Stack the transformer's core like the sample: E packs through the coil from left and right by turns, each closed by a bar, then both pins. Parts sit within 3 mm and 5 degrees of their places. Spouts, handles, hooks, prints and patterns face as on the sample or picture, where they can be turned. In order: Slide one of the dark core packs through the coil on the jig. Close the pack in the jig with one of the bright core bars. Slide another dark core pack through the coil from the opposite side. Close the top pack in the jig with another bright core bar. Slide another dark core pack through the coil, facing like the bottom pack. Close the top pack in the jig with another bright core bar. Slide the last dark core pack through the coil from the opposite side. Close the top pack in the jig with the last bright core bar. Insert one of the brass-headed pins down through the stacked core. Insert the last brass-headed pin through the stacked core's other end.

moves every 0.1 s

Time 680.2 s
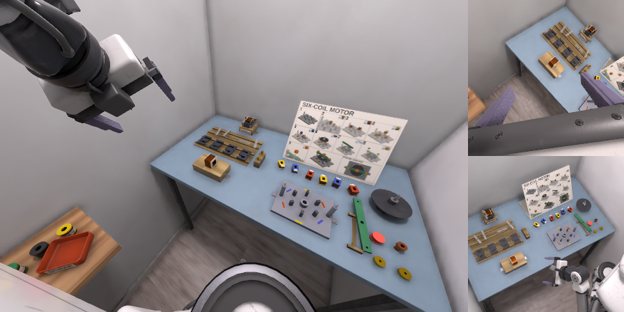C543 R457537318499576565583464544110e420559233

hold
B502499504
B509495515
B518490531
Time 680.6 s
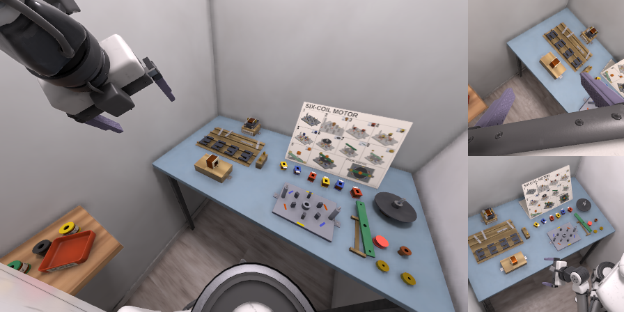C543 R457537318499576565582464544110e420559233

B528485546
B535482558
B540480566
B543479571
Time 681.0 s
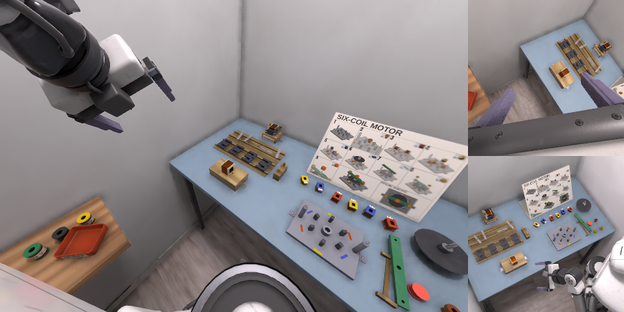C543 R457537318499576565583464544110e419559233

B544479571
B542480568
B537482562
B530485552
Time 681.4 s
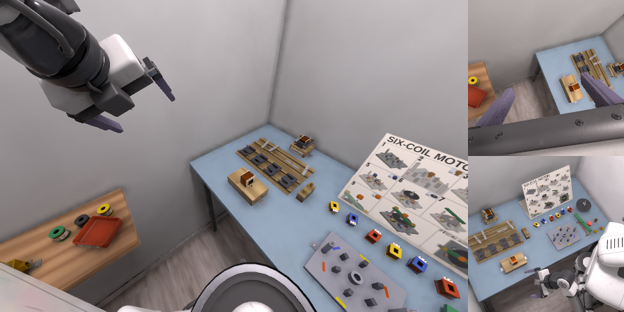C543 R457537318499576565583464544110e419559232

B523488539
B514493524
hold
hold
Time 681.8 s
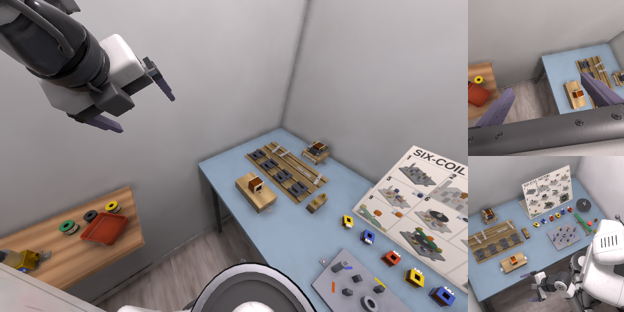C543 R457537318499576565583464544110e419559232

hold
hold
hold
hold
hold
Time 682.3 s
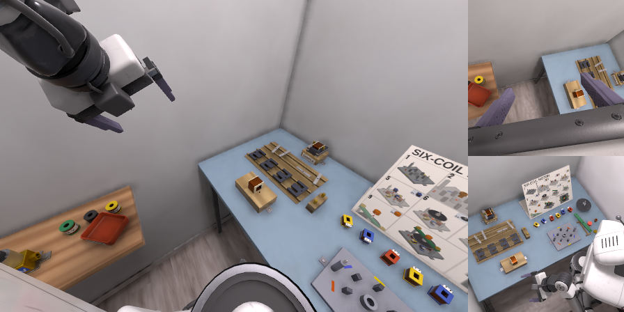C543 R457537318499576565583464544110e420559233

R505505503500500500483e502495495
R511511508499500501500e502493497
R520520514498499502500e503489500
R528528520498499502500e503488507
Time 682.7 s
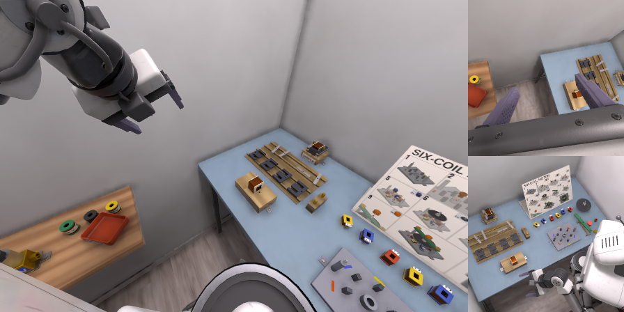C543 R462542322497577563583467545093e420556232

R533533524497499503500e502487515
R534534525497500503500e502487523
R534535525497500503500e503489530
R534535524498499503500e503493537
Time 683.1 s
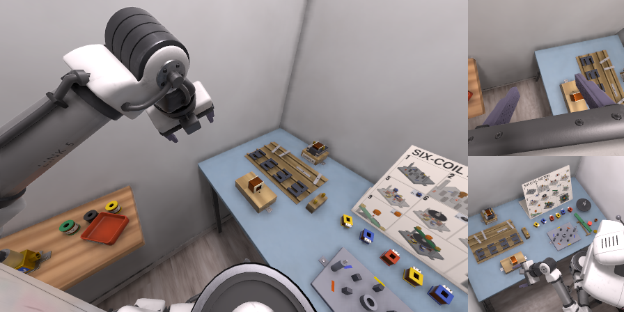C543 R476557333493580560584472547093e421551241

R535535524498499503500e506491540
R535534525497499502500e509486540
R535534525497499502500e513483540
R535534524497499503500e514490546
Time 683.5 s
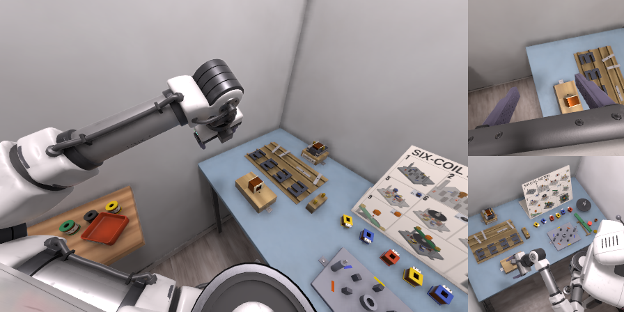C543 R491572343489582556584477550093e425545258

R534535524497500503500e515505556
R534535525497500503500e517513560
R535535526498499503500
R535534525498499503500
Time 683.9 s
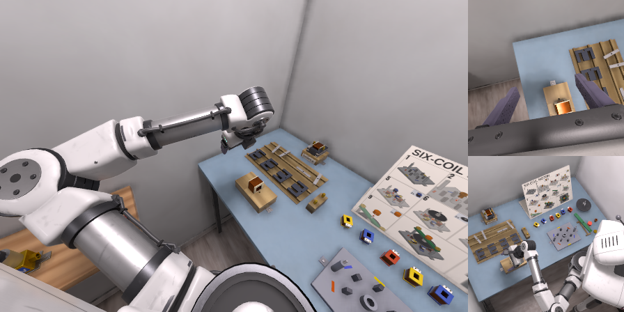C543 R505587354484584552584484552093e433547281

R535533524498499503500
R534534524497499502500
R534534525497499502500
R534534525497499503500
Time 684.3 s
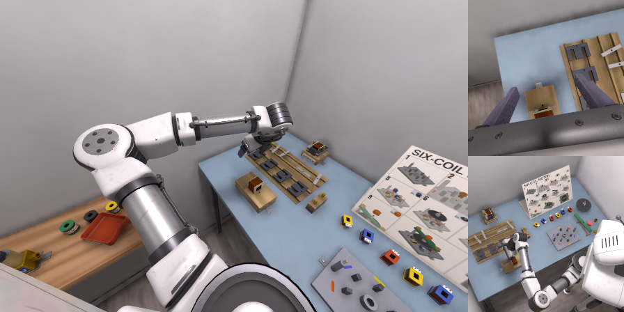C543 R519601365480585548584489554093e446549300

R535534525498499503500e539509538
R535535525498500503500e539513535
R534535525497500503500e540515532
R534534525497499502500
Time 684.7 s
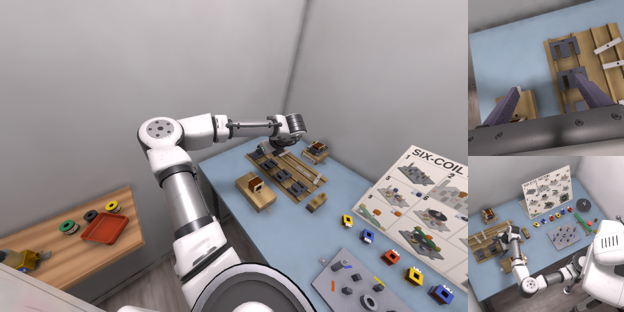C543 R533615375475586545584496555093e463554315

R533533524498499502500
R531531523498499502500
R524523518498500502500
R515515511499500501500
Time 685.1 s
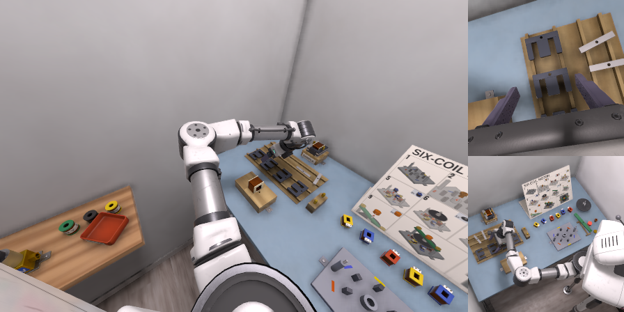C543 R545627384472587541583500556093e478562325

R506507505
R502502502
hold
hold
R498505502
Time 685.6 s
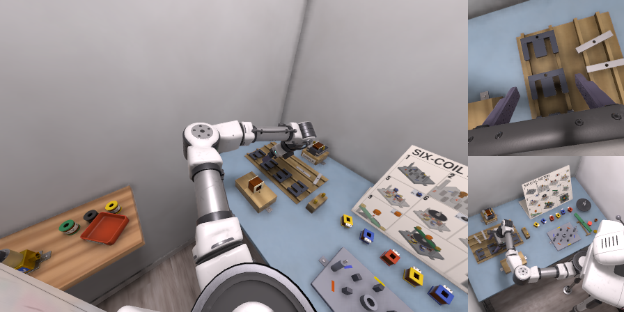C543 R546628385472587542583500556093e481563326

R497512504500499500500
R496520506e502508502
R496524506500499500500e501511502
R497523504e501511502
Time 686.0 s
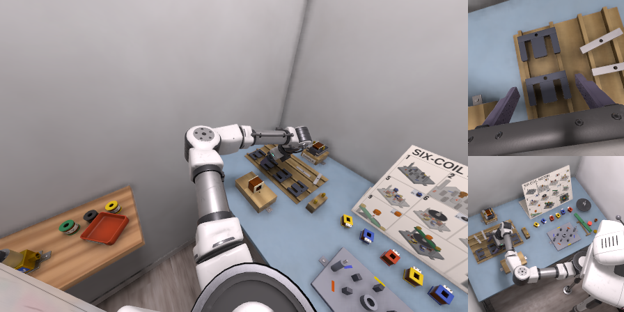C543 R544635387472587541582500557093e481567326

R499519501e502510502
R500511500e501505501
R500505500
hold
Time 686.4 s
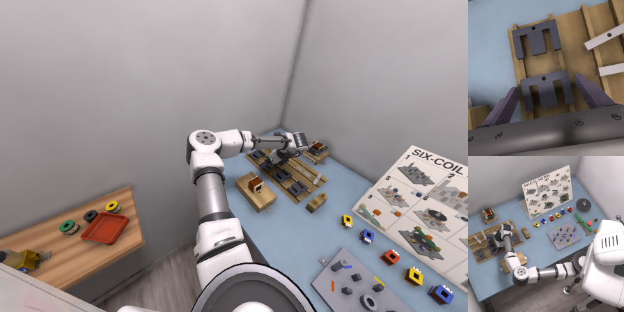C543 R544640387472587541582500557093e481569327

hold
R500500500500500500477
hold
hold
hold
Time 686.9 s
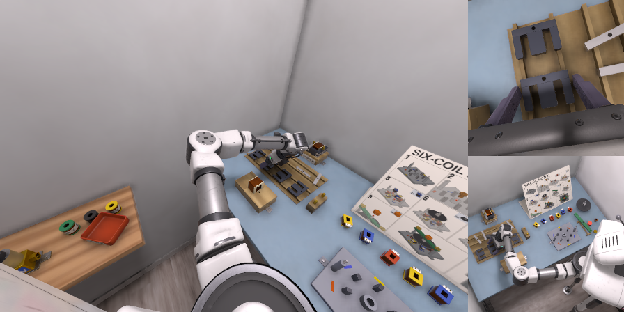C543 R544641387472587541582500557080e481570327

hold
hold
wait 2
R500493500
R498485498
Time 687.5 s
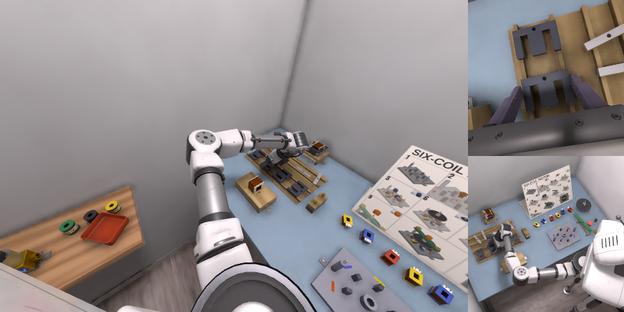C543 R544639387472587541582500557080e481569327

R488477490
R477475480
R467480472e464480482
R463487468
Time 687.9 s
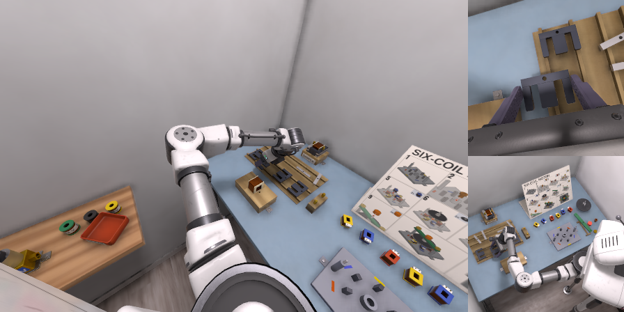C543 R534630378472586542582499557080e471563322

R461493466
R461495465
R462498465
R467500467e466493473
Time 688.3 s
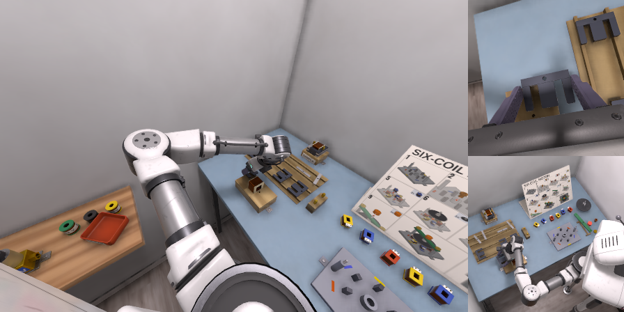C543 R518629363472586542582499557080e454559311

R479504474e480495482
R491506483
R498505492
hold
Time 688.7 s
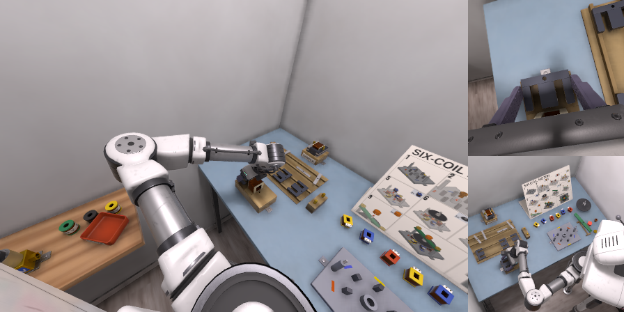C543 R515630357472586541582500557080e448558306

hold
R500502499
R501505497
R502506497
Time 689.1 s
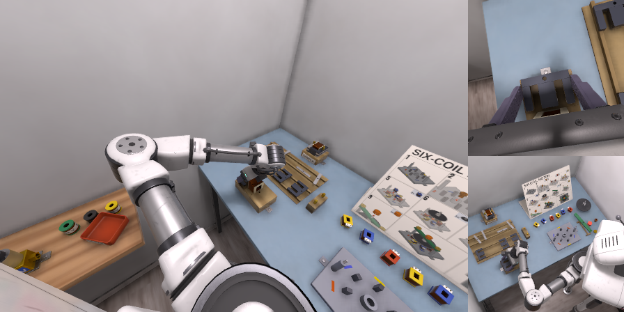C543 R515632356472587541582500557080e448558306

R502505496
R504503494
R506502490
R508500488500499500500
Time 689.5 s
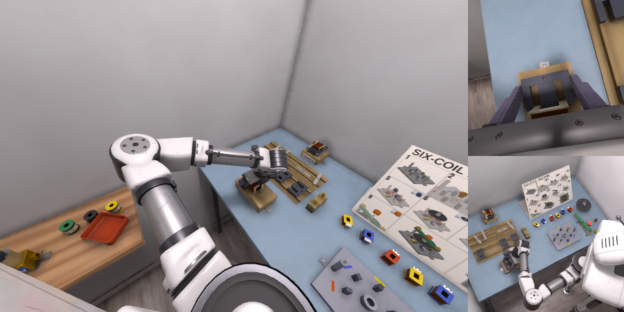C543 R517633353472587541582500557080e449559307

R509500487
R509499487
R509500488
R507500490
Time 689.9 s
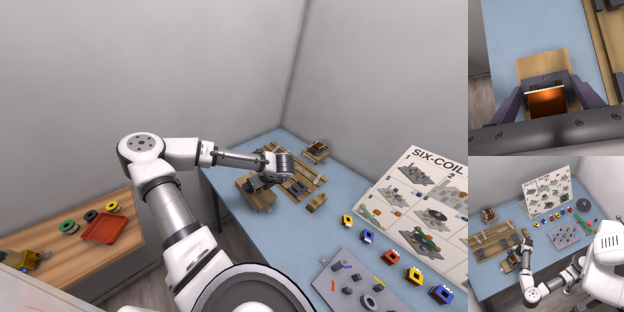C543 R521633348471587541582500558080e452560309

R504500494
R502500497
R501501498500500500513
hold
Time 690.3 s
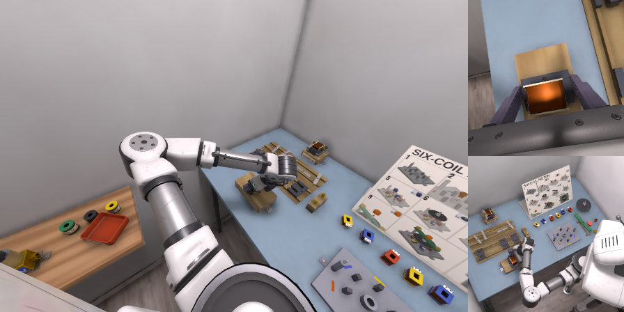C543 R521633347471586541582500558080e452560310

hold
hold
hold
hold
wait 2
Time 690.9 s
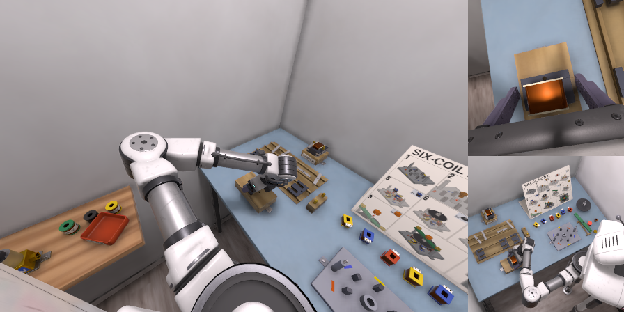C543 R521634347471587541582500558093e452560310

R500492500
R501483501
R502469505e501482495
R505460511500499500500e505478496
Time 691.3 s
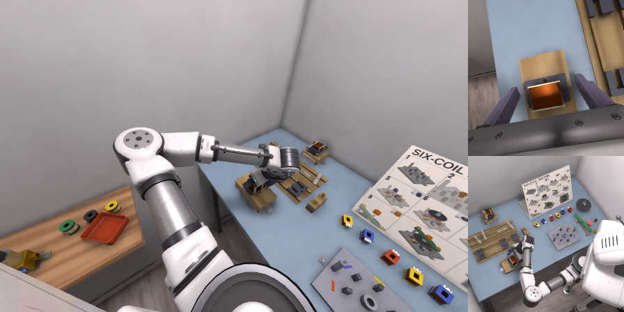C543 R522624348471587541582500558093e452556309

R512460522500498500500e514482504
R519469533500497501500e523488513
R523483542500496501500e531496520
R525496546501495500500e536503523
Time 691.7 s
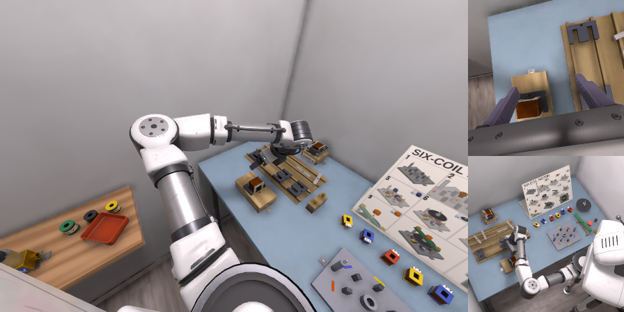C543 R530613363469587539579500562093e461551313

R526506547501495500500
R526512546501496500500
R525516546501496500500
R525518546501496500500e541516519
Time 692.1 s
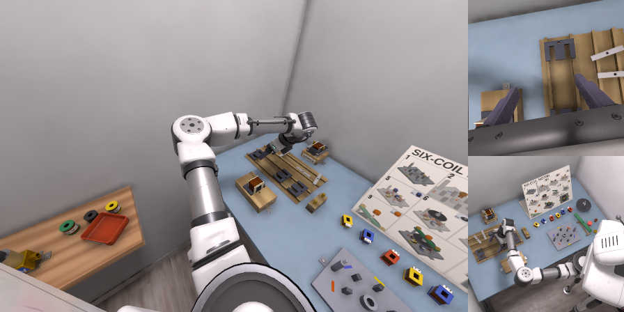C543 R540618382466586537574500567093e477557323

R525519546501496501500e544517517
R525519545502496501500e546519515
R525520545502495500500e547521512
R525520545501496500500e551521509
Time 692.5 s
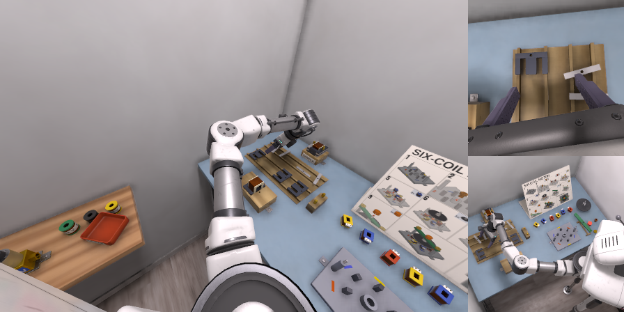C543 R550626401463586535569500572093e496564329

R524520544501496500500
R522520540502496500500
R516519529
R509515518501499500500
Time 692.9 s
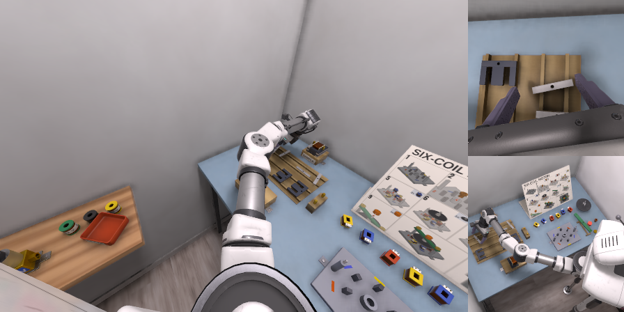C543 R558633415461586534566500575093e517573330

R503508509
hold
R500501500
hold
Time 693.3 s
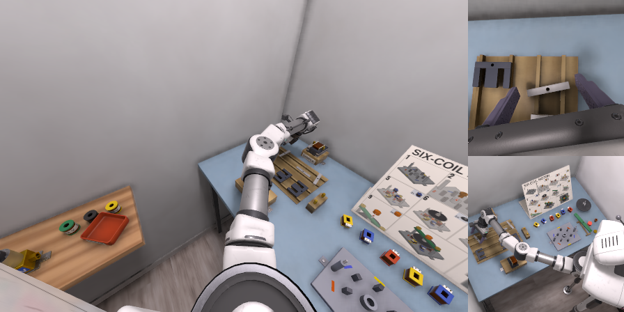C543 R559634416461586534566499575093e521575330

R500501500
R500505500
R500510500
R500514499
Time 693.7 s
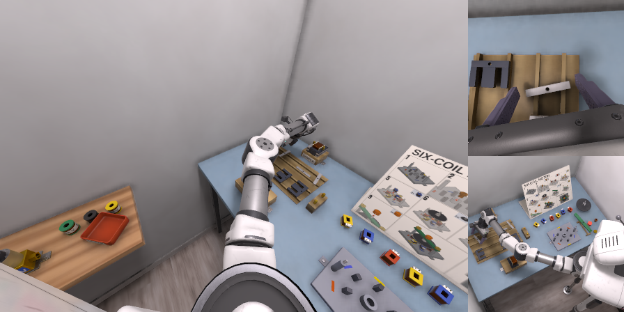C543 R559637416461586534566499575093e521577330

R500513499
R500509500
hold
R500502500
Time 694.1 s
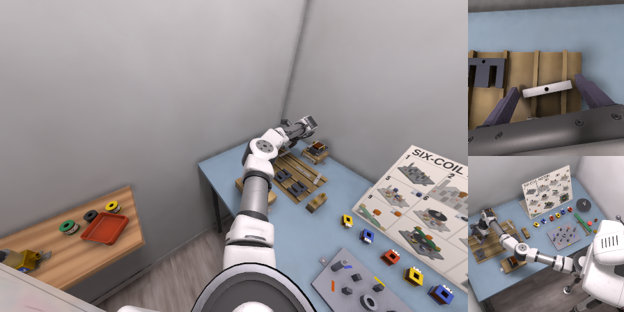C543 R559640416461585535566499575093e521579330

hold
R500500500500500501478
hold
hold
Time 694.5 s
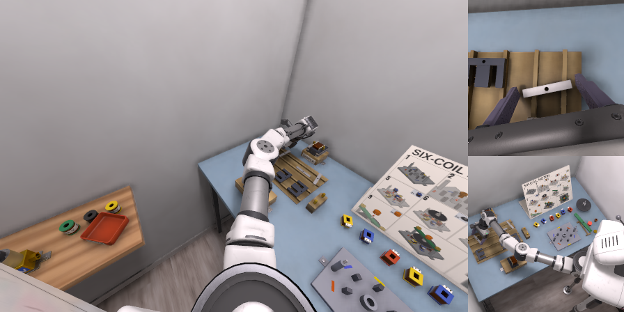C543 R559640416460585535566500575092e522579330

hold
hold
hold
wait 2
R499493497
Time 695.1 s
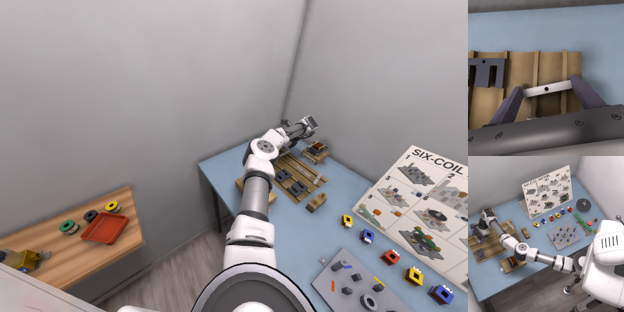C543 R559640416460585535566500575080e522579330

R497485493
R492479478500502499500e465478503
R487478462500503500500e449473501
R482480451500504500500e444472498
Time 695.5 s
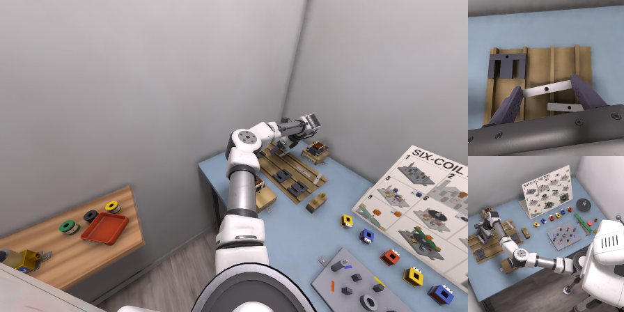C543 R555632405462585537568499573080e509571331

R482482448499504500500e449475494
R482483447499504500500
R482483447499504501500
R482484446499504501500
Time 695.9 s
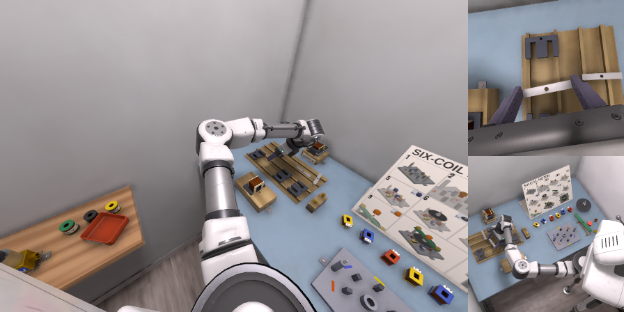C543 R548625383464585539573499568080e489562328

R482485446499504500500e465482487
R482485446499504500500e467480485
R482484447499504500500
R482485447499504501500
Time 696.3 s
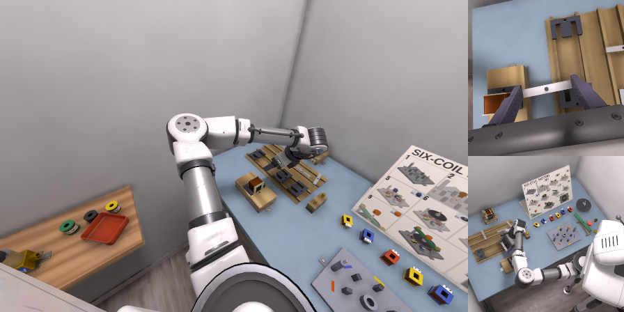C543 R541619361467585541577499564080e475555322

R481488447499504501500
R479496448500504500500e473490483
R477506452500504500500e474494484
R478523466499504500500e479506489
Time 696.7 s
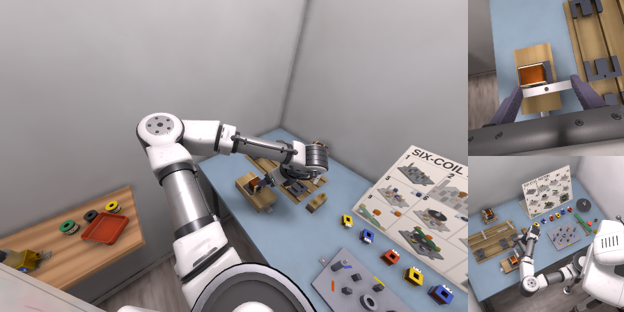C543 R532619341469585543581499559080e464551315

R481537483e484515495
R487537496499501500500e491518500
R493525502
R498512502
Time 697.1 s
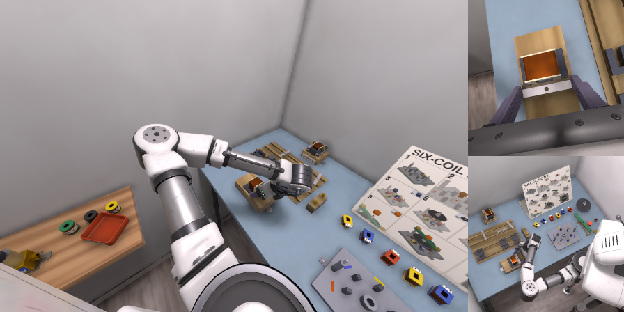C543 R527632339470585543582500558080e459557314

R499504501
hold
hold
R500501502
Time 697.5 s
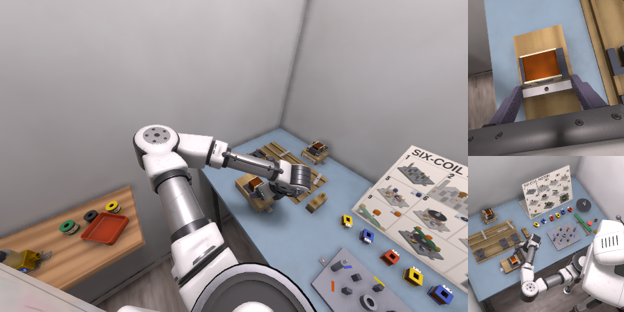C543 R527632339470585543582500558080e459558314

R499503503
R498503503
R499502501
R499502500
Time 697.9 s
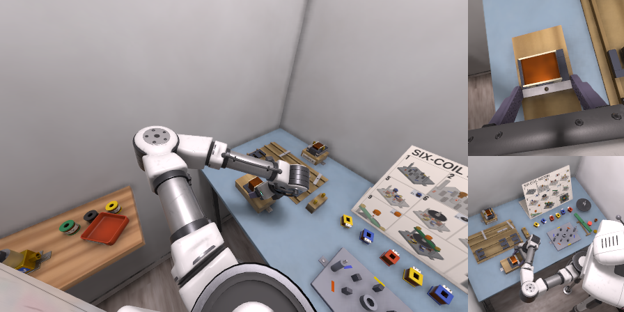C543 R527634340470585543582500558080e458558314

R500502500500500500513
hold
hold
hold
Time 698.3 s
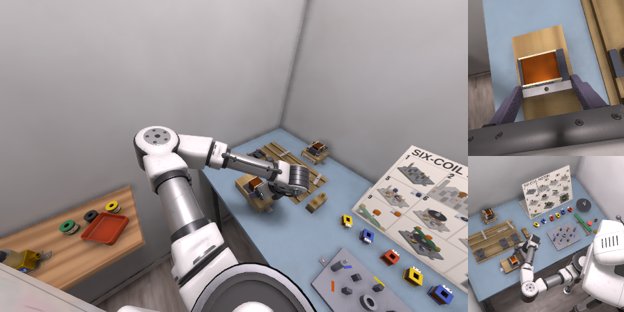C543 R527634340470585543582500558087e458559314

hold
hold
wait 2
R500493500
R501485500
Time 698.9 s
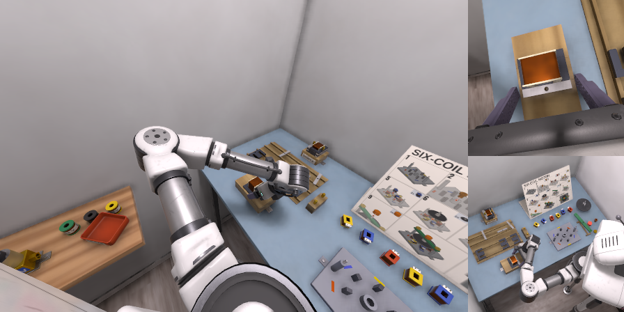C543 R527633340470585543582500558093e458558314

R507474502
R517468504
R532475507499500499500e527488512
R543488508
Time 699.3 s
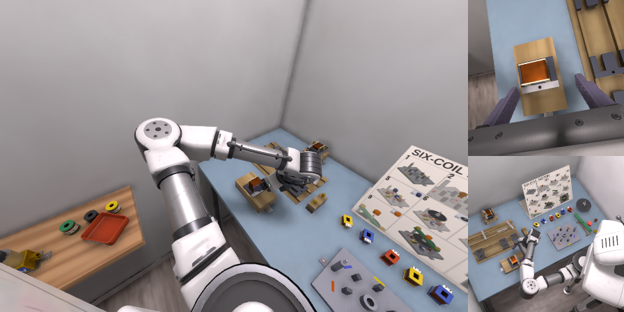C543 R534622341470585543582500558093e463553316

R549501510499500499500
R550509510
R549514510499500499500
R548516509e546512516
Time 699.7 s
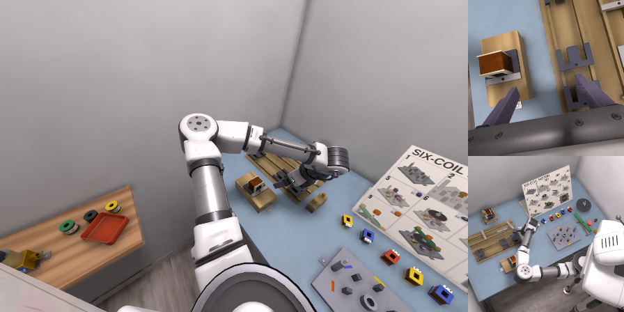C543 R554624346471586541582500558093e483557325

R544520508499501499500e542512512
R538522507
R525520505
R512516502500500499500
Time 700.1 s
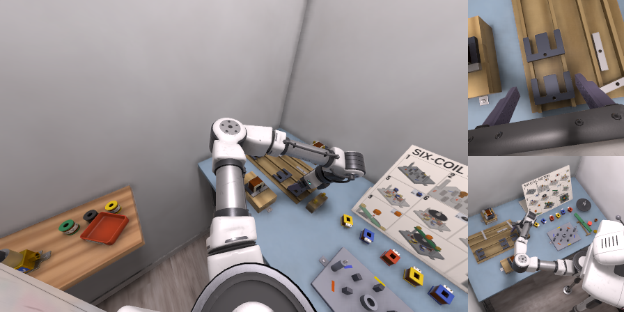C543 R569632349472587540582500557093e498562329

R504509501
hold
R500500500
hold
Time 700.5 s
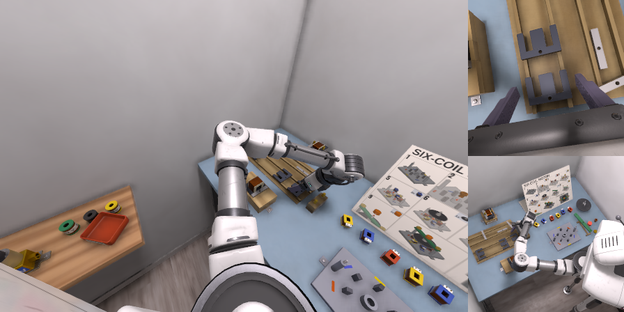C543 R571635349472587540582500557093e499564330

hold
hold
R500505500
R500511500
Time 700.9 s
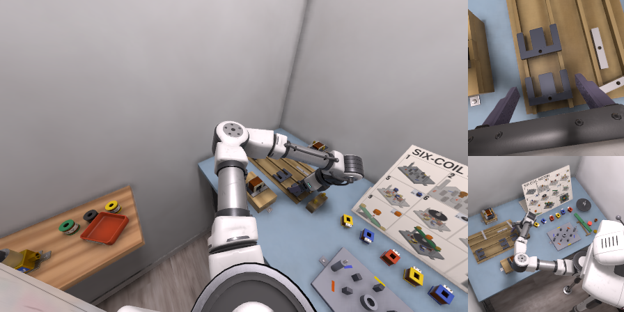C543 R571636349472587540582499557093e499564330

R500514500
R500512500
R500508500
R500504500
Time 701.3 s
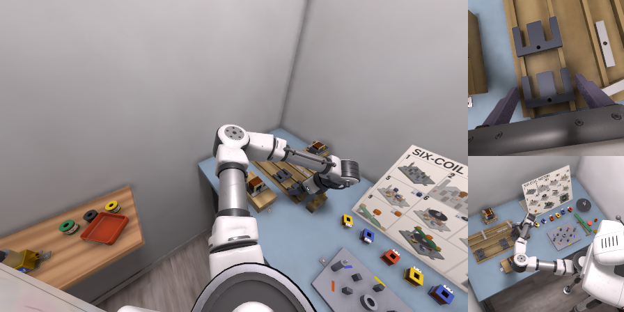C543 R570640349472587540582499557093e500567330

R500502500
hold
R501500500500500500477
hold
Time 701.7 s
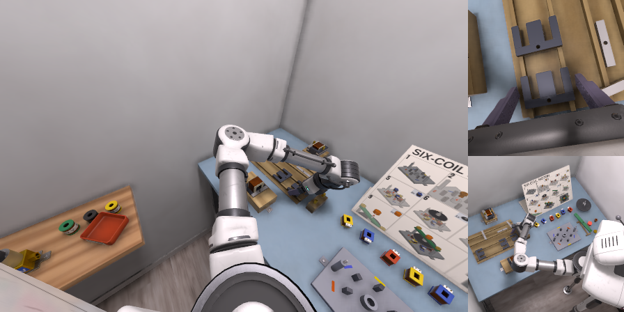C543 R571641349472587540582499557093e500568330

hold
hold
hold
hold
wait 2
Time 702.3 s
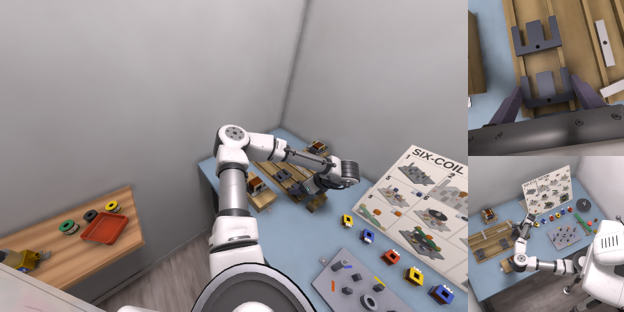C543 R571641349472587540582499557080e500568330

R499493500
R497485499
R485478494e484484496
R472475488e471479493
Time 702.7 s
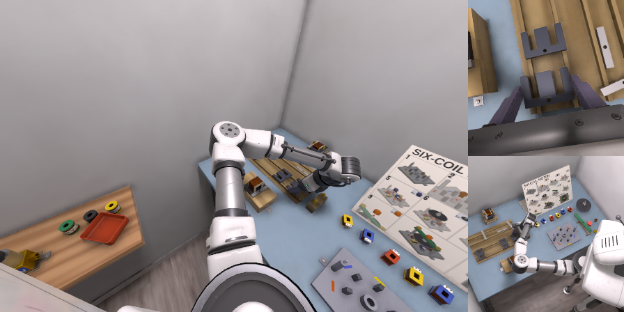C543 R567634347473587540582499557080e497564329

R460479483
R454486480
R451492479
R451495480
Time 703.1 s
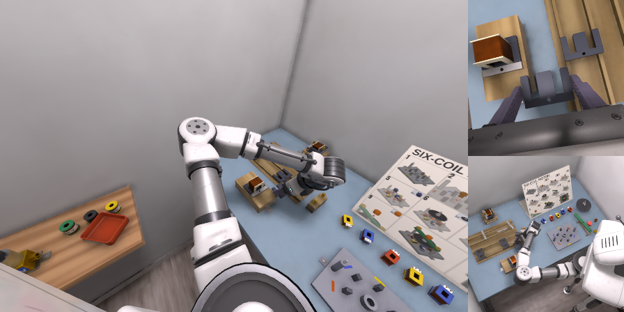C543 R548629339473587541582499557080e479559324

R452498481e454492479
R455500484e457492477
R467503491
R481506499
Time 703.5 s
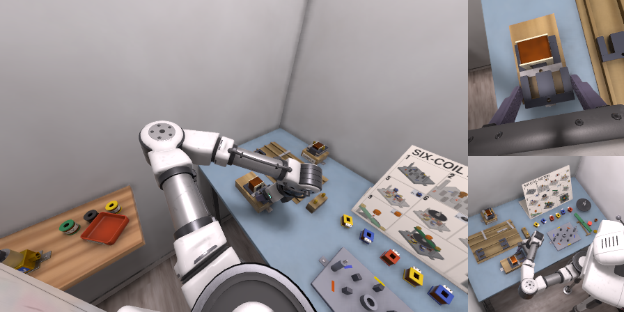C543 R532629334473587540582499557080e462556316

R492505502
hold
hold
hold
R499501501499500500500
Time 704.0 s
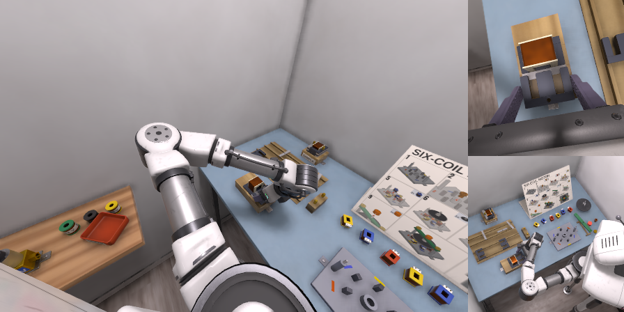C543 R531630334472587540582500557080e460557315

R497503503
R495503507
R493501511
R492499513
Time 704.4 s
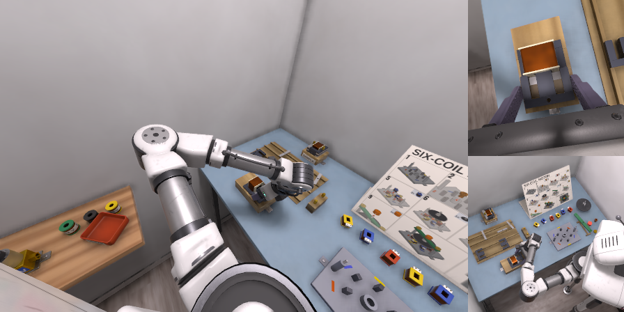C543 R529631337472588539582500557080e458557313

R491499513
R492500512
R492500512
R494499509
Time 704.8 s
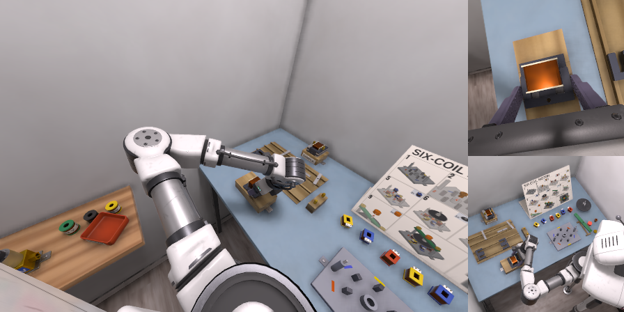C543 R525631342472588539582500557080e455558311

R496499505
R499500502
R499501501500500500513
R500501501
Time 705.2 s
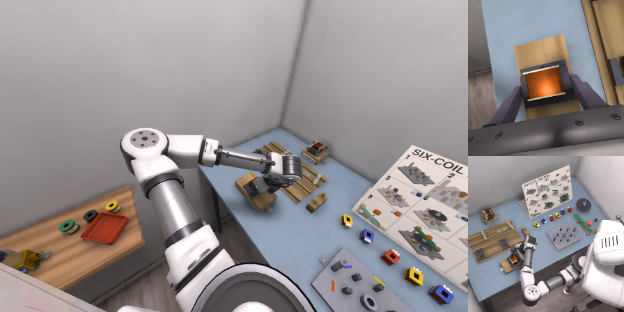C543 R524632343472588539582500557080e454558310

hold
hold
hold
hold
R500492500
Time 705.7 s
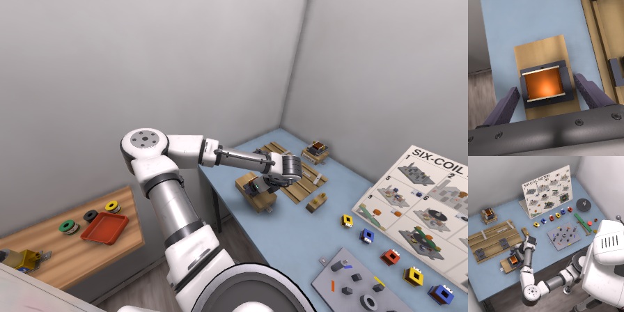C543 R524632344472588539582500557093e454558311

R502482500
R509470502500499500500e508482500
R520464506500498501500
R535470510501496501500
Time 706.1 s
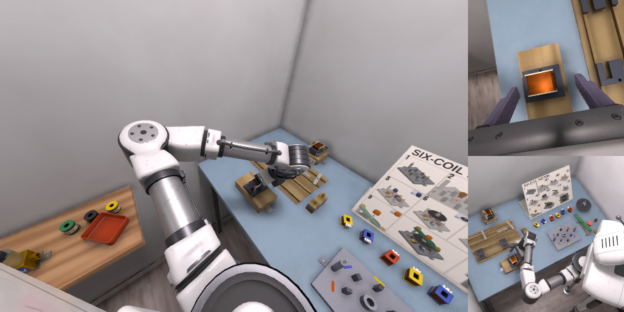C543 R528621345472588539581500558093e457552311

R547484512501495500500
R553498513500495500500
R554506513500495500500e557504525
R553512513501495500500
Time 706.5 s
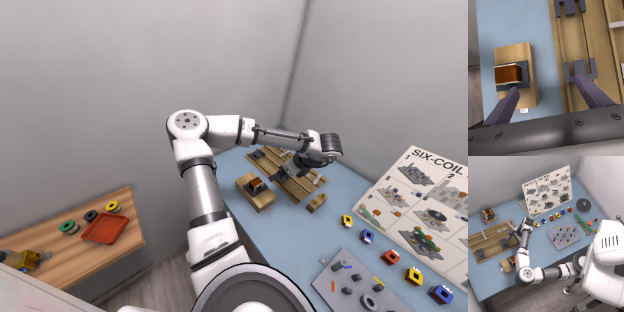C543 R549618350468587537577500564093e479552322

R553514514501496500500
R552516514501496500500
R552516514501495500500
R552517513501495500500e557516506
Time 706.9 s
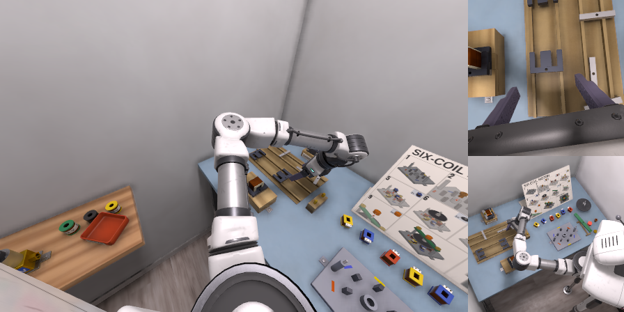C543 R571624356465587536572500570093e503559329

R552518513501496500500e557514501
R551518513501496500500
R546519512501496500500
R534517509501497500500
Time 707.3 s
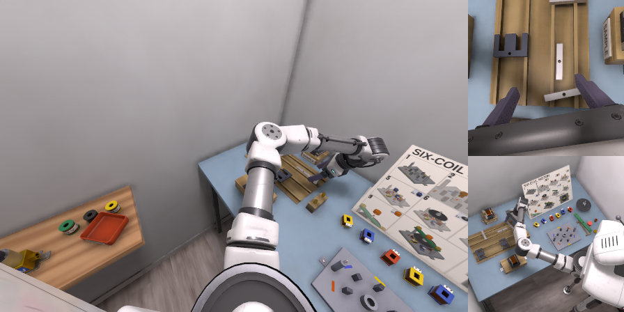C543 R591631361462586534567500574093e526565328

R521513506
R509507503500500499500
hold
hold
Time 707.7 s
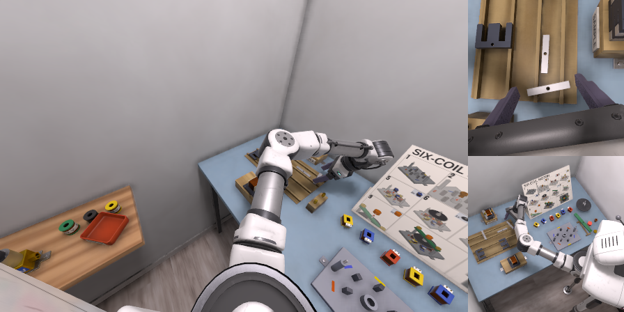C543 R597635363462586533566500575093e532569327

hold
R500505501
R500511501
R500514500
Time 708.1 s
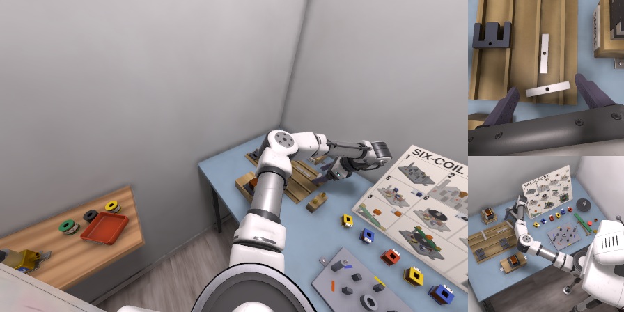C543 R597637363462586533566500575093e532570327

R500512499
R500508500
R500504500
hold
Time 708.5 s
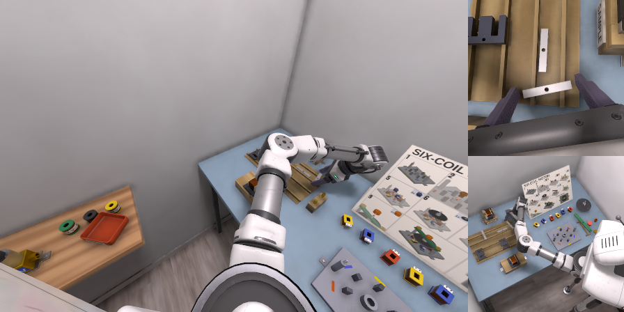C543 R597640363462586533566500575093e532572327

R500501500500500500478
hold
hold
hold
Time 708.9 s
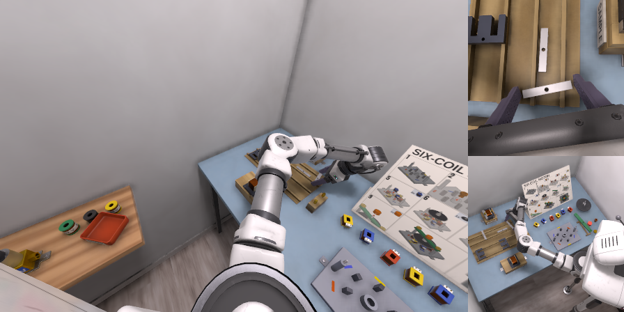C543 R597641363462586533566500575080e532572327

hold
hold
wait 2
R499492500e500493500
R496484500e495486500
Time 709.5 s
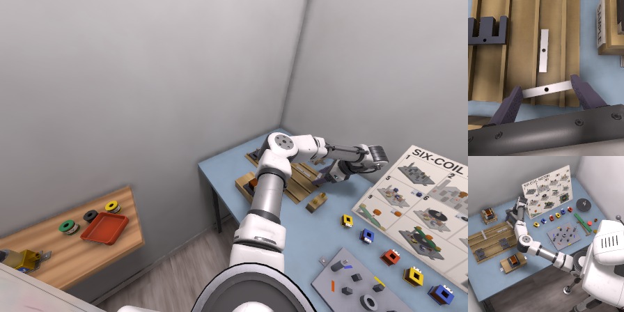C543 R597639363462586533566500575080e532572327

R482477499500501500500
R467475498500503500500
R455476499500504500500
R450481498500504500500e446480503
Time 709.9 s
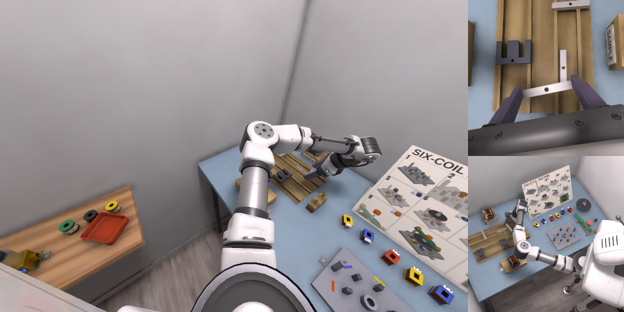C543 R582629362464586535569499572080e519564329

R448485497500503500500e446483500
R447487497499504501500e446483496
R446489498499504501500e446486493
R446489498499504500500e446487489
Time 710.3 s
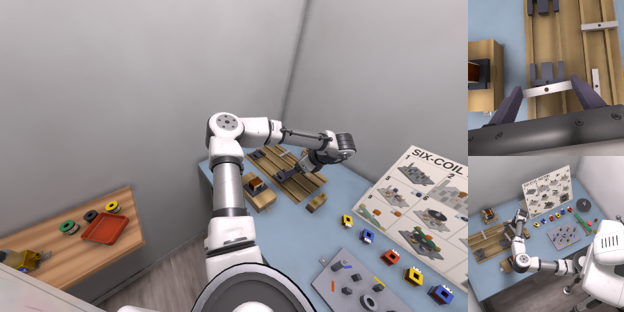C543 R560624361466586537573500568080e496557328

R447490497500504500500e446487485
R447490497500504500500e447487481
R447490497500504501500
R447490497499504501500
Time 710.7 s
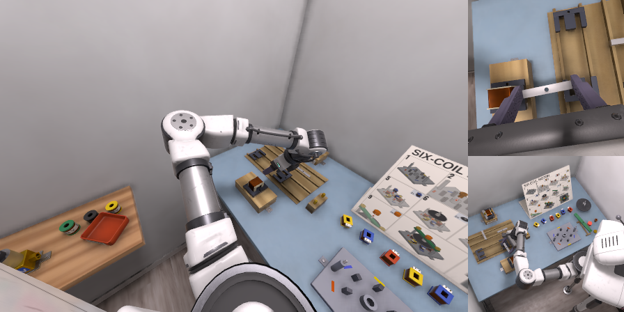C543 R538620359468586539578500563080e473552320

R447495496499505500500
R449501493500505500500e452496468
R460515488500504500500e463501474
R474526484
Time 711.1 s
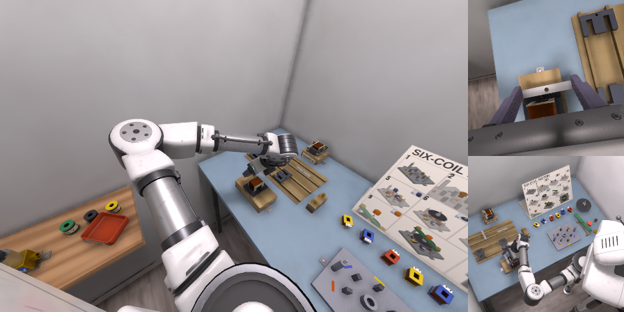C543 R520623355471587541582500558080e454551308

R489527486500501500500
R499520491
R502511495
hold
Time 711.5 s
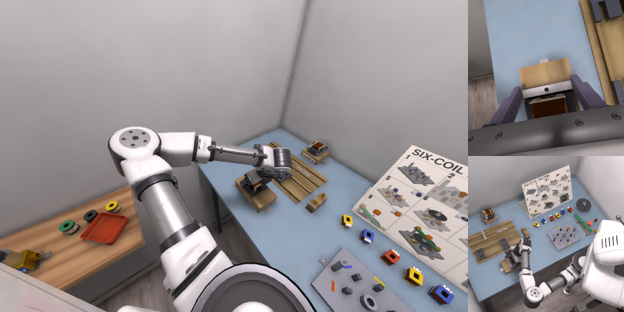C543 R518630352471586541582500557080e451555307

hold
hold
R501501499
R502503497
R502504497
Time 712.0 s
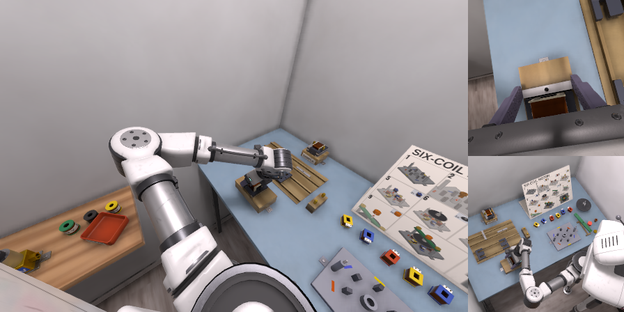C543 R518631351471586541582500558080e451555308

R501503498
hold
R500501500500500500513
hold
hold
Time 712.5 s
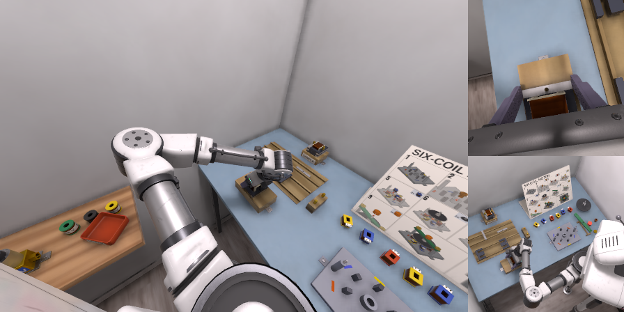C543 R519632351471586541582500558080e452556308

hold
hold
hold
hold
hold
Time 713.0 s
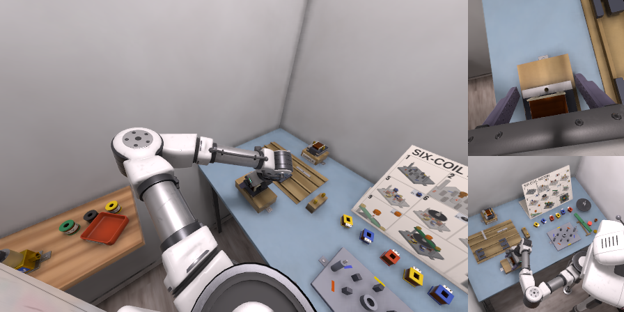C543 R519632351471586541582500558093e451556308

R501494501
R502488505
R505488520
R508493536e513499510
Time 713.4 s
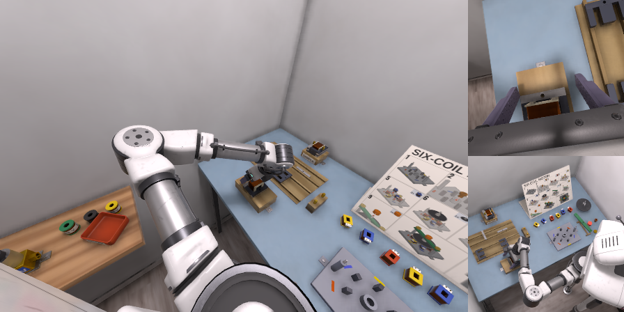C543 R520628356471586541582500558093e452555309

R511499547e521503516
R512502550e523507518
R513504551e525510519
R513504551501501500500
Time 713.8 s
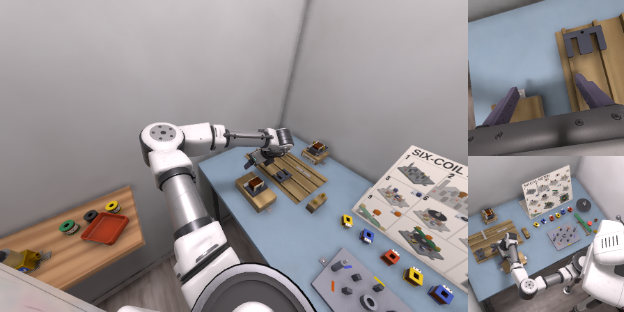C543 R525629377471587541582500558093e461557316

R512506551
R512507551
R512508549501500500500
R511509544e530512515
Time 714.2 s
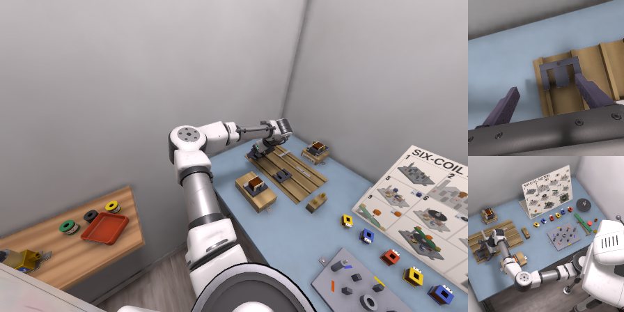C543 R529632398471586541582500558093e472564323

R508509533
R505508520
R502506508
hold
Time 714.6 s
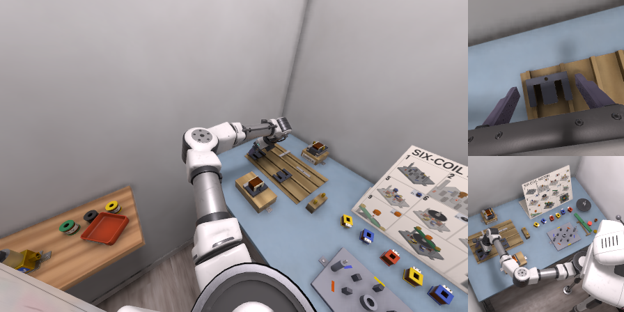C543 R531635405471586542582500557093e479567326

hold
R500500500
R500501501
R500506501
R500511500
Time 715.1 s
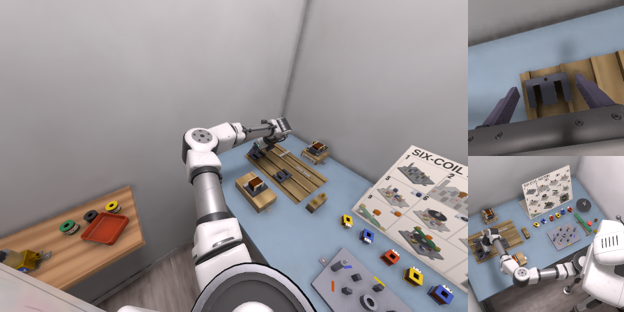C543 R531636405471586542582500557093e479568326

R500513500
R500512500
R500508500
R500505500
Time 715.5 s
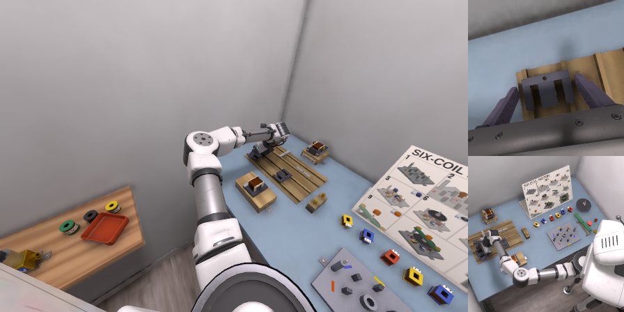C543 R531640405471586542582500557093e479570326

hold
hold
R500500500501500500477
hold
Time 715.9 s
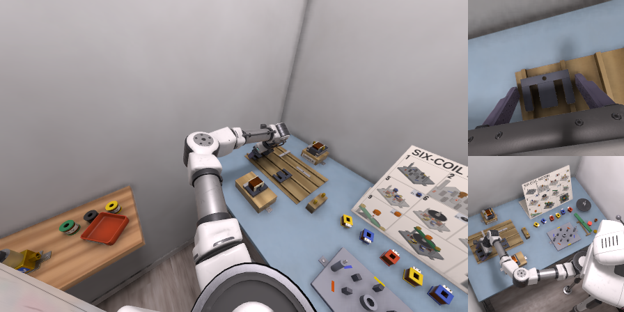C543 R531641405471586542582499557093e479571326

hold
hold
hold
hold
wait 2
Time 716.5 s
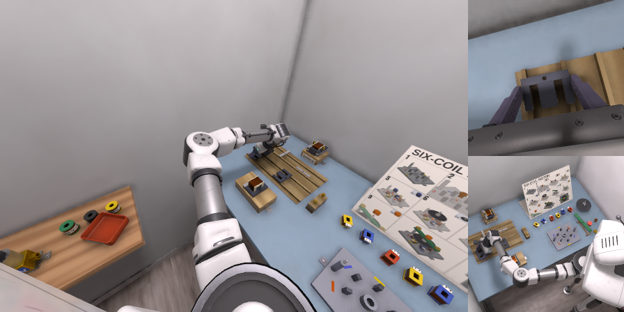C543 R531641405471586543582499557080e479571326

R499492498
R497484493
R491480477e482481491
R485480460e471477485
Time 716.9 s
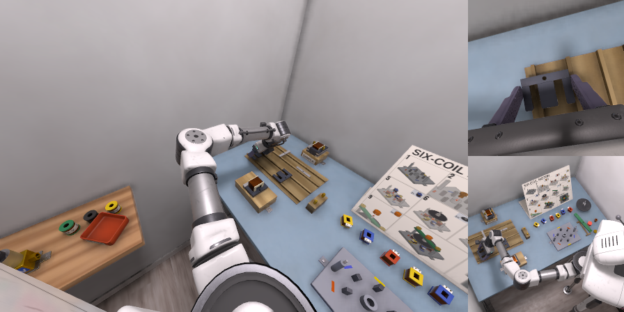C543 R529635399471586543582499557080e475566324

R480483450e465480481
R479486447e464482478
R478489446e466481476
R479489446499499501500
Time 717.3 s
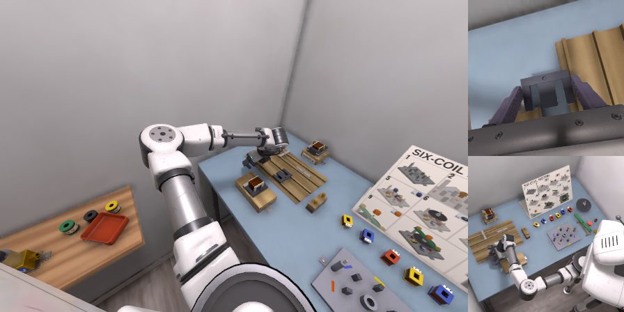C543 R520629377471586543582499557080e461558315

R480491446
R483494449
R489500461
R496503475
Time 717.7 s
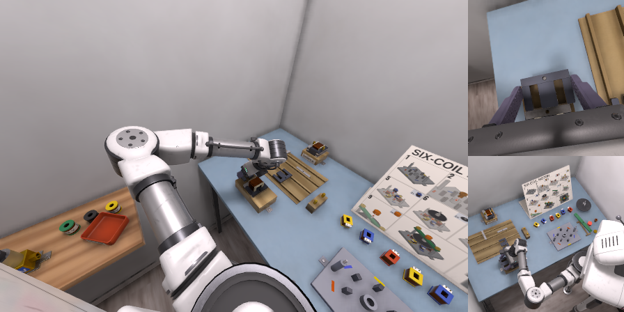C543 R515628359470586542582500558080e451554307

R500504488
R500502496
hold
hold
R501501498
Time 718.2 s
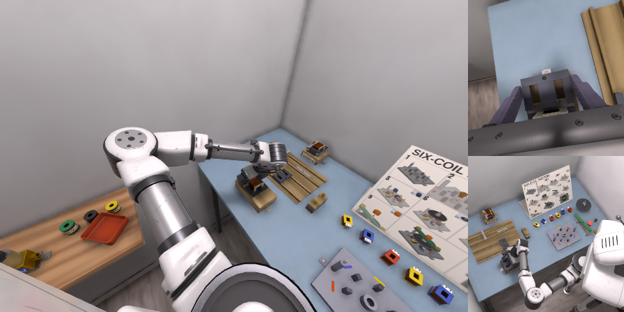C543 R515629357470586542582500558080e450555306

R502503496e502498501
R504503493
R506501490
R509500487
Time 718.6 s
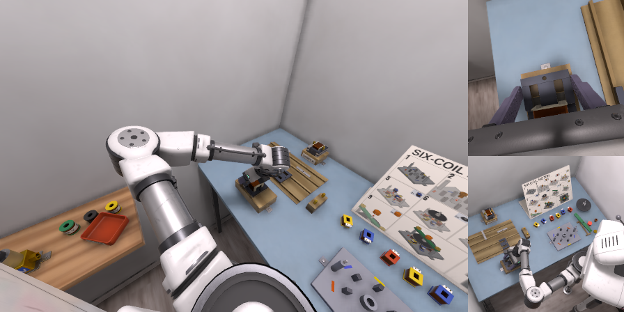C543 R517630353470586542581500558080e451554307

R509499487
R509499487
R508500488
R506500490
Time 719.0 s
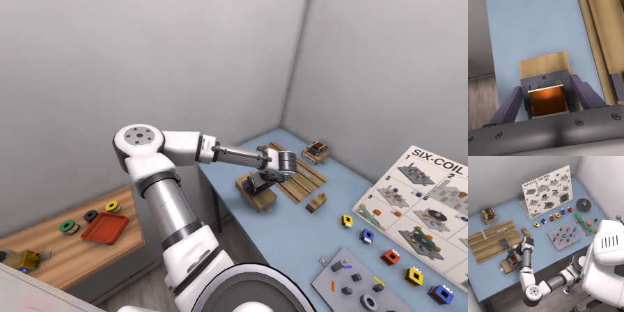C543 R521630348470586542582500558080e453554309

R504500494
R502500497
R501501498500500500513
hold
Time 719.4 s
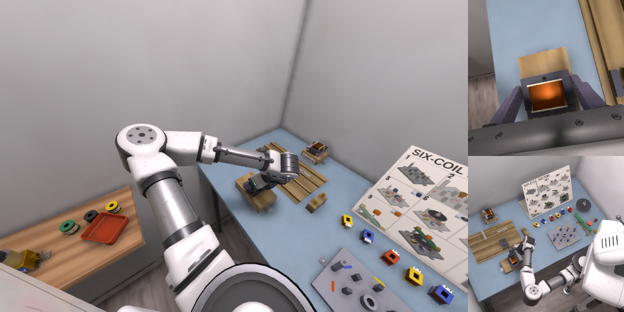C543 R521630347470586542582500558080e454554309

hold
R500501500
hold
hold
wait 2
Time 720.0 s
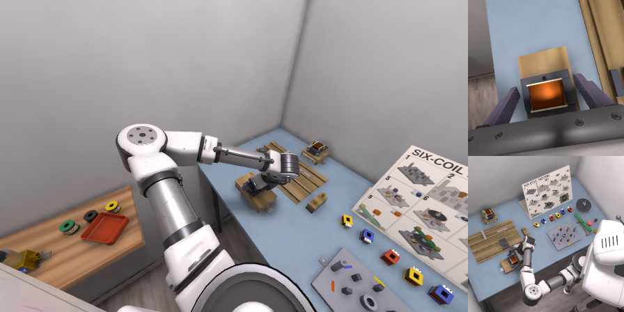C543 R521630347470586542582500558093e454555309

R500492500
R501484502
R508475511
R517471521e516486506
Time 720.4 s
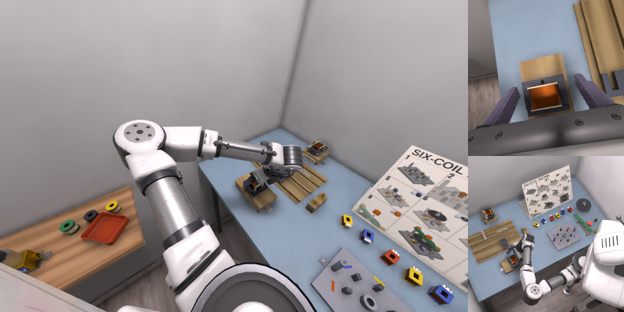C543 R524622350470586542582500558093e455552309

R527479532500501500500e527492515
R532491539e533500521
R535502543e537509525
R535507543e538512524
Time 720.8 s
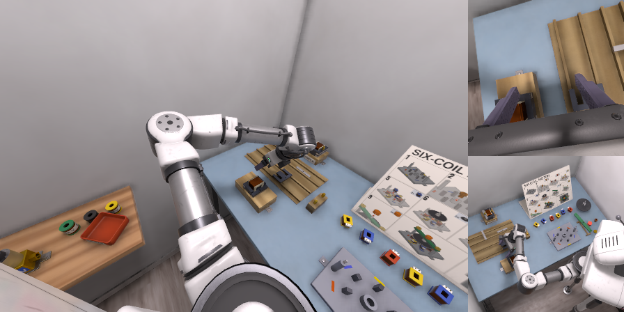C543 R537619366470586542582500557093e467551317

R535511542e539514522
R534513542e540516520
R534514542501501500500e541518518
R534515542e541518515
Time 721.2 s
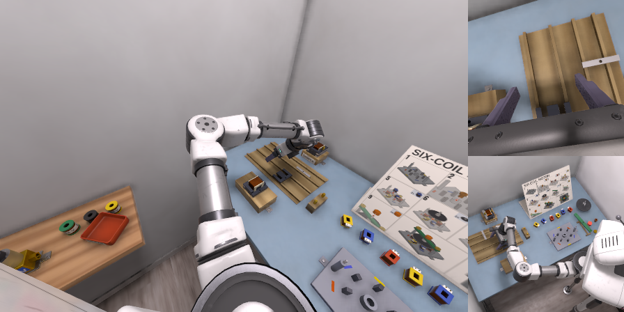C543 R551624384470586542582500557093e484557325

R534515542e543519513
R534515541e546520511
R533517540501501500500e547520508
R530517537e543520504
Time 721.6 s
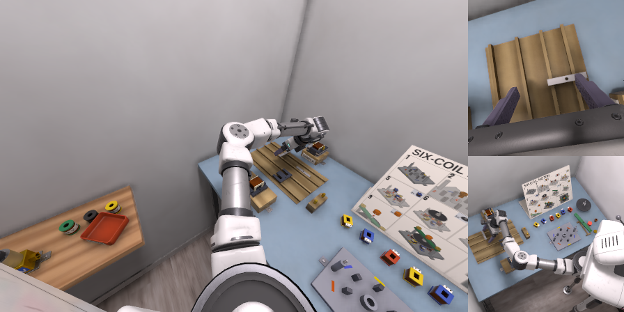C543 R564630400471586542582500557093e503565330

R521515527e533517502
R513512516e520512500
R506507508
R502503503
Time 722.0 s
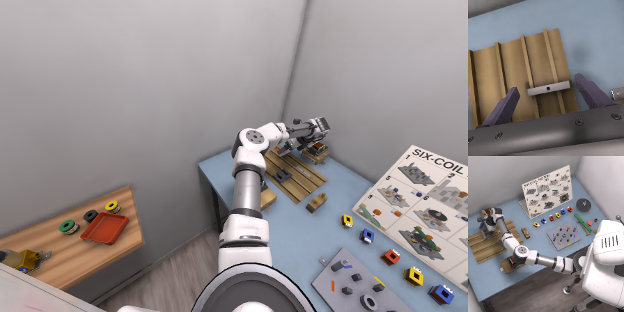C543 R569634407471585543583500556093e513571331

hold
hold
R500506500
R500511500
R500514500
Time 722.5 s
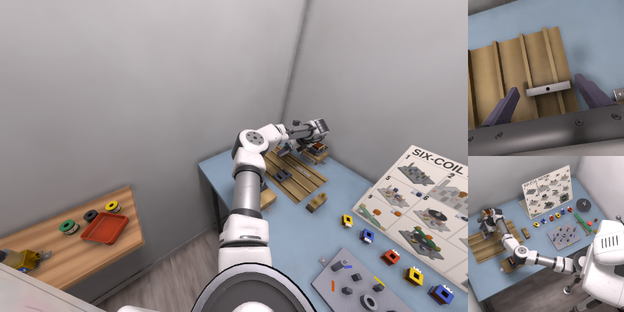C543 R569637407471585543583500556093e513572331

R500512500
R500509500
R500505500
hold
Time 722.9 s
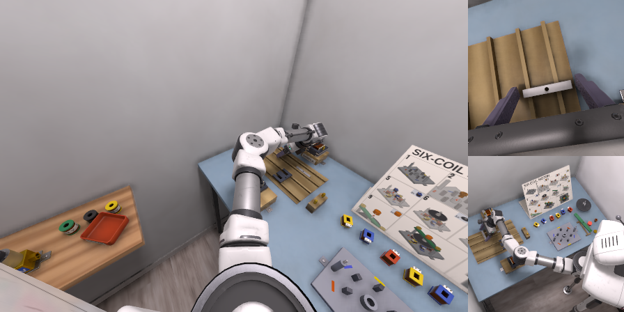C543 R569640407471585543583500556093e514574331

hold
R500500500500500499478
hold
R500500500500500500500
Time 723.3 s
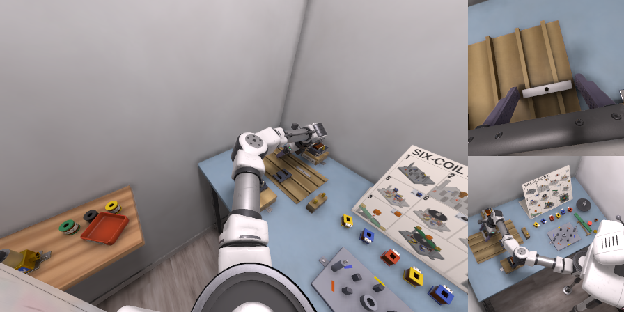C543 R569641407472586543583499556093e513574331

hold
hold
hold
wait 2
R500492499
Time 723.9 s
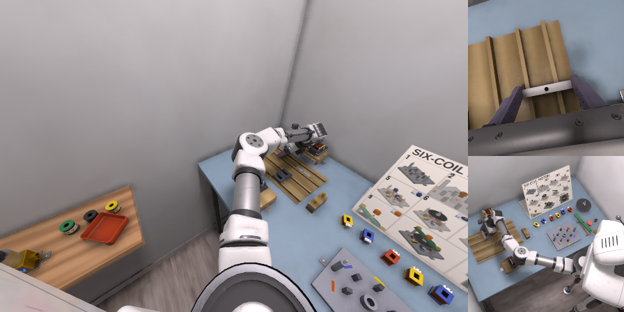C543 R569641407471585543583499556080e513574331

R498485497
R491477486e482480499
R483474473
R478475463
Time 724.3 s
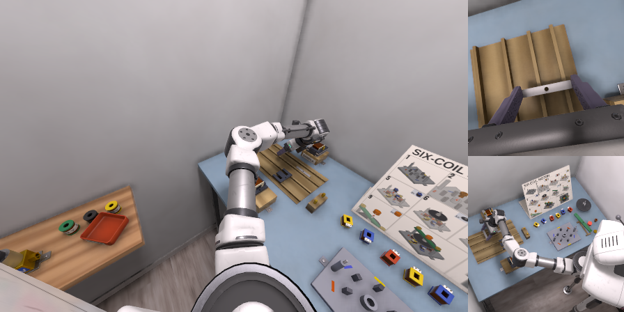C543 R566632401471585544583499556080e506567330

R475480458
R473484455e460480492
R473485454e463480490
R473486454e465481488
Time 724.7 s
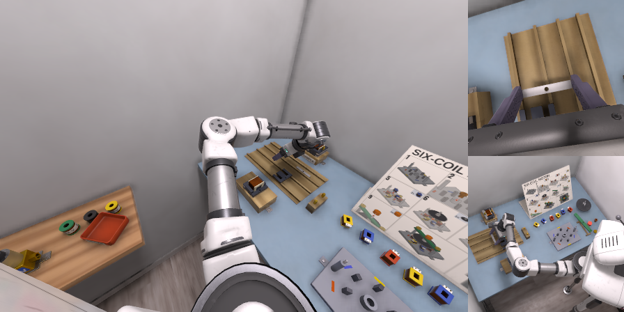C543 R555625383472585544583499556080e489559327

R472488454499499500500e466484487
R472488454e468486486
R473488454e469485484
R473488454
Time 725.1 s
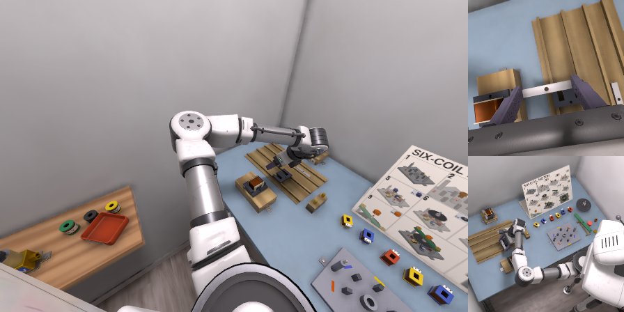C543 R544620364471585543583499556080e475552321

R472489454499499501500
R472492455
R472498456e474492482
R475513465e478499486
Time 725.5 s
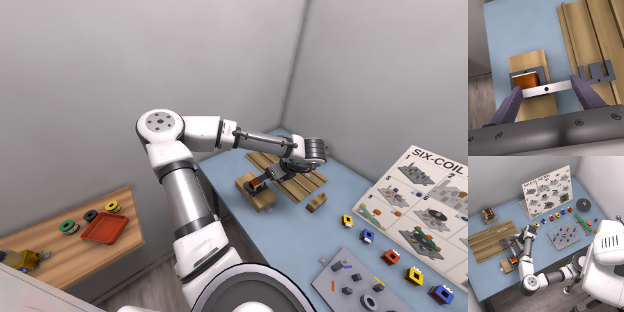C543 R533617345470585543582500557080e463548313

R480527476e484508493
R488530488e492513500
R494522497e496509502
R498511500e500505502
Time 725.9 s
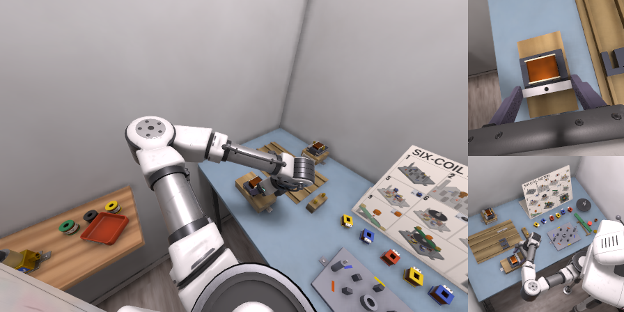C543 R527627339470586542582500557080e459552312

hold
hold
hold
R500502501
R499503503
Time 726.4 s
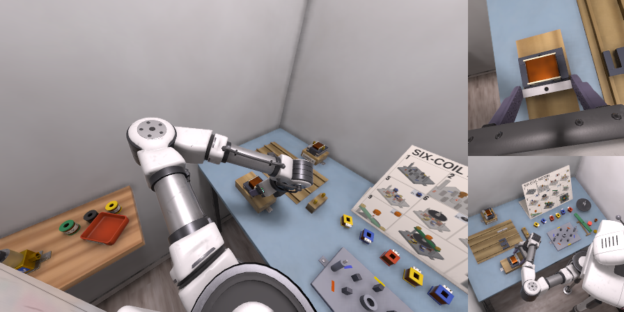C543 R527628339470586542582500557080e459553312

R498503503
R499502502
R500502500
R500502500500499500513
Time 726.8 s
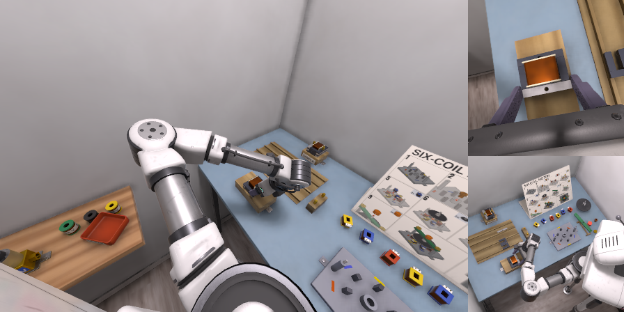C543 R527630340470586542582500557080e458553312

hold
R499500500500500500500
hold
R500500500
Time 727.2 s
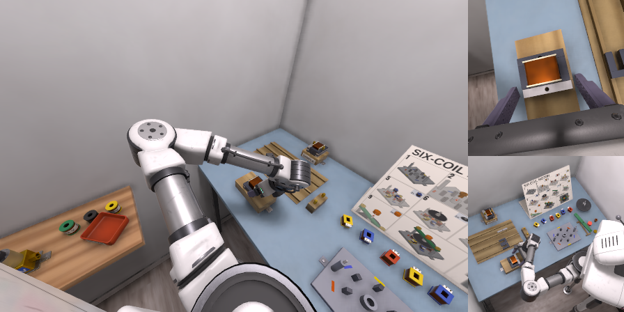C543 R527630340470586542582500558093e458553312

hold
hold
hold
R500494500
R501486501
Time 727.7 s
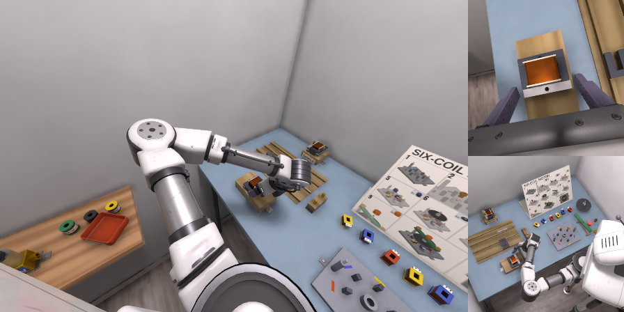C543 R527628340470586542582500557093e458553312

R508476507
R517471515500500499500
R527477524
R534488530499500499500e531498517
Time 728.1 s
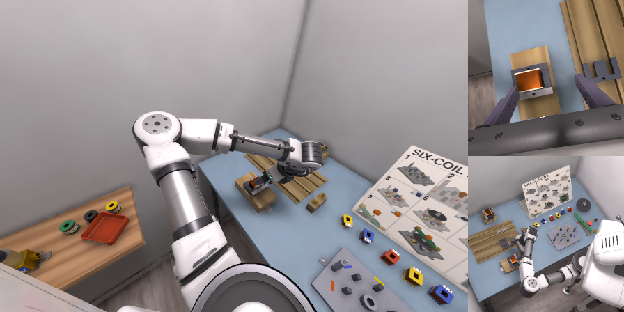C543 R535619347471586542582500557093e463550314

R538498534e538504521
R539504534e538506520
R538511532500500499500
R535518530
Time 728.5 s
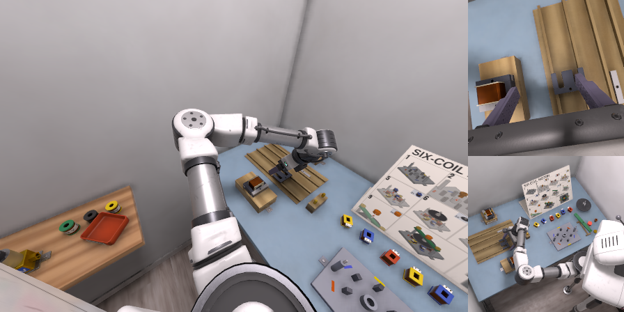C543 R551621361472587541582500558093e478552322

R528528525
R520535517500501499500
R511531509
R504522503
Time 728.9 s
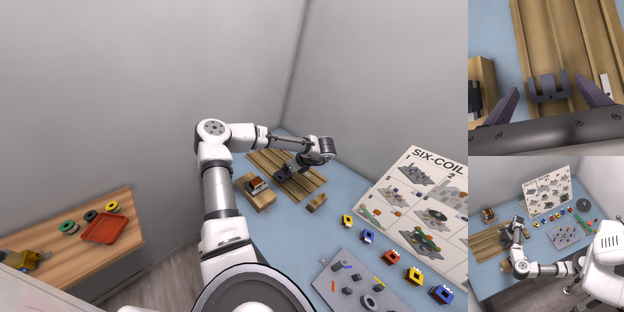C543 R558633367472587541582499557093e488561327

R500511501e502503501
R499504500500500500500
hold
hold
R500505500
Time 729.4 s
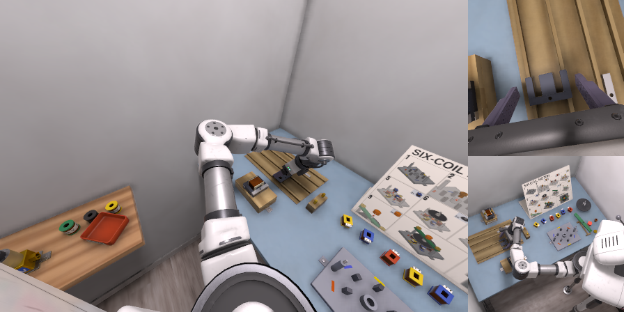C543 R558635367472587541582499557093e488562328

R500510500
R501514500
R501513500
R500509500
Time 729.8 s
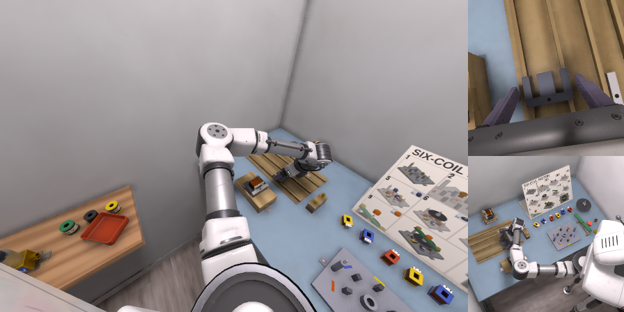C543 R558640367472587541582499557093e489565328

R500504500
hold
hold
R500500500500499500477
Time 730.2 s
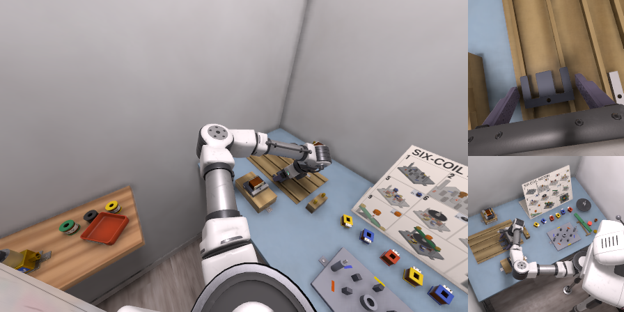C543 R558641368472587541582499557093e489566328

hold
hold
hold
hold
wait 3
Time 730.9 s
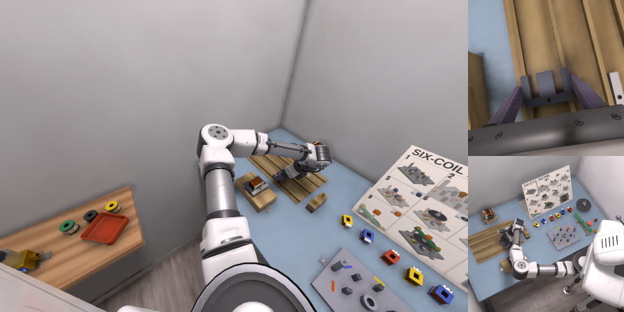C543 R558641367472587540581499558080e489566328

R499493500
R498485498
R493474490
R486468480e483477491
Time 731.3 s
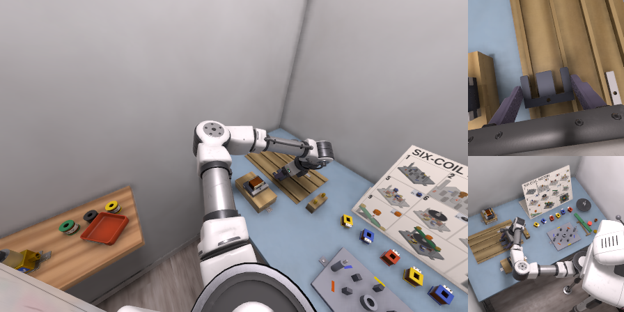C543 R556633365472587541582499558080e487563327

R479467471e477475488
R474471466e472476485
R472475463
R471478461
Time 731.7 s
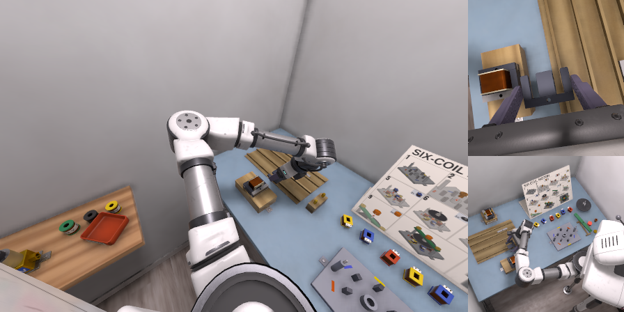C543 R546622350473587541582499558080e476553321

R470482460499500501500
R469488461
R471504468e474496484
R475519477e480502489
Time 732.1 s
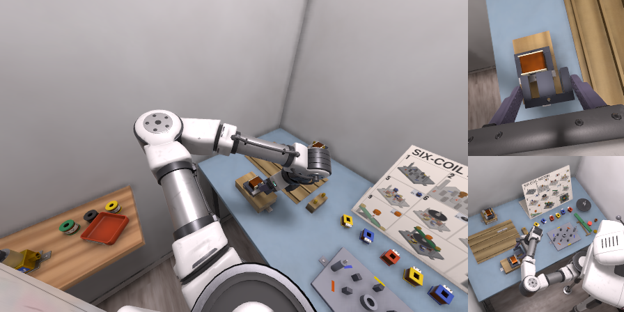C543 R534620336472587541582500558080e464549314

R485524488
R494520496
R498511500
hold
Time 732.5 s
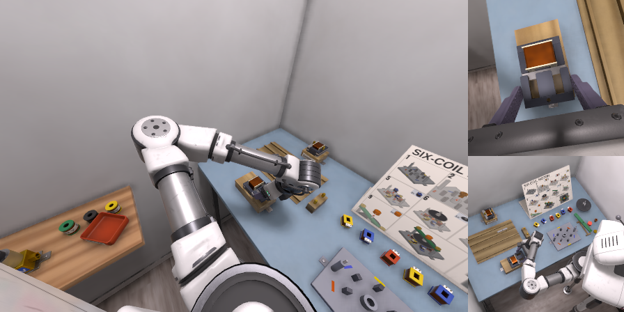C543 R531627334472587540582500558080e461552313

hold
hold
R500500500
R499502501
R498503502
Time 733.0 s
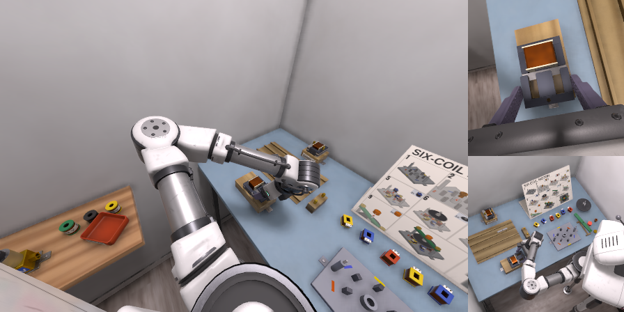C543 R530627334472587540582500558080e461552313

R498502504
R498501505
R497500504
R497500504
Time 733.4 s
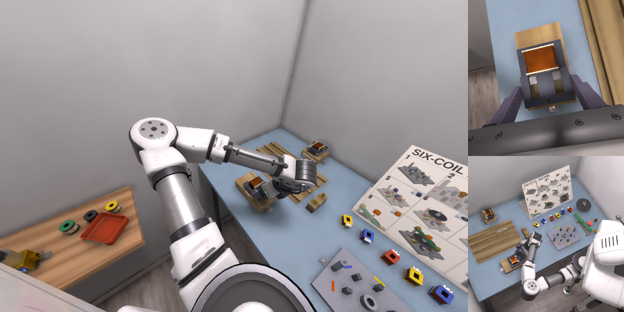C543 R529628336472587540582500558080e459553313

R497500504
R497499505
R496499505
R497500505
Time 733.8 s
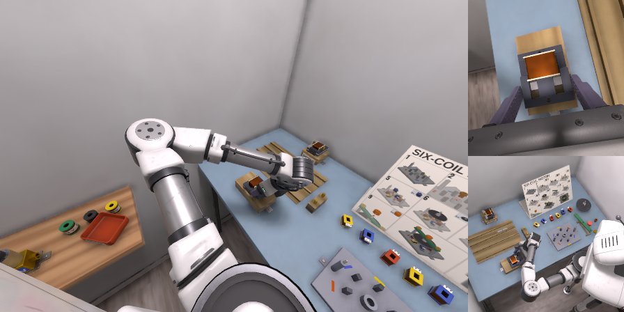C543 R528628338472587540582500558080e458553312

R497500504
R497499504
R497499504
R497500505
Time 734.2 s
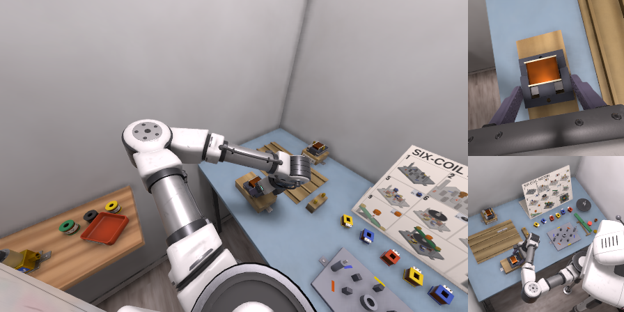C543 R527628340472587540582500558080e457553311

R497500505
R497500504
R497499504
R497499504
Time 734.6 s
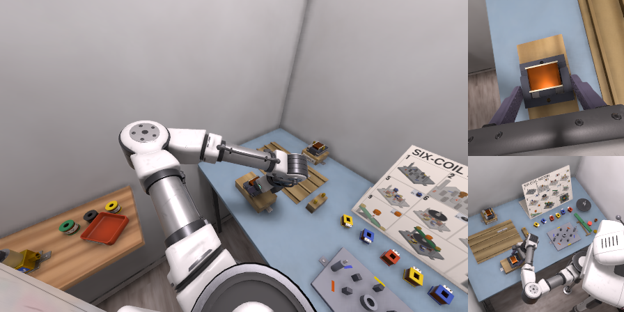C543 R525628342472587540582500558080e456553310

R497499505
R497500504
R498500503
R498500502500500500513
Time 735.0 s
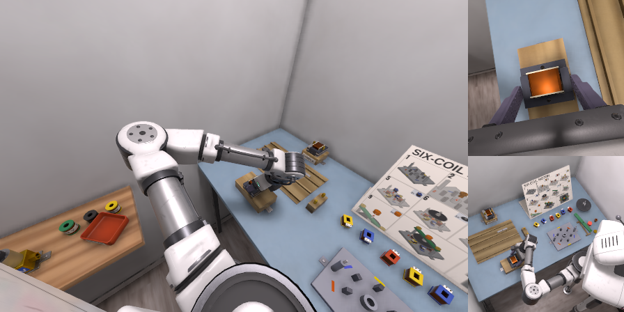C543 R524628343472587540582500558080e455553310

R499500502
hold
hold
hold
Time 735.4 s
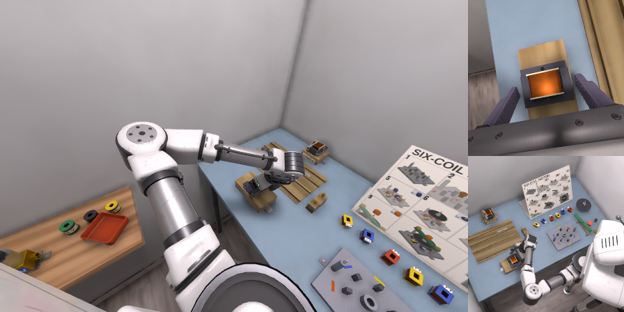C543 R524628344472587540582500558093e455553310

hold
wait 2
R500493500
R503485501500502500500
R514480507497510499500
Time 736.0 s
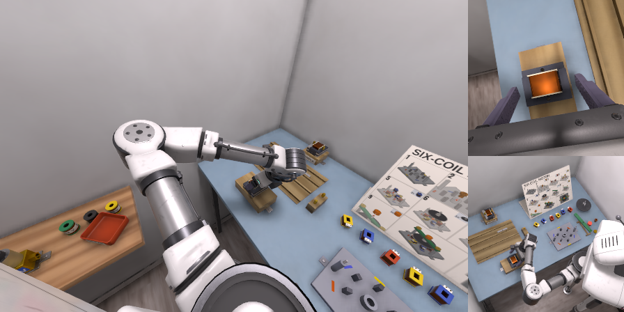C543 R525624344473587540583500556093e454552309

R527481514494519499500e507494503
R537490519493526499500e512500509
R542500521494530498500e514509513
R543507522495531498500
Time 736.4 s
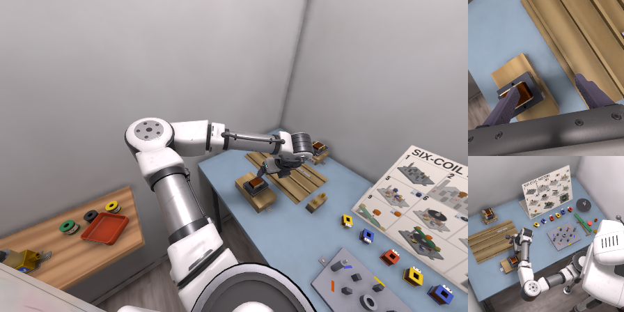C543 R540621352490592539598502521093e458552312

R543510522496532498500
R544512521498532497500
R544513521500531497500
R543513521501531497500e516519513
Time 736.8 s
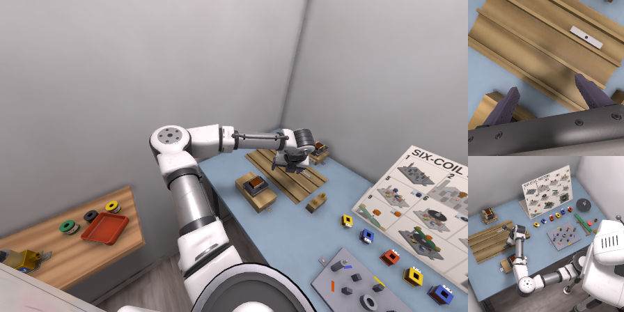C543 R558626361510593536597499476093e465561319

R543514521502532497500e516519512
R543514521503532496500e516521511
R543515521505531496500e517525511
R543516520506530495500e520525511
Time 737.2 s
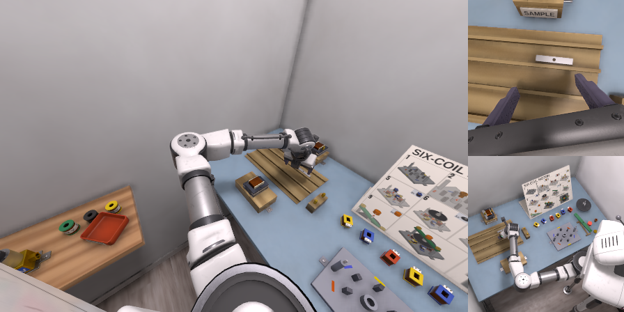C543 R576631370530590532577498436093e472569324

R540516519507528495500
R530515514506521496500
R518513509504513498500
R508507504503506499500
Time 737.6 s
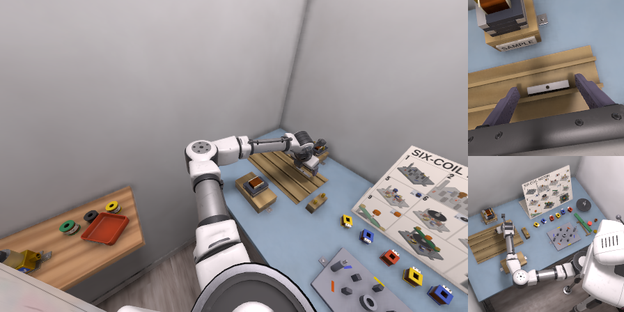C543 R587637376541587528557500418093e479578327

R502503501
R500500500
hold
R500501500
R500505500
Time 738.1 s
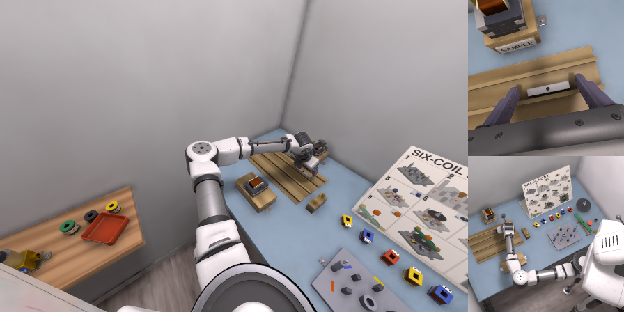C543 R587638376542586529556501417093e479579327

R500511500
R500514500499500500500
R500514500
R500509500
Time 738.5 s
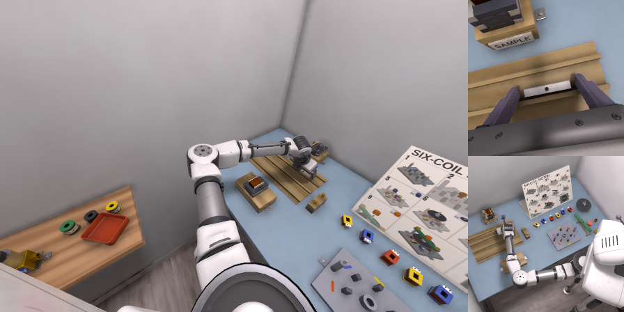C543 R587643376542586529556500417093e479582327

R500504500
hold
hold
R500500500500500500478
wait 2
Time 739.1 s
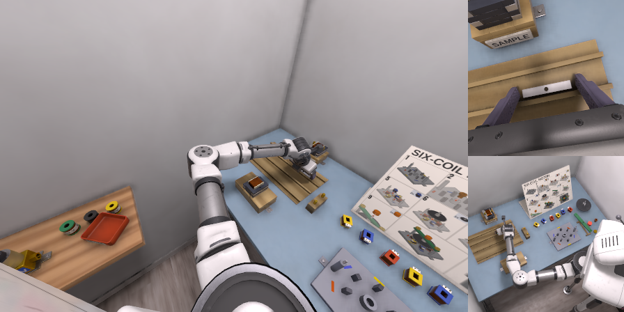C543 R587644376542586529556500417093e480582327

hold
hold
hold
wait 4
R498493500500499500500
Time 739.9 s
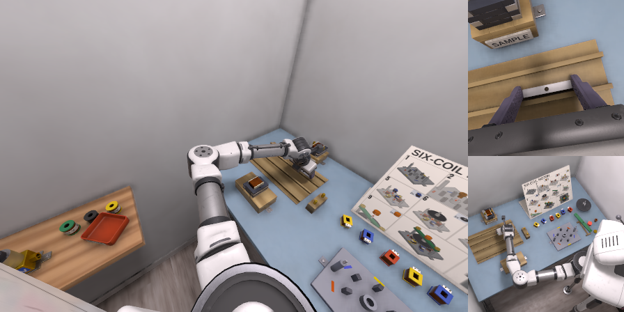C543 R587644376542586529556500417080e480582327

R494485499499496500500e495488499
R479478494497487502500e488479496
R464476489494477504500e480473492
R454477487493471504500e476473489
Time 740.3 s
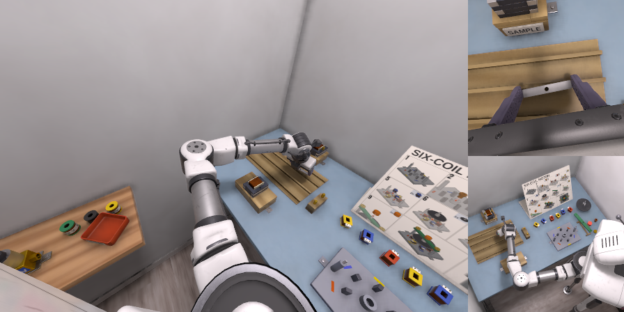C543 R579636374534588532570498429080e475575325

R451480486494469504500e477476488
R451480486496468504500e476474486
R451481485497468504500e480475486
R450482485498468503500e480476484
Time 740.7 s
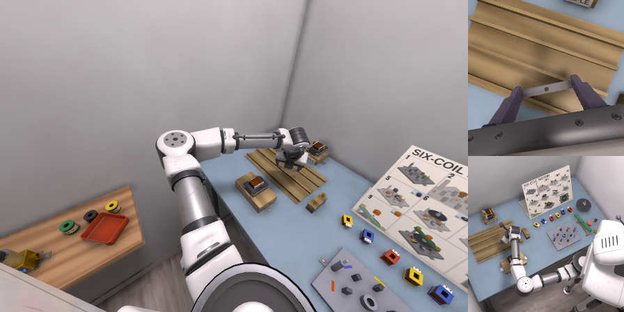C543 R559627367515592537594498467080e465564319

R450482486499468503500e479477483
R450483486501468503500e482478483
R451484485502468503500e482478482
R451487484504467502500
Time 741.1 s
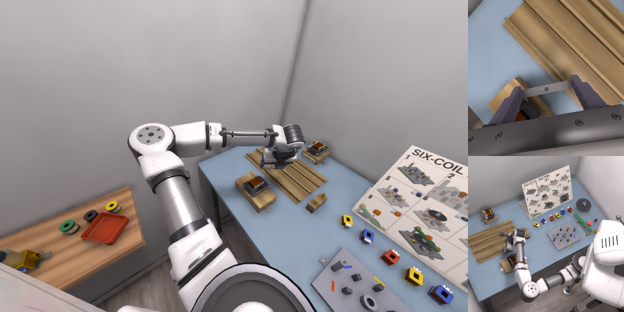C543 R539620361494592540599501512080e457555312

R452492484506468502500
R456504483507470502500
R462515483507474501500
R477520488504483501500
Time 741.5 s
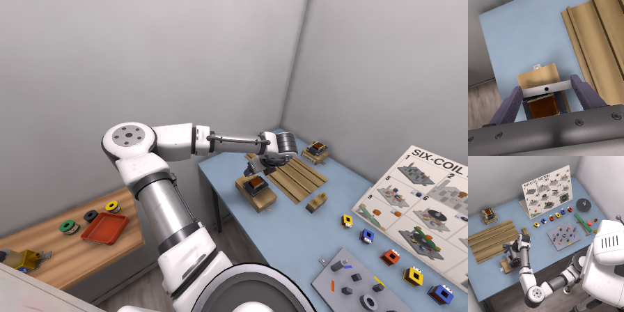C543 R521621354475587542586500552080e450552306

R491519493e501505502
R499512497
R500504499501500500500
hold
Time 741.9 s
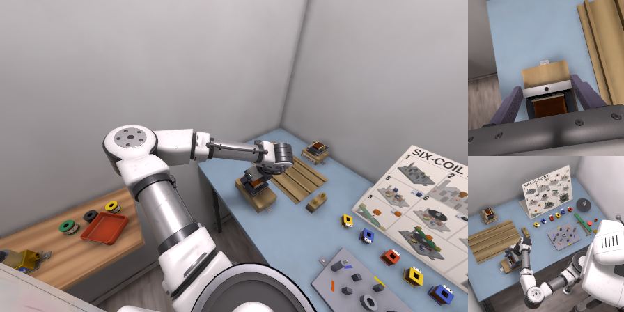C543 R518626352472587541582500557080e450553306

hold
R501501499
R502503497
R502503497
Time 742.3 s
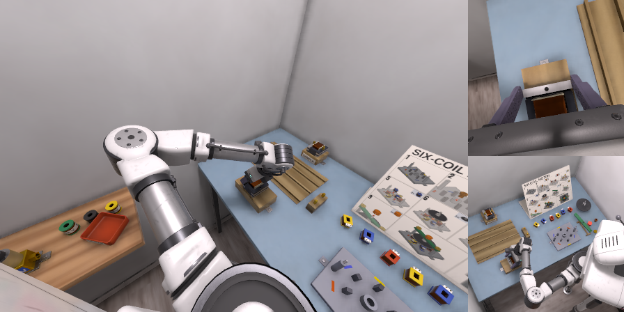C543 R519627351472586542582499557080e451554306

R501502498
R500502499
R500502500500500500513
hold
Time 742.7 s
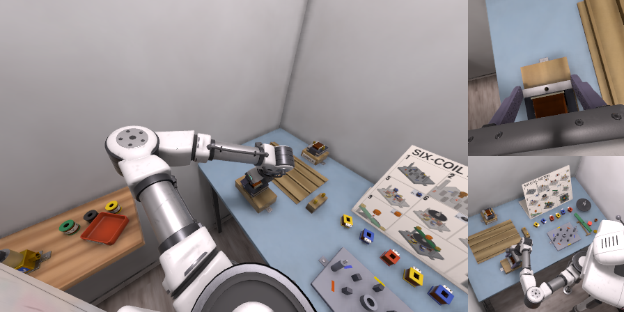C543 R519627351472586542582499557080e451554307

hold
hold
hold
hold
R501493499
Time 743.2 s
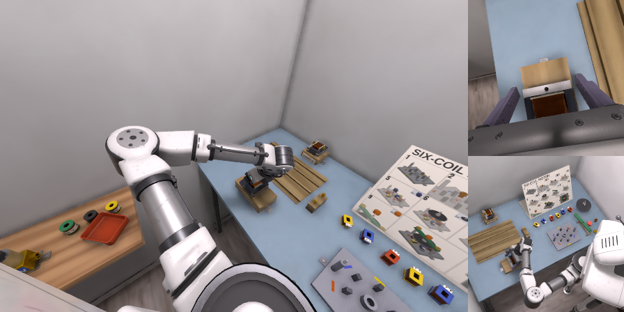C543 R519627351472586542582499557093e451554307

R503486498
R515481494
R530481489500499500460
R542486484500499501460e537490523
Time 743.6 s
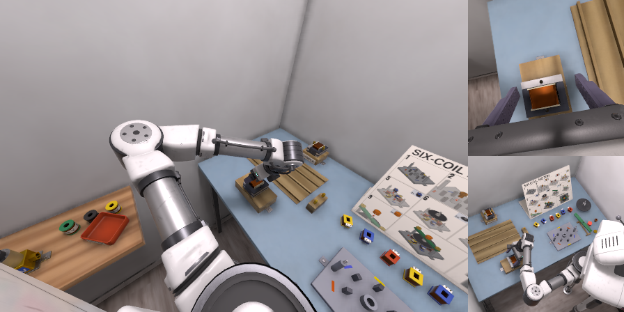C543 R525621349472586542582499557093e455551309

R547493482500500501460e543492525
R548497481500500500460e546497525
R548500481500500500460e548500523
R549501481e550502521
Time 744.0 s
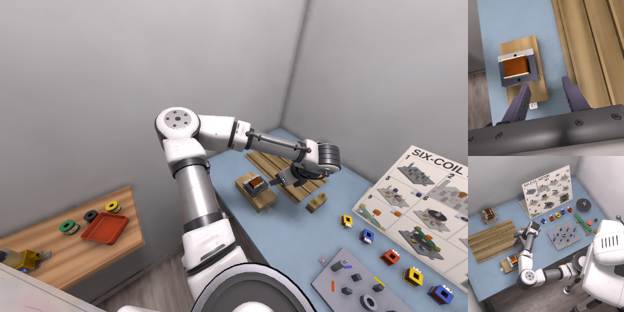C543 R545619341471586542582500558053e474549320

R549502481e551503518
R549503482e552505515
R548505482e552507512
R546508482e551507508
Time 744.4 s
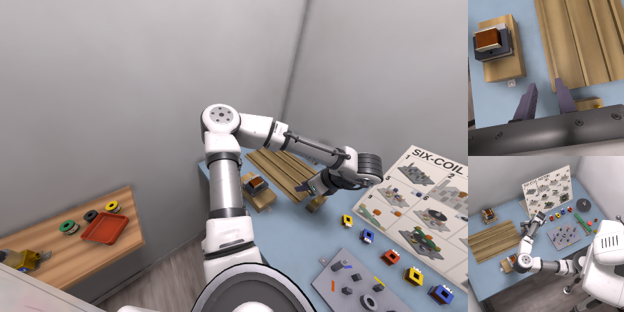C543 R566620334471586542582500558030e497551326

R541512484e546508505
R528514489
R515513494
R505508498
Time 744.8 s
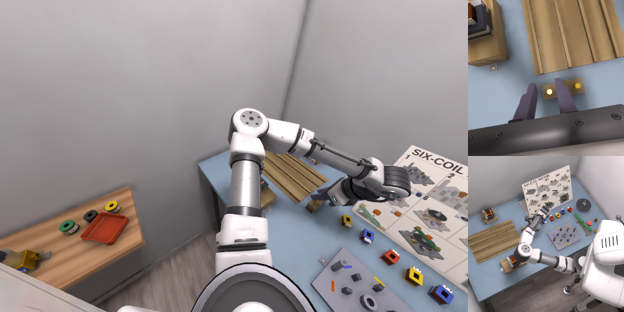C543 R578625329471586542582500558030e511555328

hold
hold
hold
R500506500
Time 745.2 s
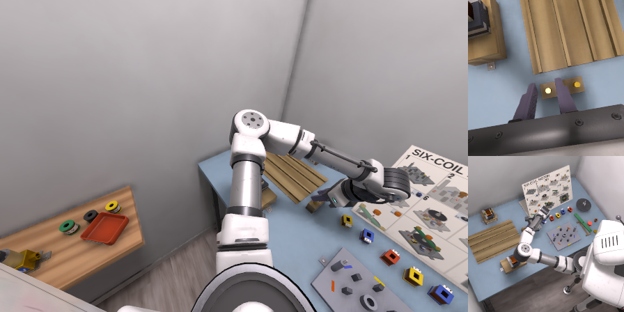C543 R579626329471586542582500558030e511555328

R501512500499500500500
R501515499
R501514499
R500510499
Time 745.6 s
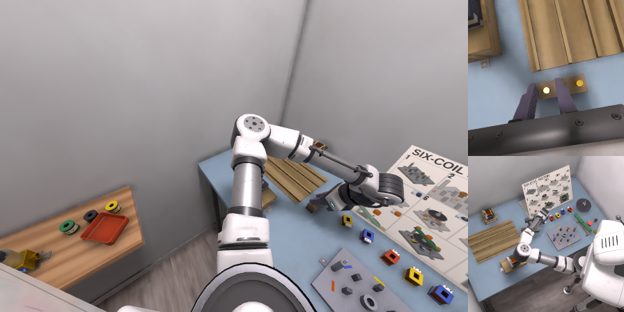C543 R579632328471587541582500558030e512559329

R500505500
hold
hold
R500500500500500499470
hold
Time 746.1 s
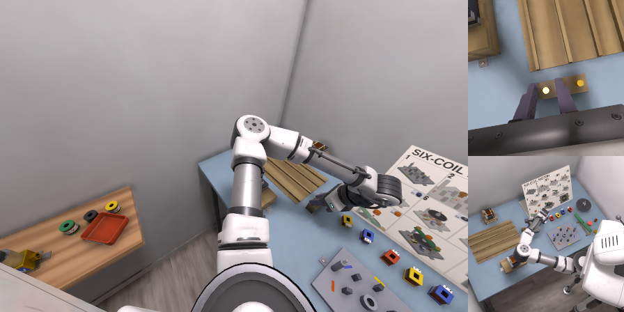C543 R579633328472587541582500558030e512560329

R500500500500500500500
hold
hold
hold
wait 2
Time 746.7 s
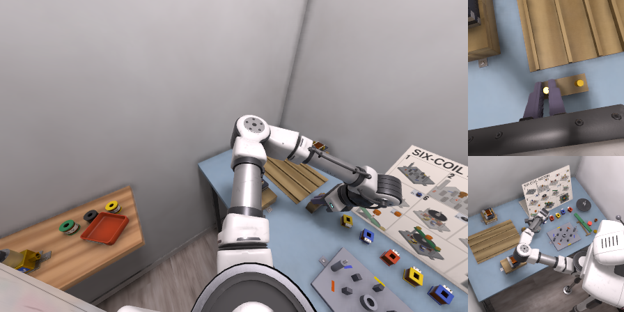C543 R579633328471587541582500558010e512560329

R500493500
R500484500
R499477500e495486497
R498474501e494483496
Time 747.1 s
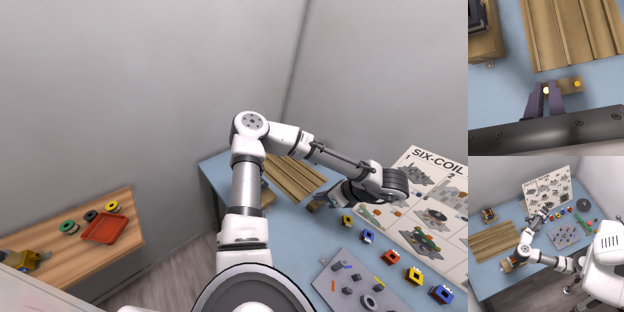C543 R579626328472587541582500558010e511557328

R487474506e483484496
R474476511e469484495
R460479516
R452482519
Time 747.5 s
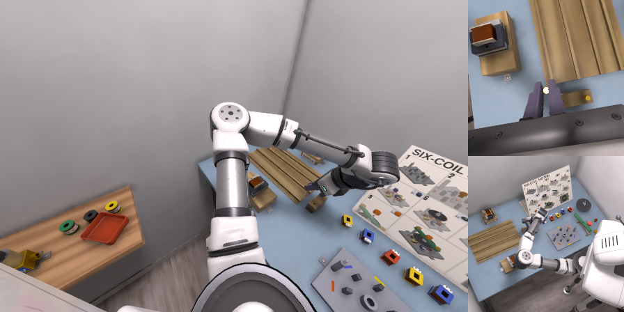C543 R567616333472587541582500557010e499550326

R449485521
R448486521e444491482
R448487521e445491478
R448487521e447494475
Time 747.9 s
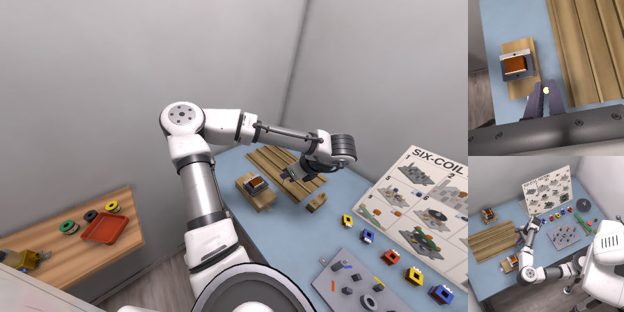C543 R545610342472587541582500557010e475547319

R448487521e449497473
R449489521e452499471
R451498519e458504473
R457509516e465509477
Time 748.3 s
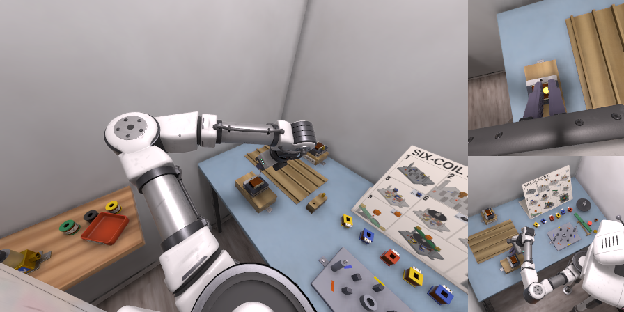C543 R524608350472587541582500558010e455547307

R473517509
R489518503
R498512500
hold
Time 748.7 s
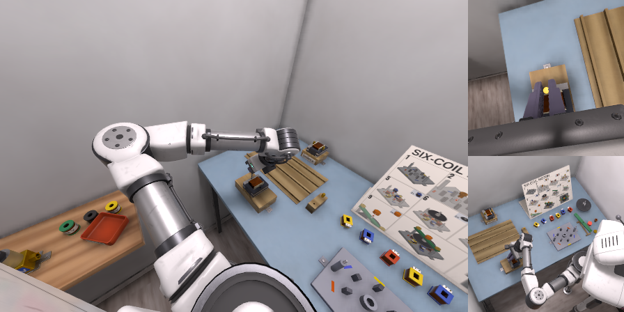C543 R518614351471587541582500558010e449551304

hold
R501500500
hold
R500502500
R500504500
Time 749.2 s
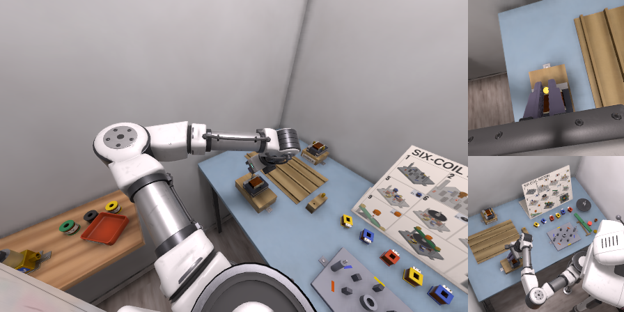C543 R519614351471587541582500558010e449551304

R500505499
R501505499
R500505500
R500506500
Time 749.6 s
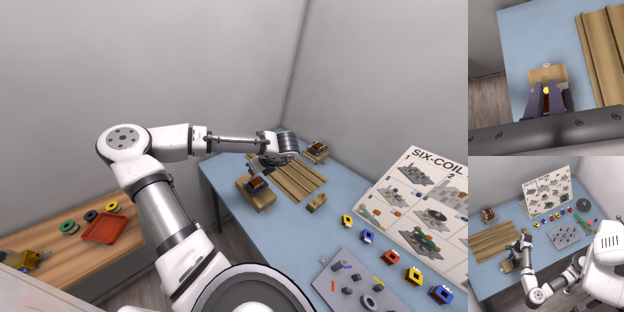C543 R519616351471587541582500558010e450552305

R500506500
R500505500
R500505500
R500506500
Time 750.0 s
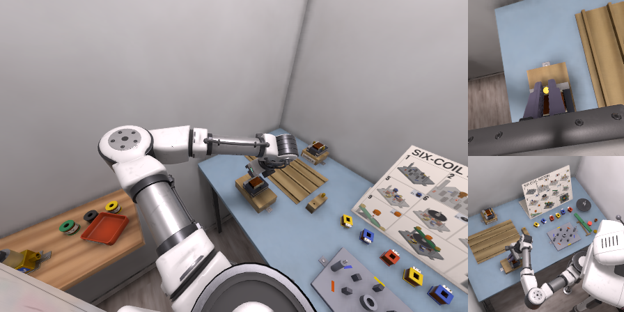C543 R519619351471587541582500558010e450553305

R500506500
R500506500
R500506500
R500506500
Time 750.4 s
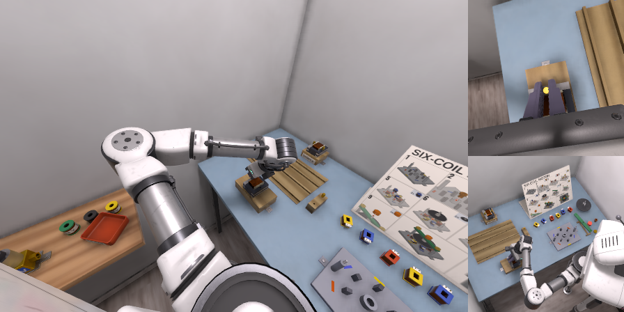C543 R519621351471587541582500558010e450555306

R500505500
R500505500
R500505500
R500506500
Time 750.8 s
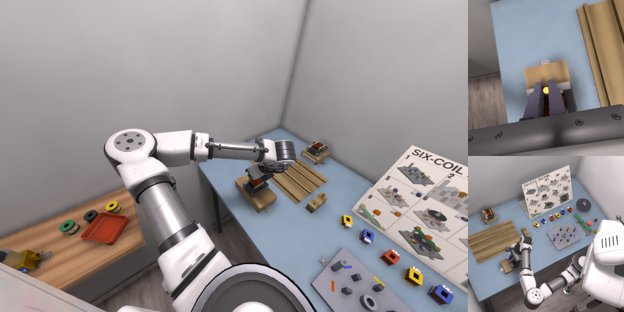C543 R519623351471587541582500558010e450556307

R500505500
R500505500499500500514
hold
hold
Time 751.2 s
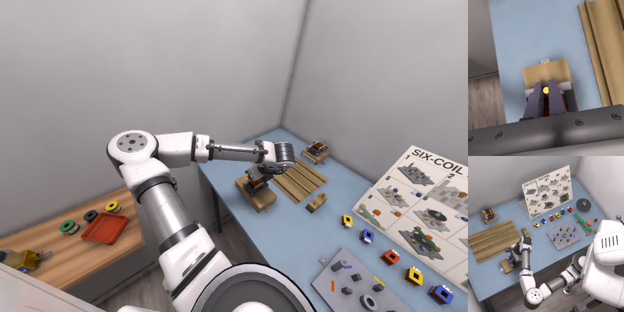C543 R519625351471587540582500558010e450557307

hold
hold
hold
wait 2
R502493499
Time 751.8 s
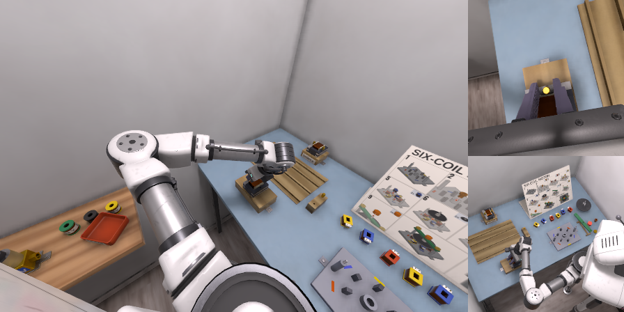C543 R519625351471587540582500558024e450557307

R508487498e507490502
R525486494e521490513
R542491489500500500506e535494524
R553495487e545499530
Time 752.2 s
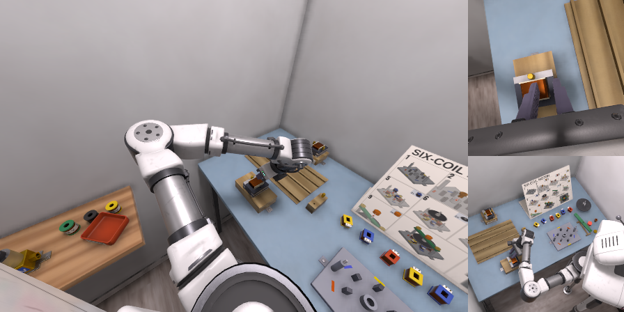C543 R531620348471587540582500558025e458554312

R555497486e551499529
R555499486e554500526
R556500486e555503523
R556501486e556504519
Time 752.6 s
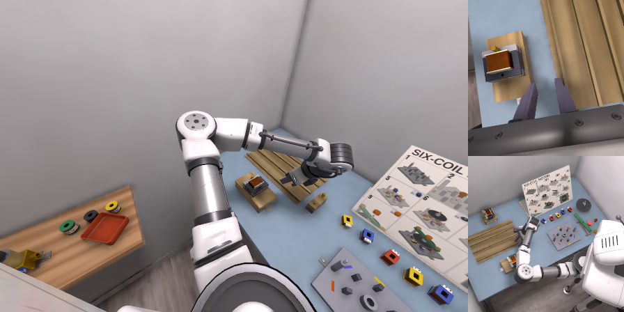C543 R555620342471587540582500558030e480554323

R556502485500500499500e557503514
R555503485
R555503486
R553507487e556499501
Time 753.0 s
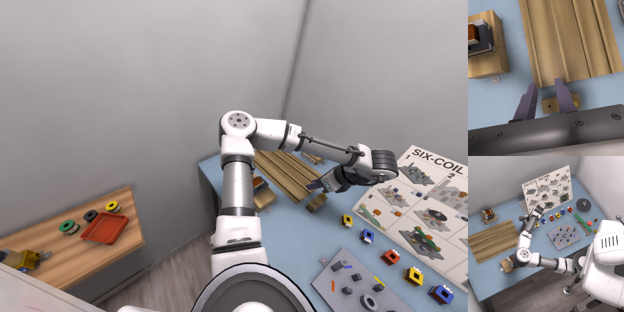C543 R578621337472587540582500558030e504556328

R549511487e553492496
R535512491e538497496
R520513495e521506499
R507509499e507505500
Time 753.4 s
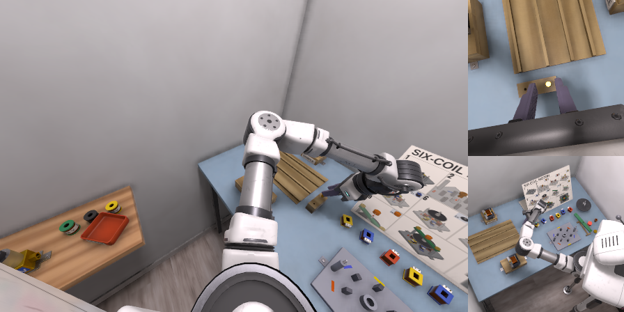C543 R591626334472587540582500558030e521556327

R502503500
hold
hold
R500506500
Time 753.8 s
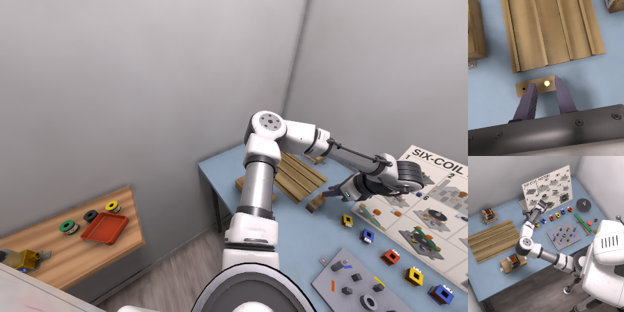C543 R591626334472587540582499558030e521556327

R500512500499501500500
R501515500498501500500
R501514501
R500510500
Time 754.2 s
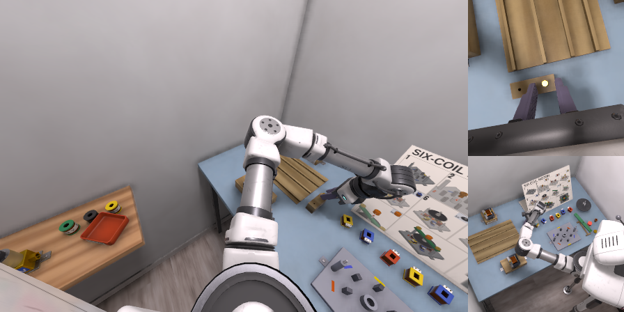C543 R591632334472588539582501557030e522559328

R500505500
hold
hold
R500500500500500499470
hold
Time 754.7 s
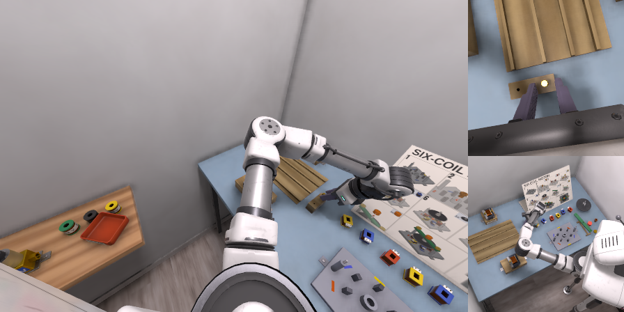C543 R591633334473588539582500557030e522560328

hold
hold
hold
hold
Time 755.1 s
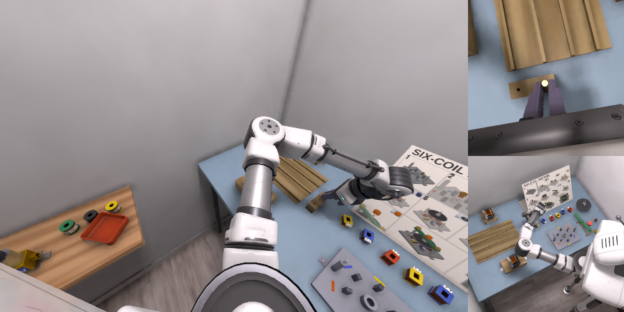C543 R591633334473588539582500557010e521560328

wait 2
R500494500
R500486500
R500479500
R498476500e496485497
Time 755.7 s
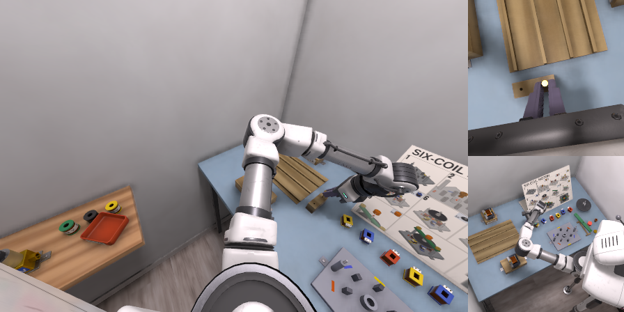C543 R591628334473588539582500557010e521558328

R490476501
R479478502
R464483502
R453487503500500501500e454486497
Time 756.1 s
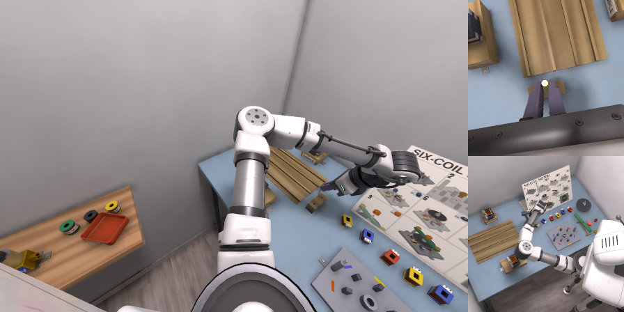C543 R583619334474588539582499557010e511552327

R447490504e448486494
R447491504e447488491
R447493503
R447494504
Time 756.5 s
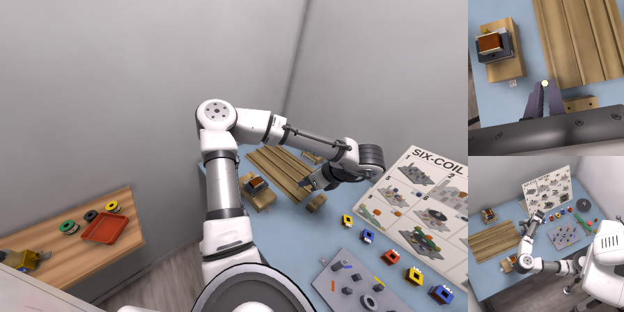C543 R561615335473588539582500557010e489547323

R446494504501499500500
R447494504e446493476
R448496504
R453499504500500501500
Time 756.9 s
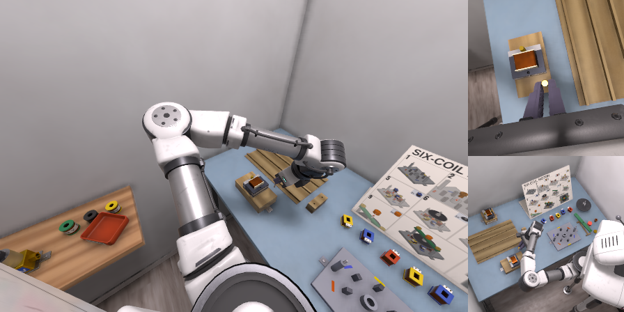C543 R539613337473588540582499557010e466546314

R465503504
R479504504
R491503502
hold
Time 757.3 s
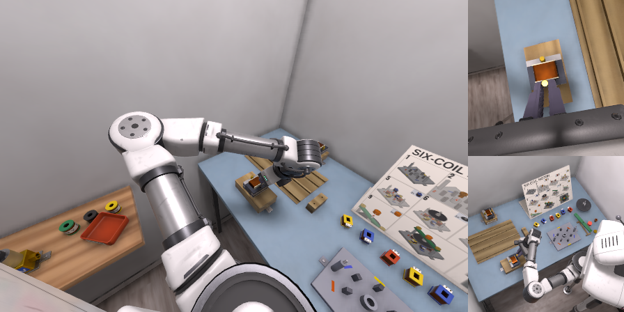C543 R528614338472588540582500557010e456547308

hold
R500500500
hold
R500502500
R501504499
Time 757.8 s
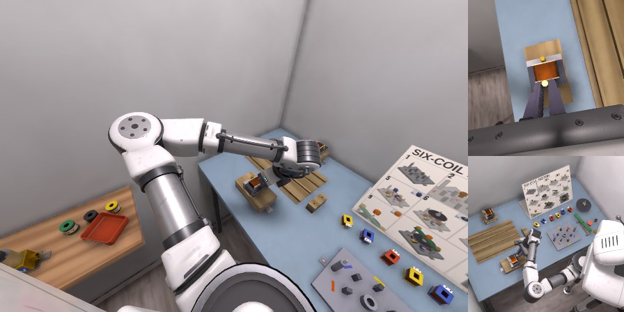C543 R528615338472587540582500557010e456547308

R501505499
R500505500
R500506500
R500506500
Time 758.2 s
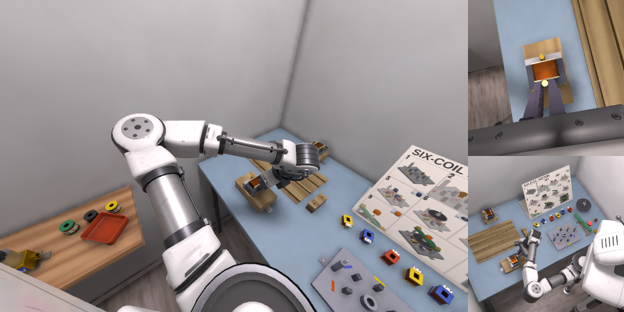C543 R528617338472587540582500557010e456548309

R500506500
R500505500
R500506499e500500501
R500506500e500500501
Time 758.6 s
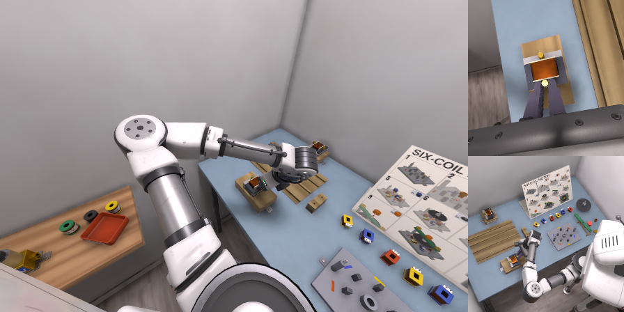C543 R528620338472588540582500557010e456549309

R500506500e500500501
R500505500
R500505500
R500506500
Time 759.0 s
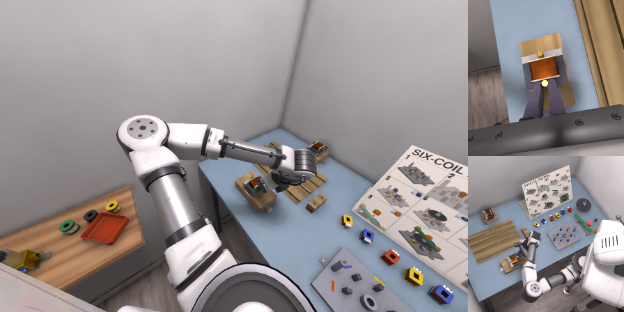C543 R528622338472587540582500557010e457550310

R500506500
R500506500
R500506500
R500506500
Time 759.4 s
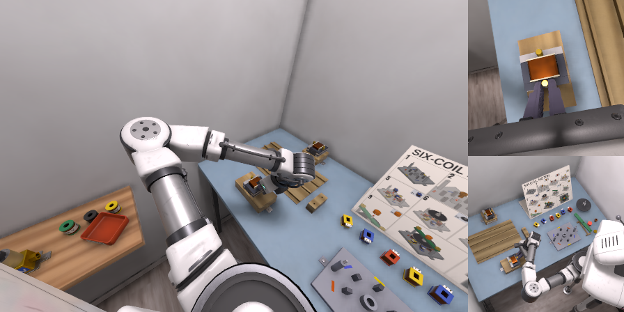C543 R528624338472587540582500557010e457551311

R500505499
R500504499500500499514
R500503500
R500502500500500500500
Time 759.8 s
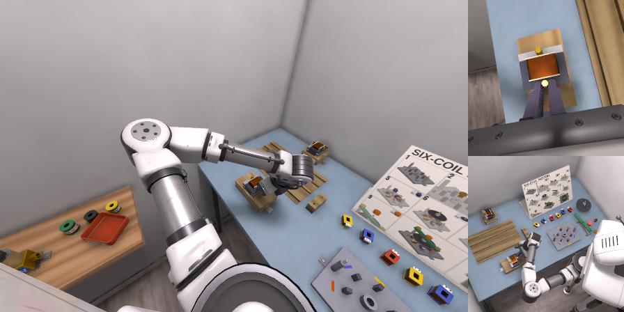C543 R528626338473587540582499557010e457552311

hold
hold
hold
hold
hold
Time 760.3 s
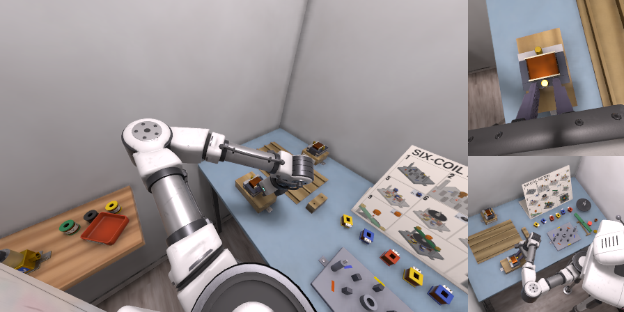C543 R528626338473588540582499557024e457552311

R500494500
R500487500
R501475499
R504466497500500500536
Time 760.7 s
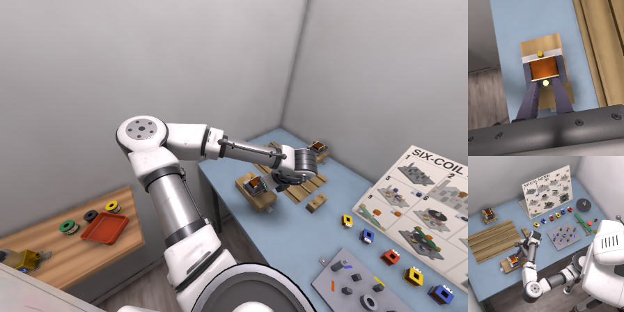C543 R528619337473588540582499557024e457550310

R510461492e507479495
R516462486e515478499
R520466483e518479502
R520471483
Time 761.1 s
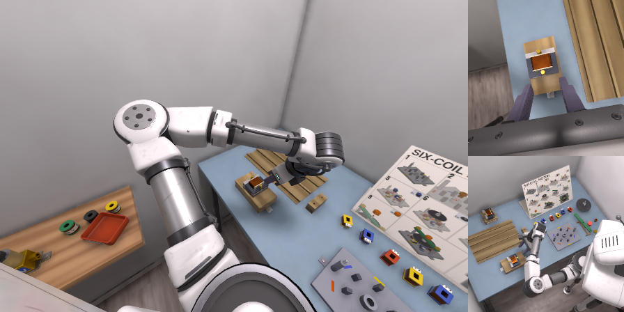C543 R535604332473588540582499557051e461542309

R515479487
R510487492
R504494496
hold
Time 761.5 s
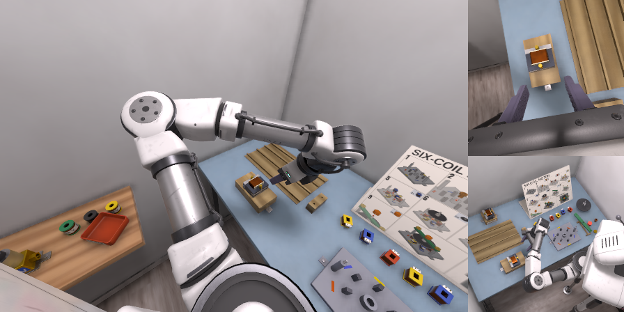C543 R539599328473588540582499557060e466538310

R500500500
hold
hold
hold
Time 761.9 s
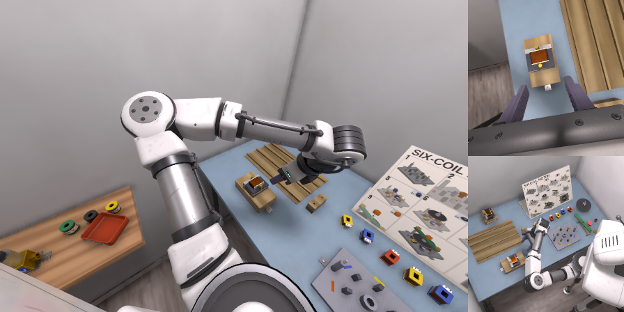C543 R539599329473588540582499557060e466538310

hold
hold
hold
hold
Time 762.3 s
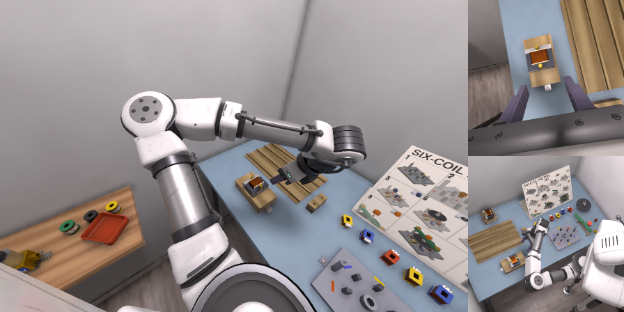C543 R539599329473588540582499557060e466538310

done
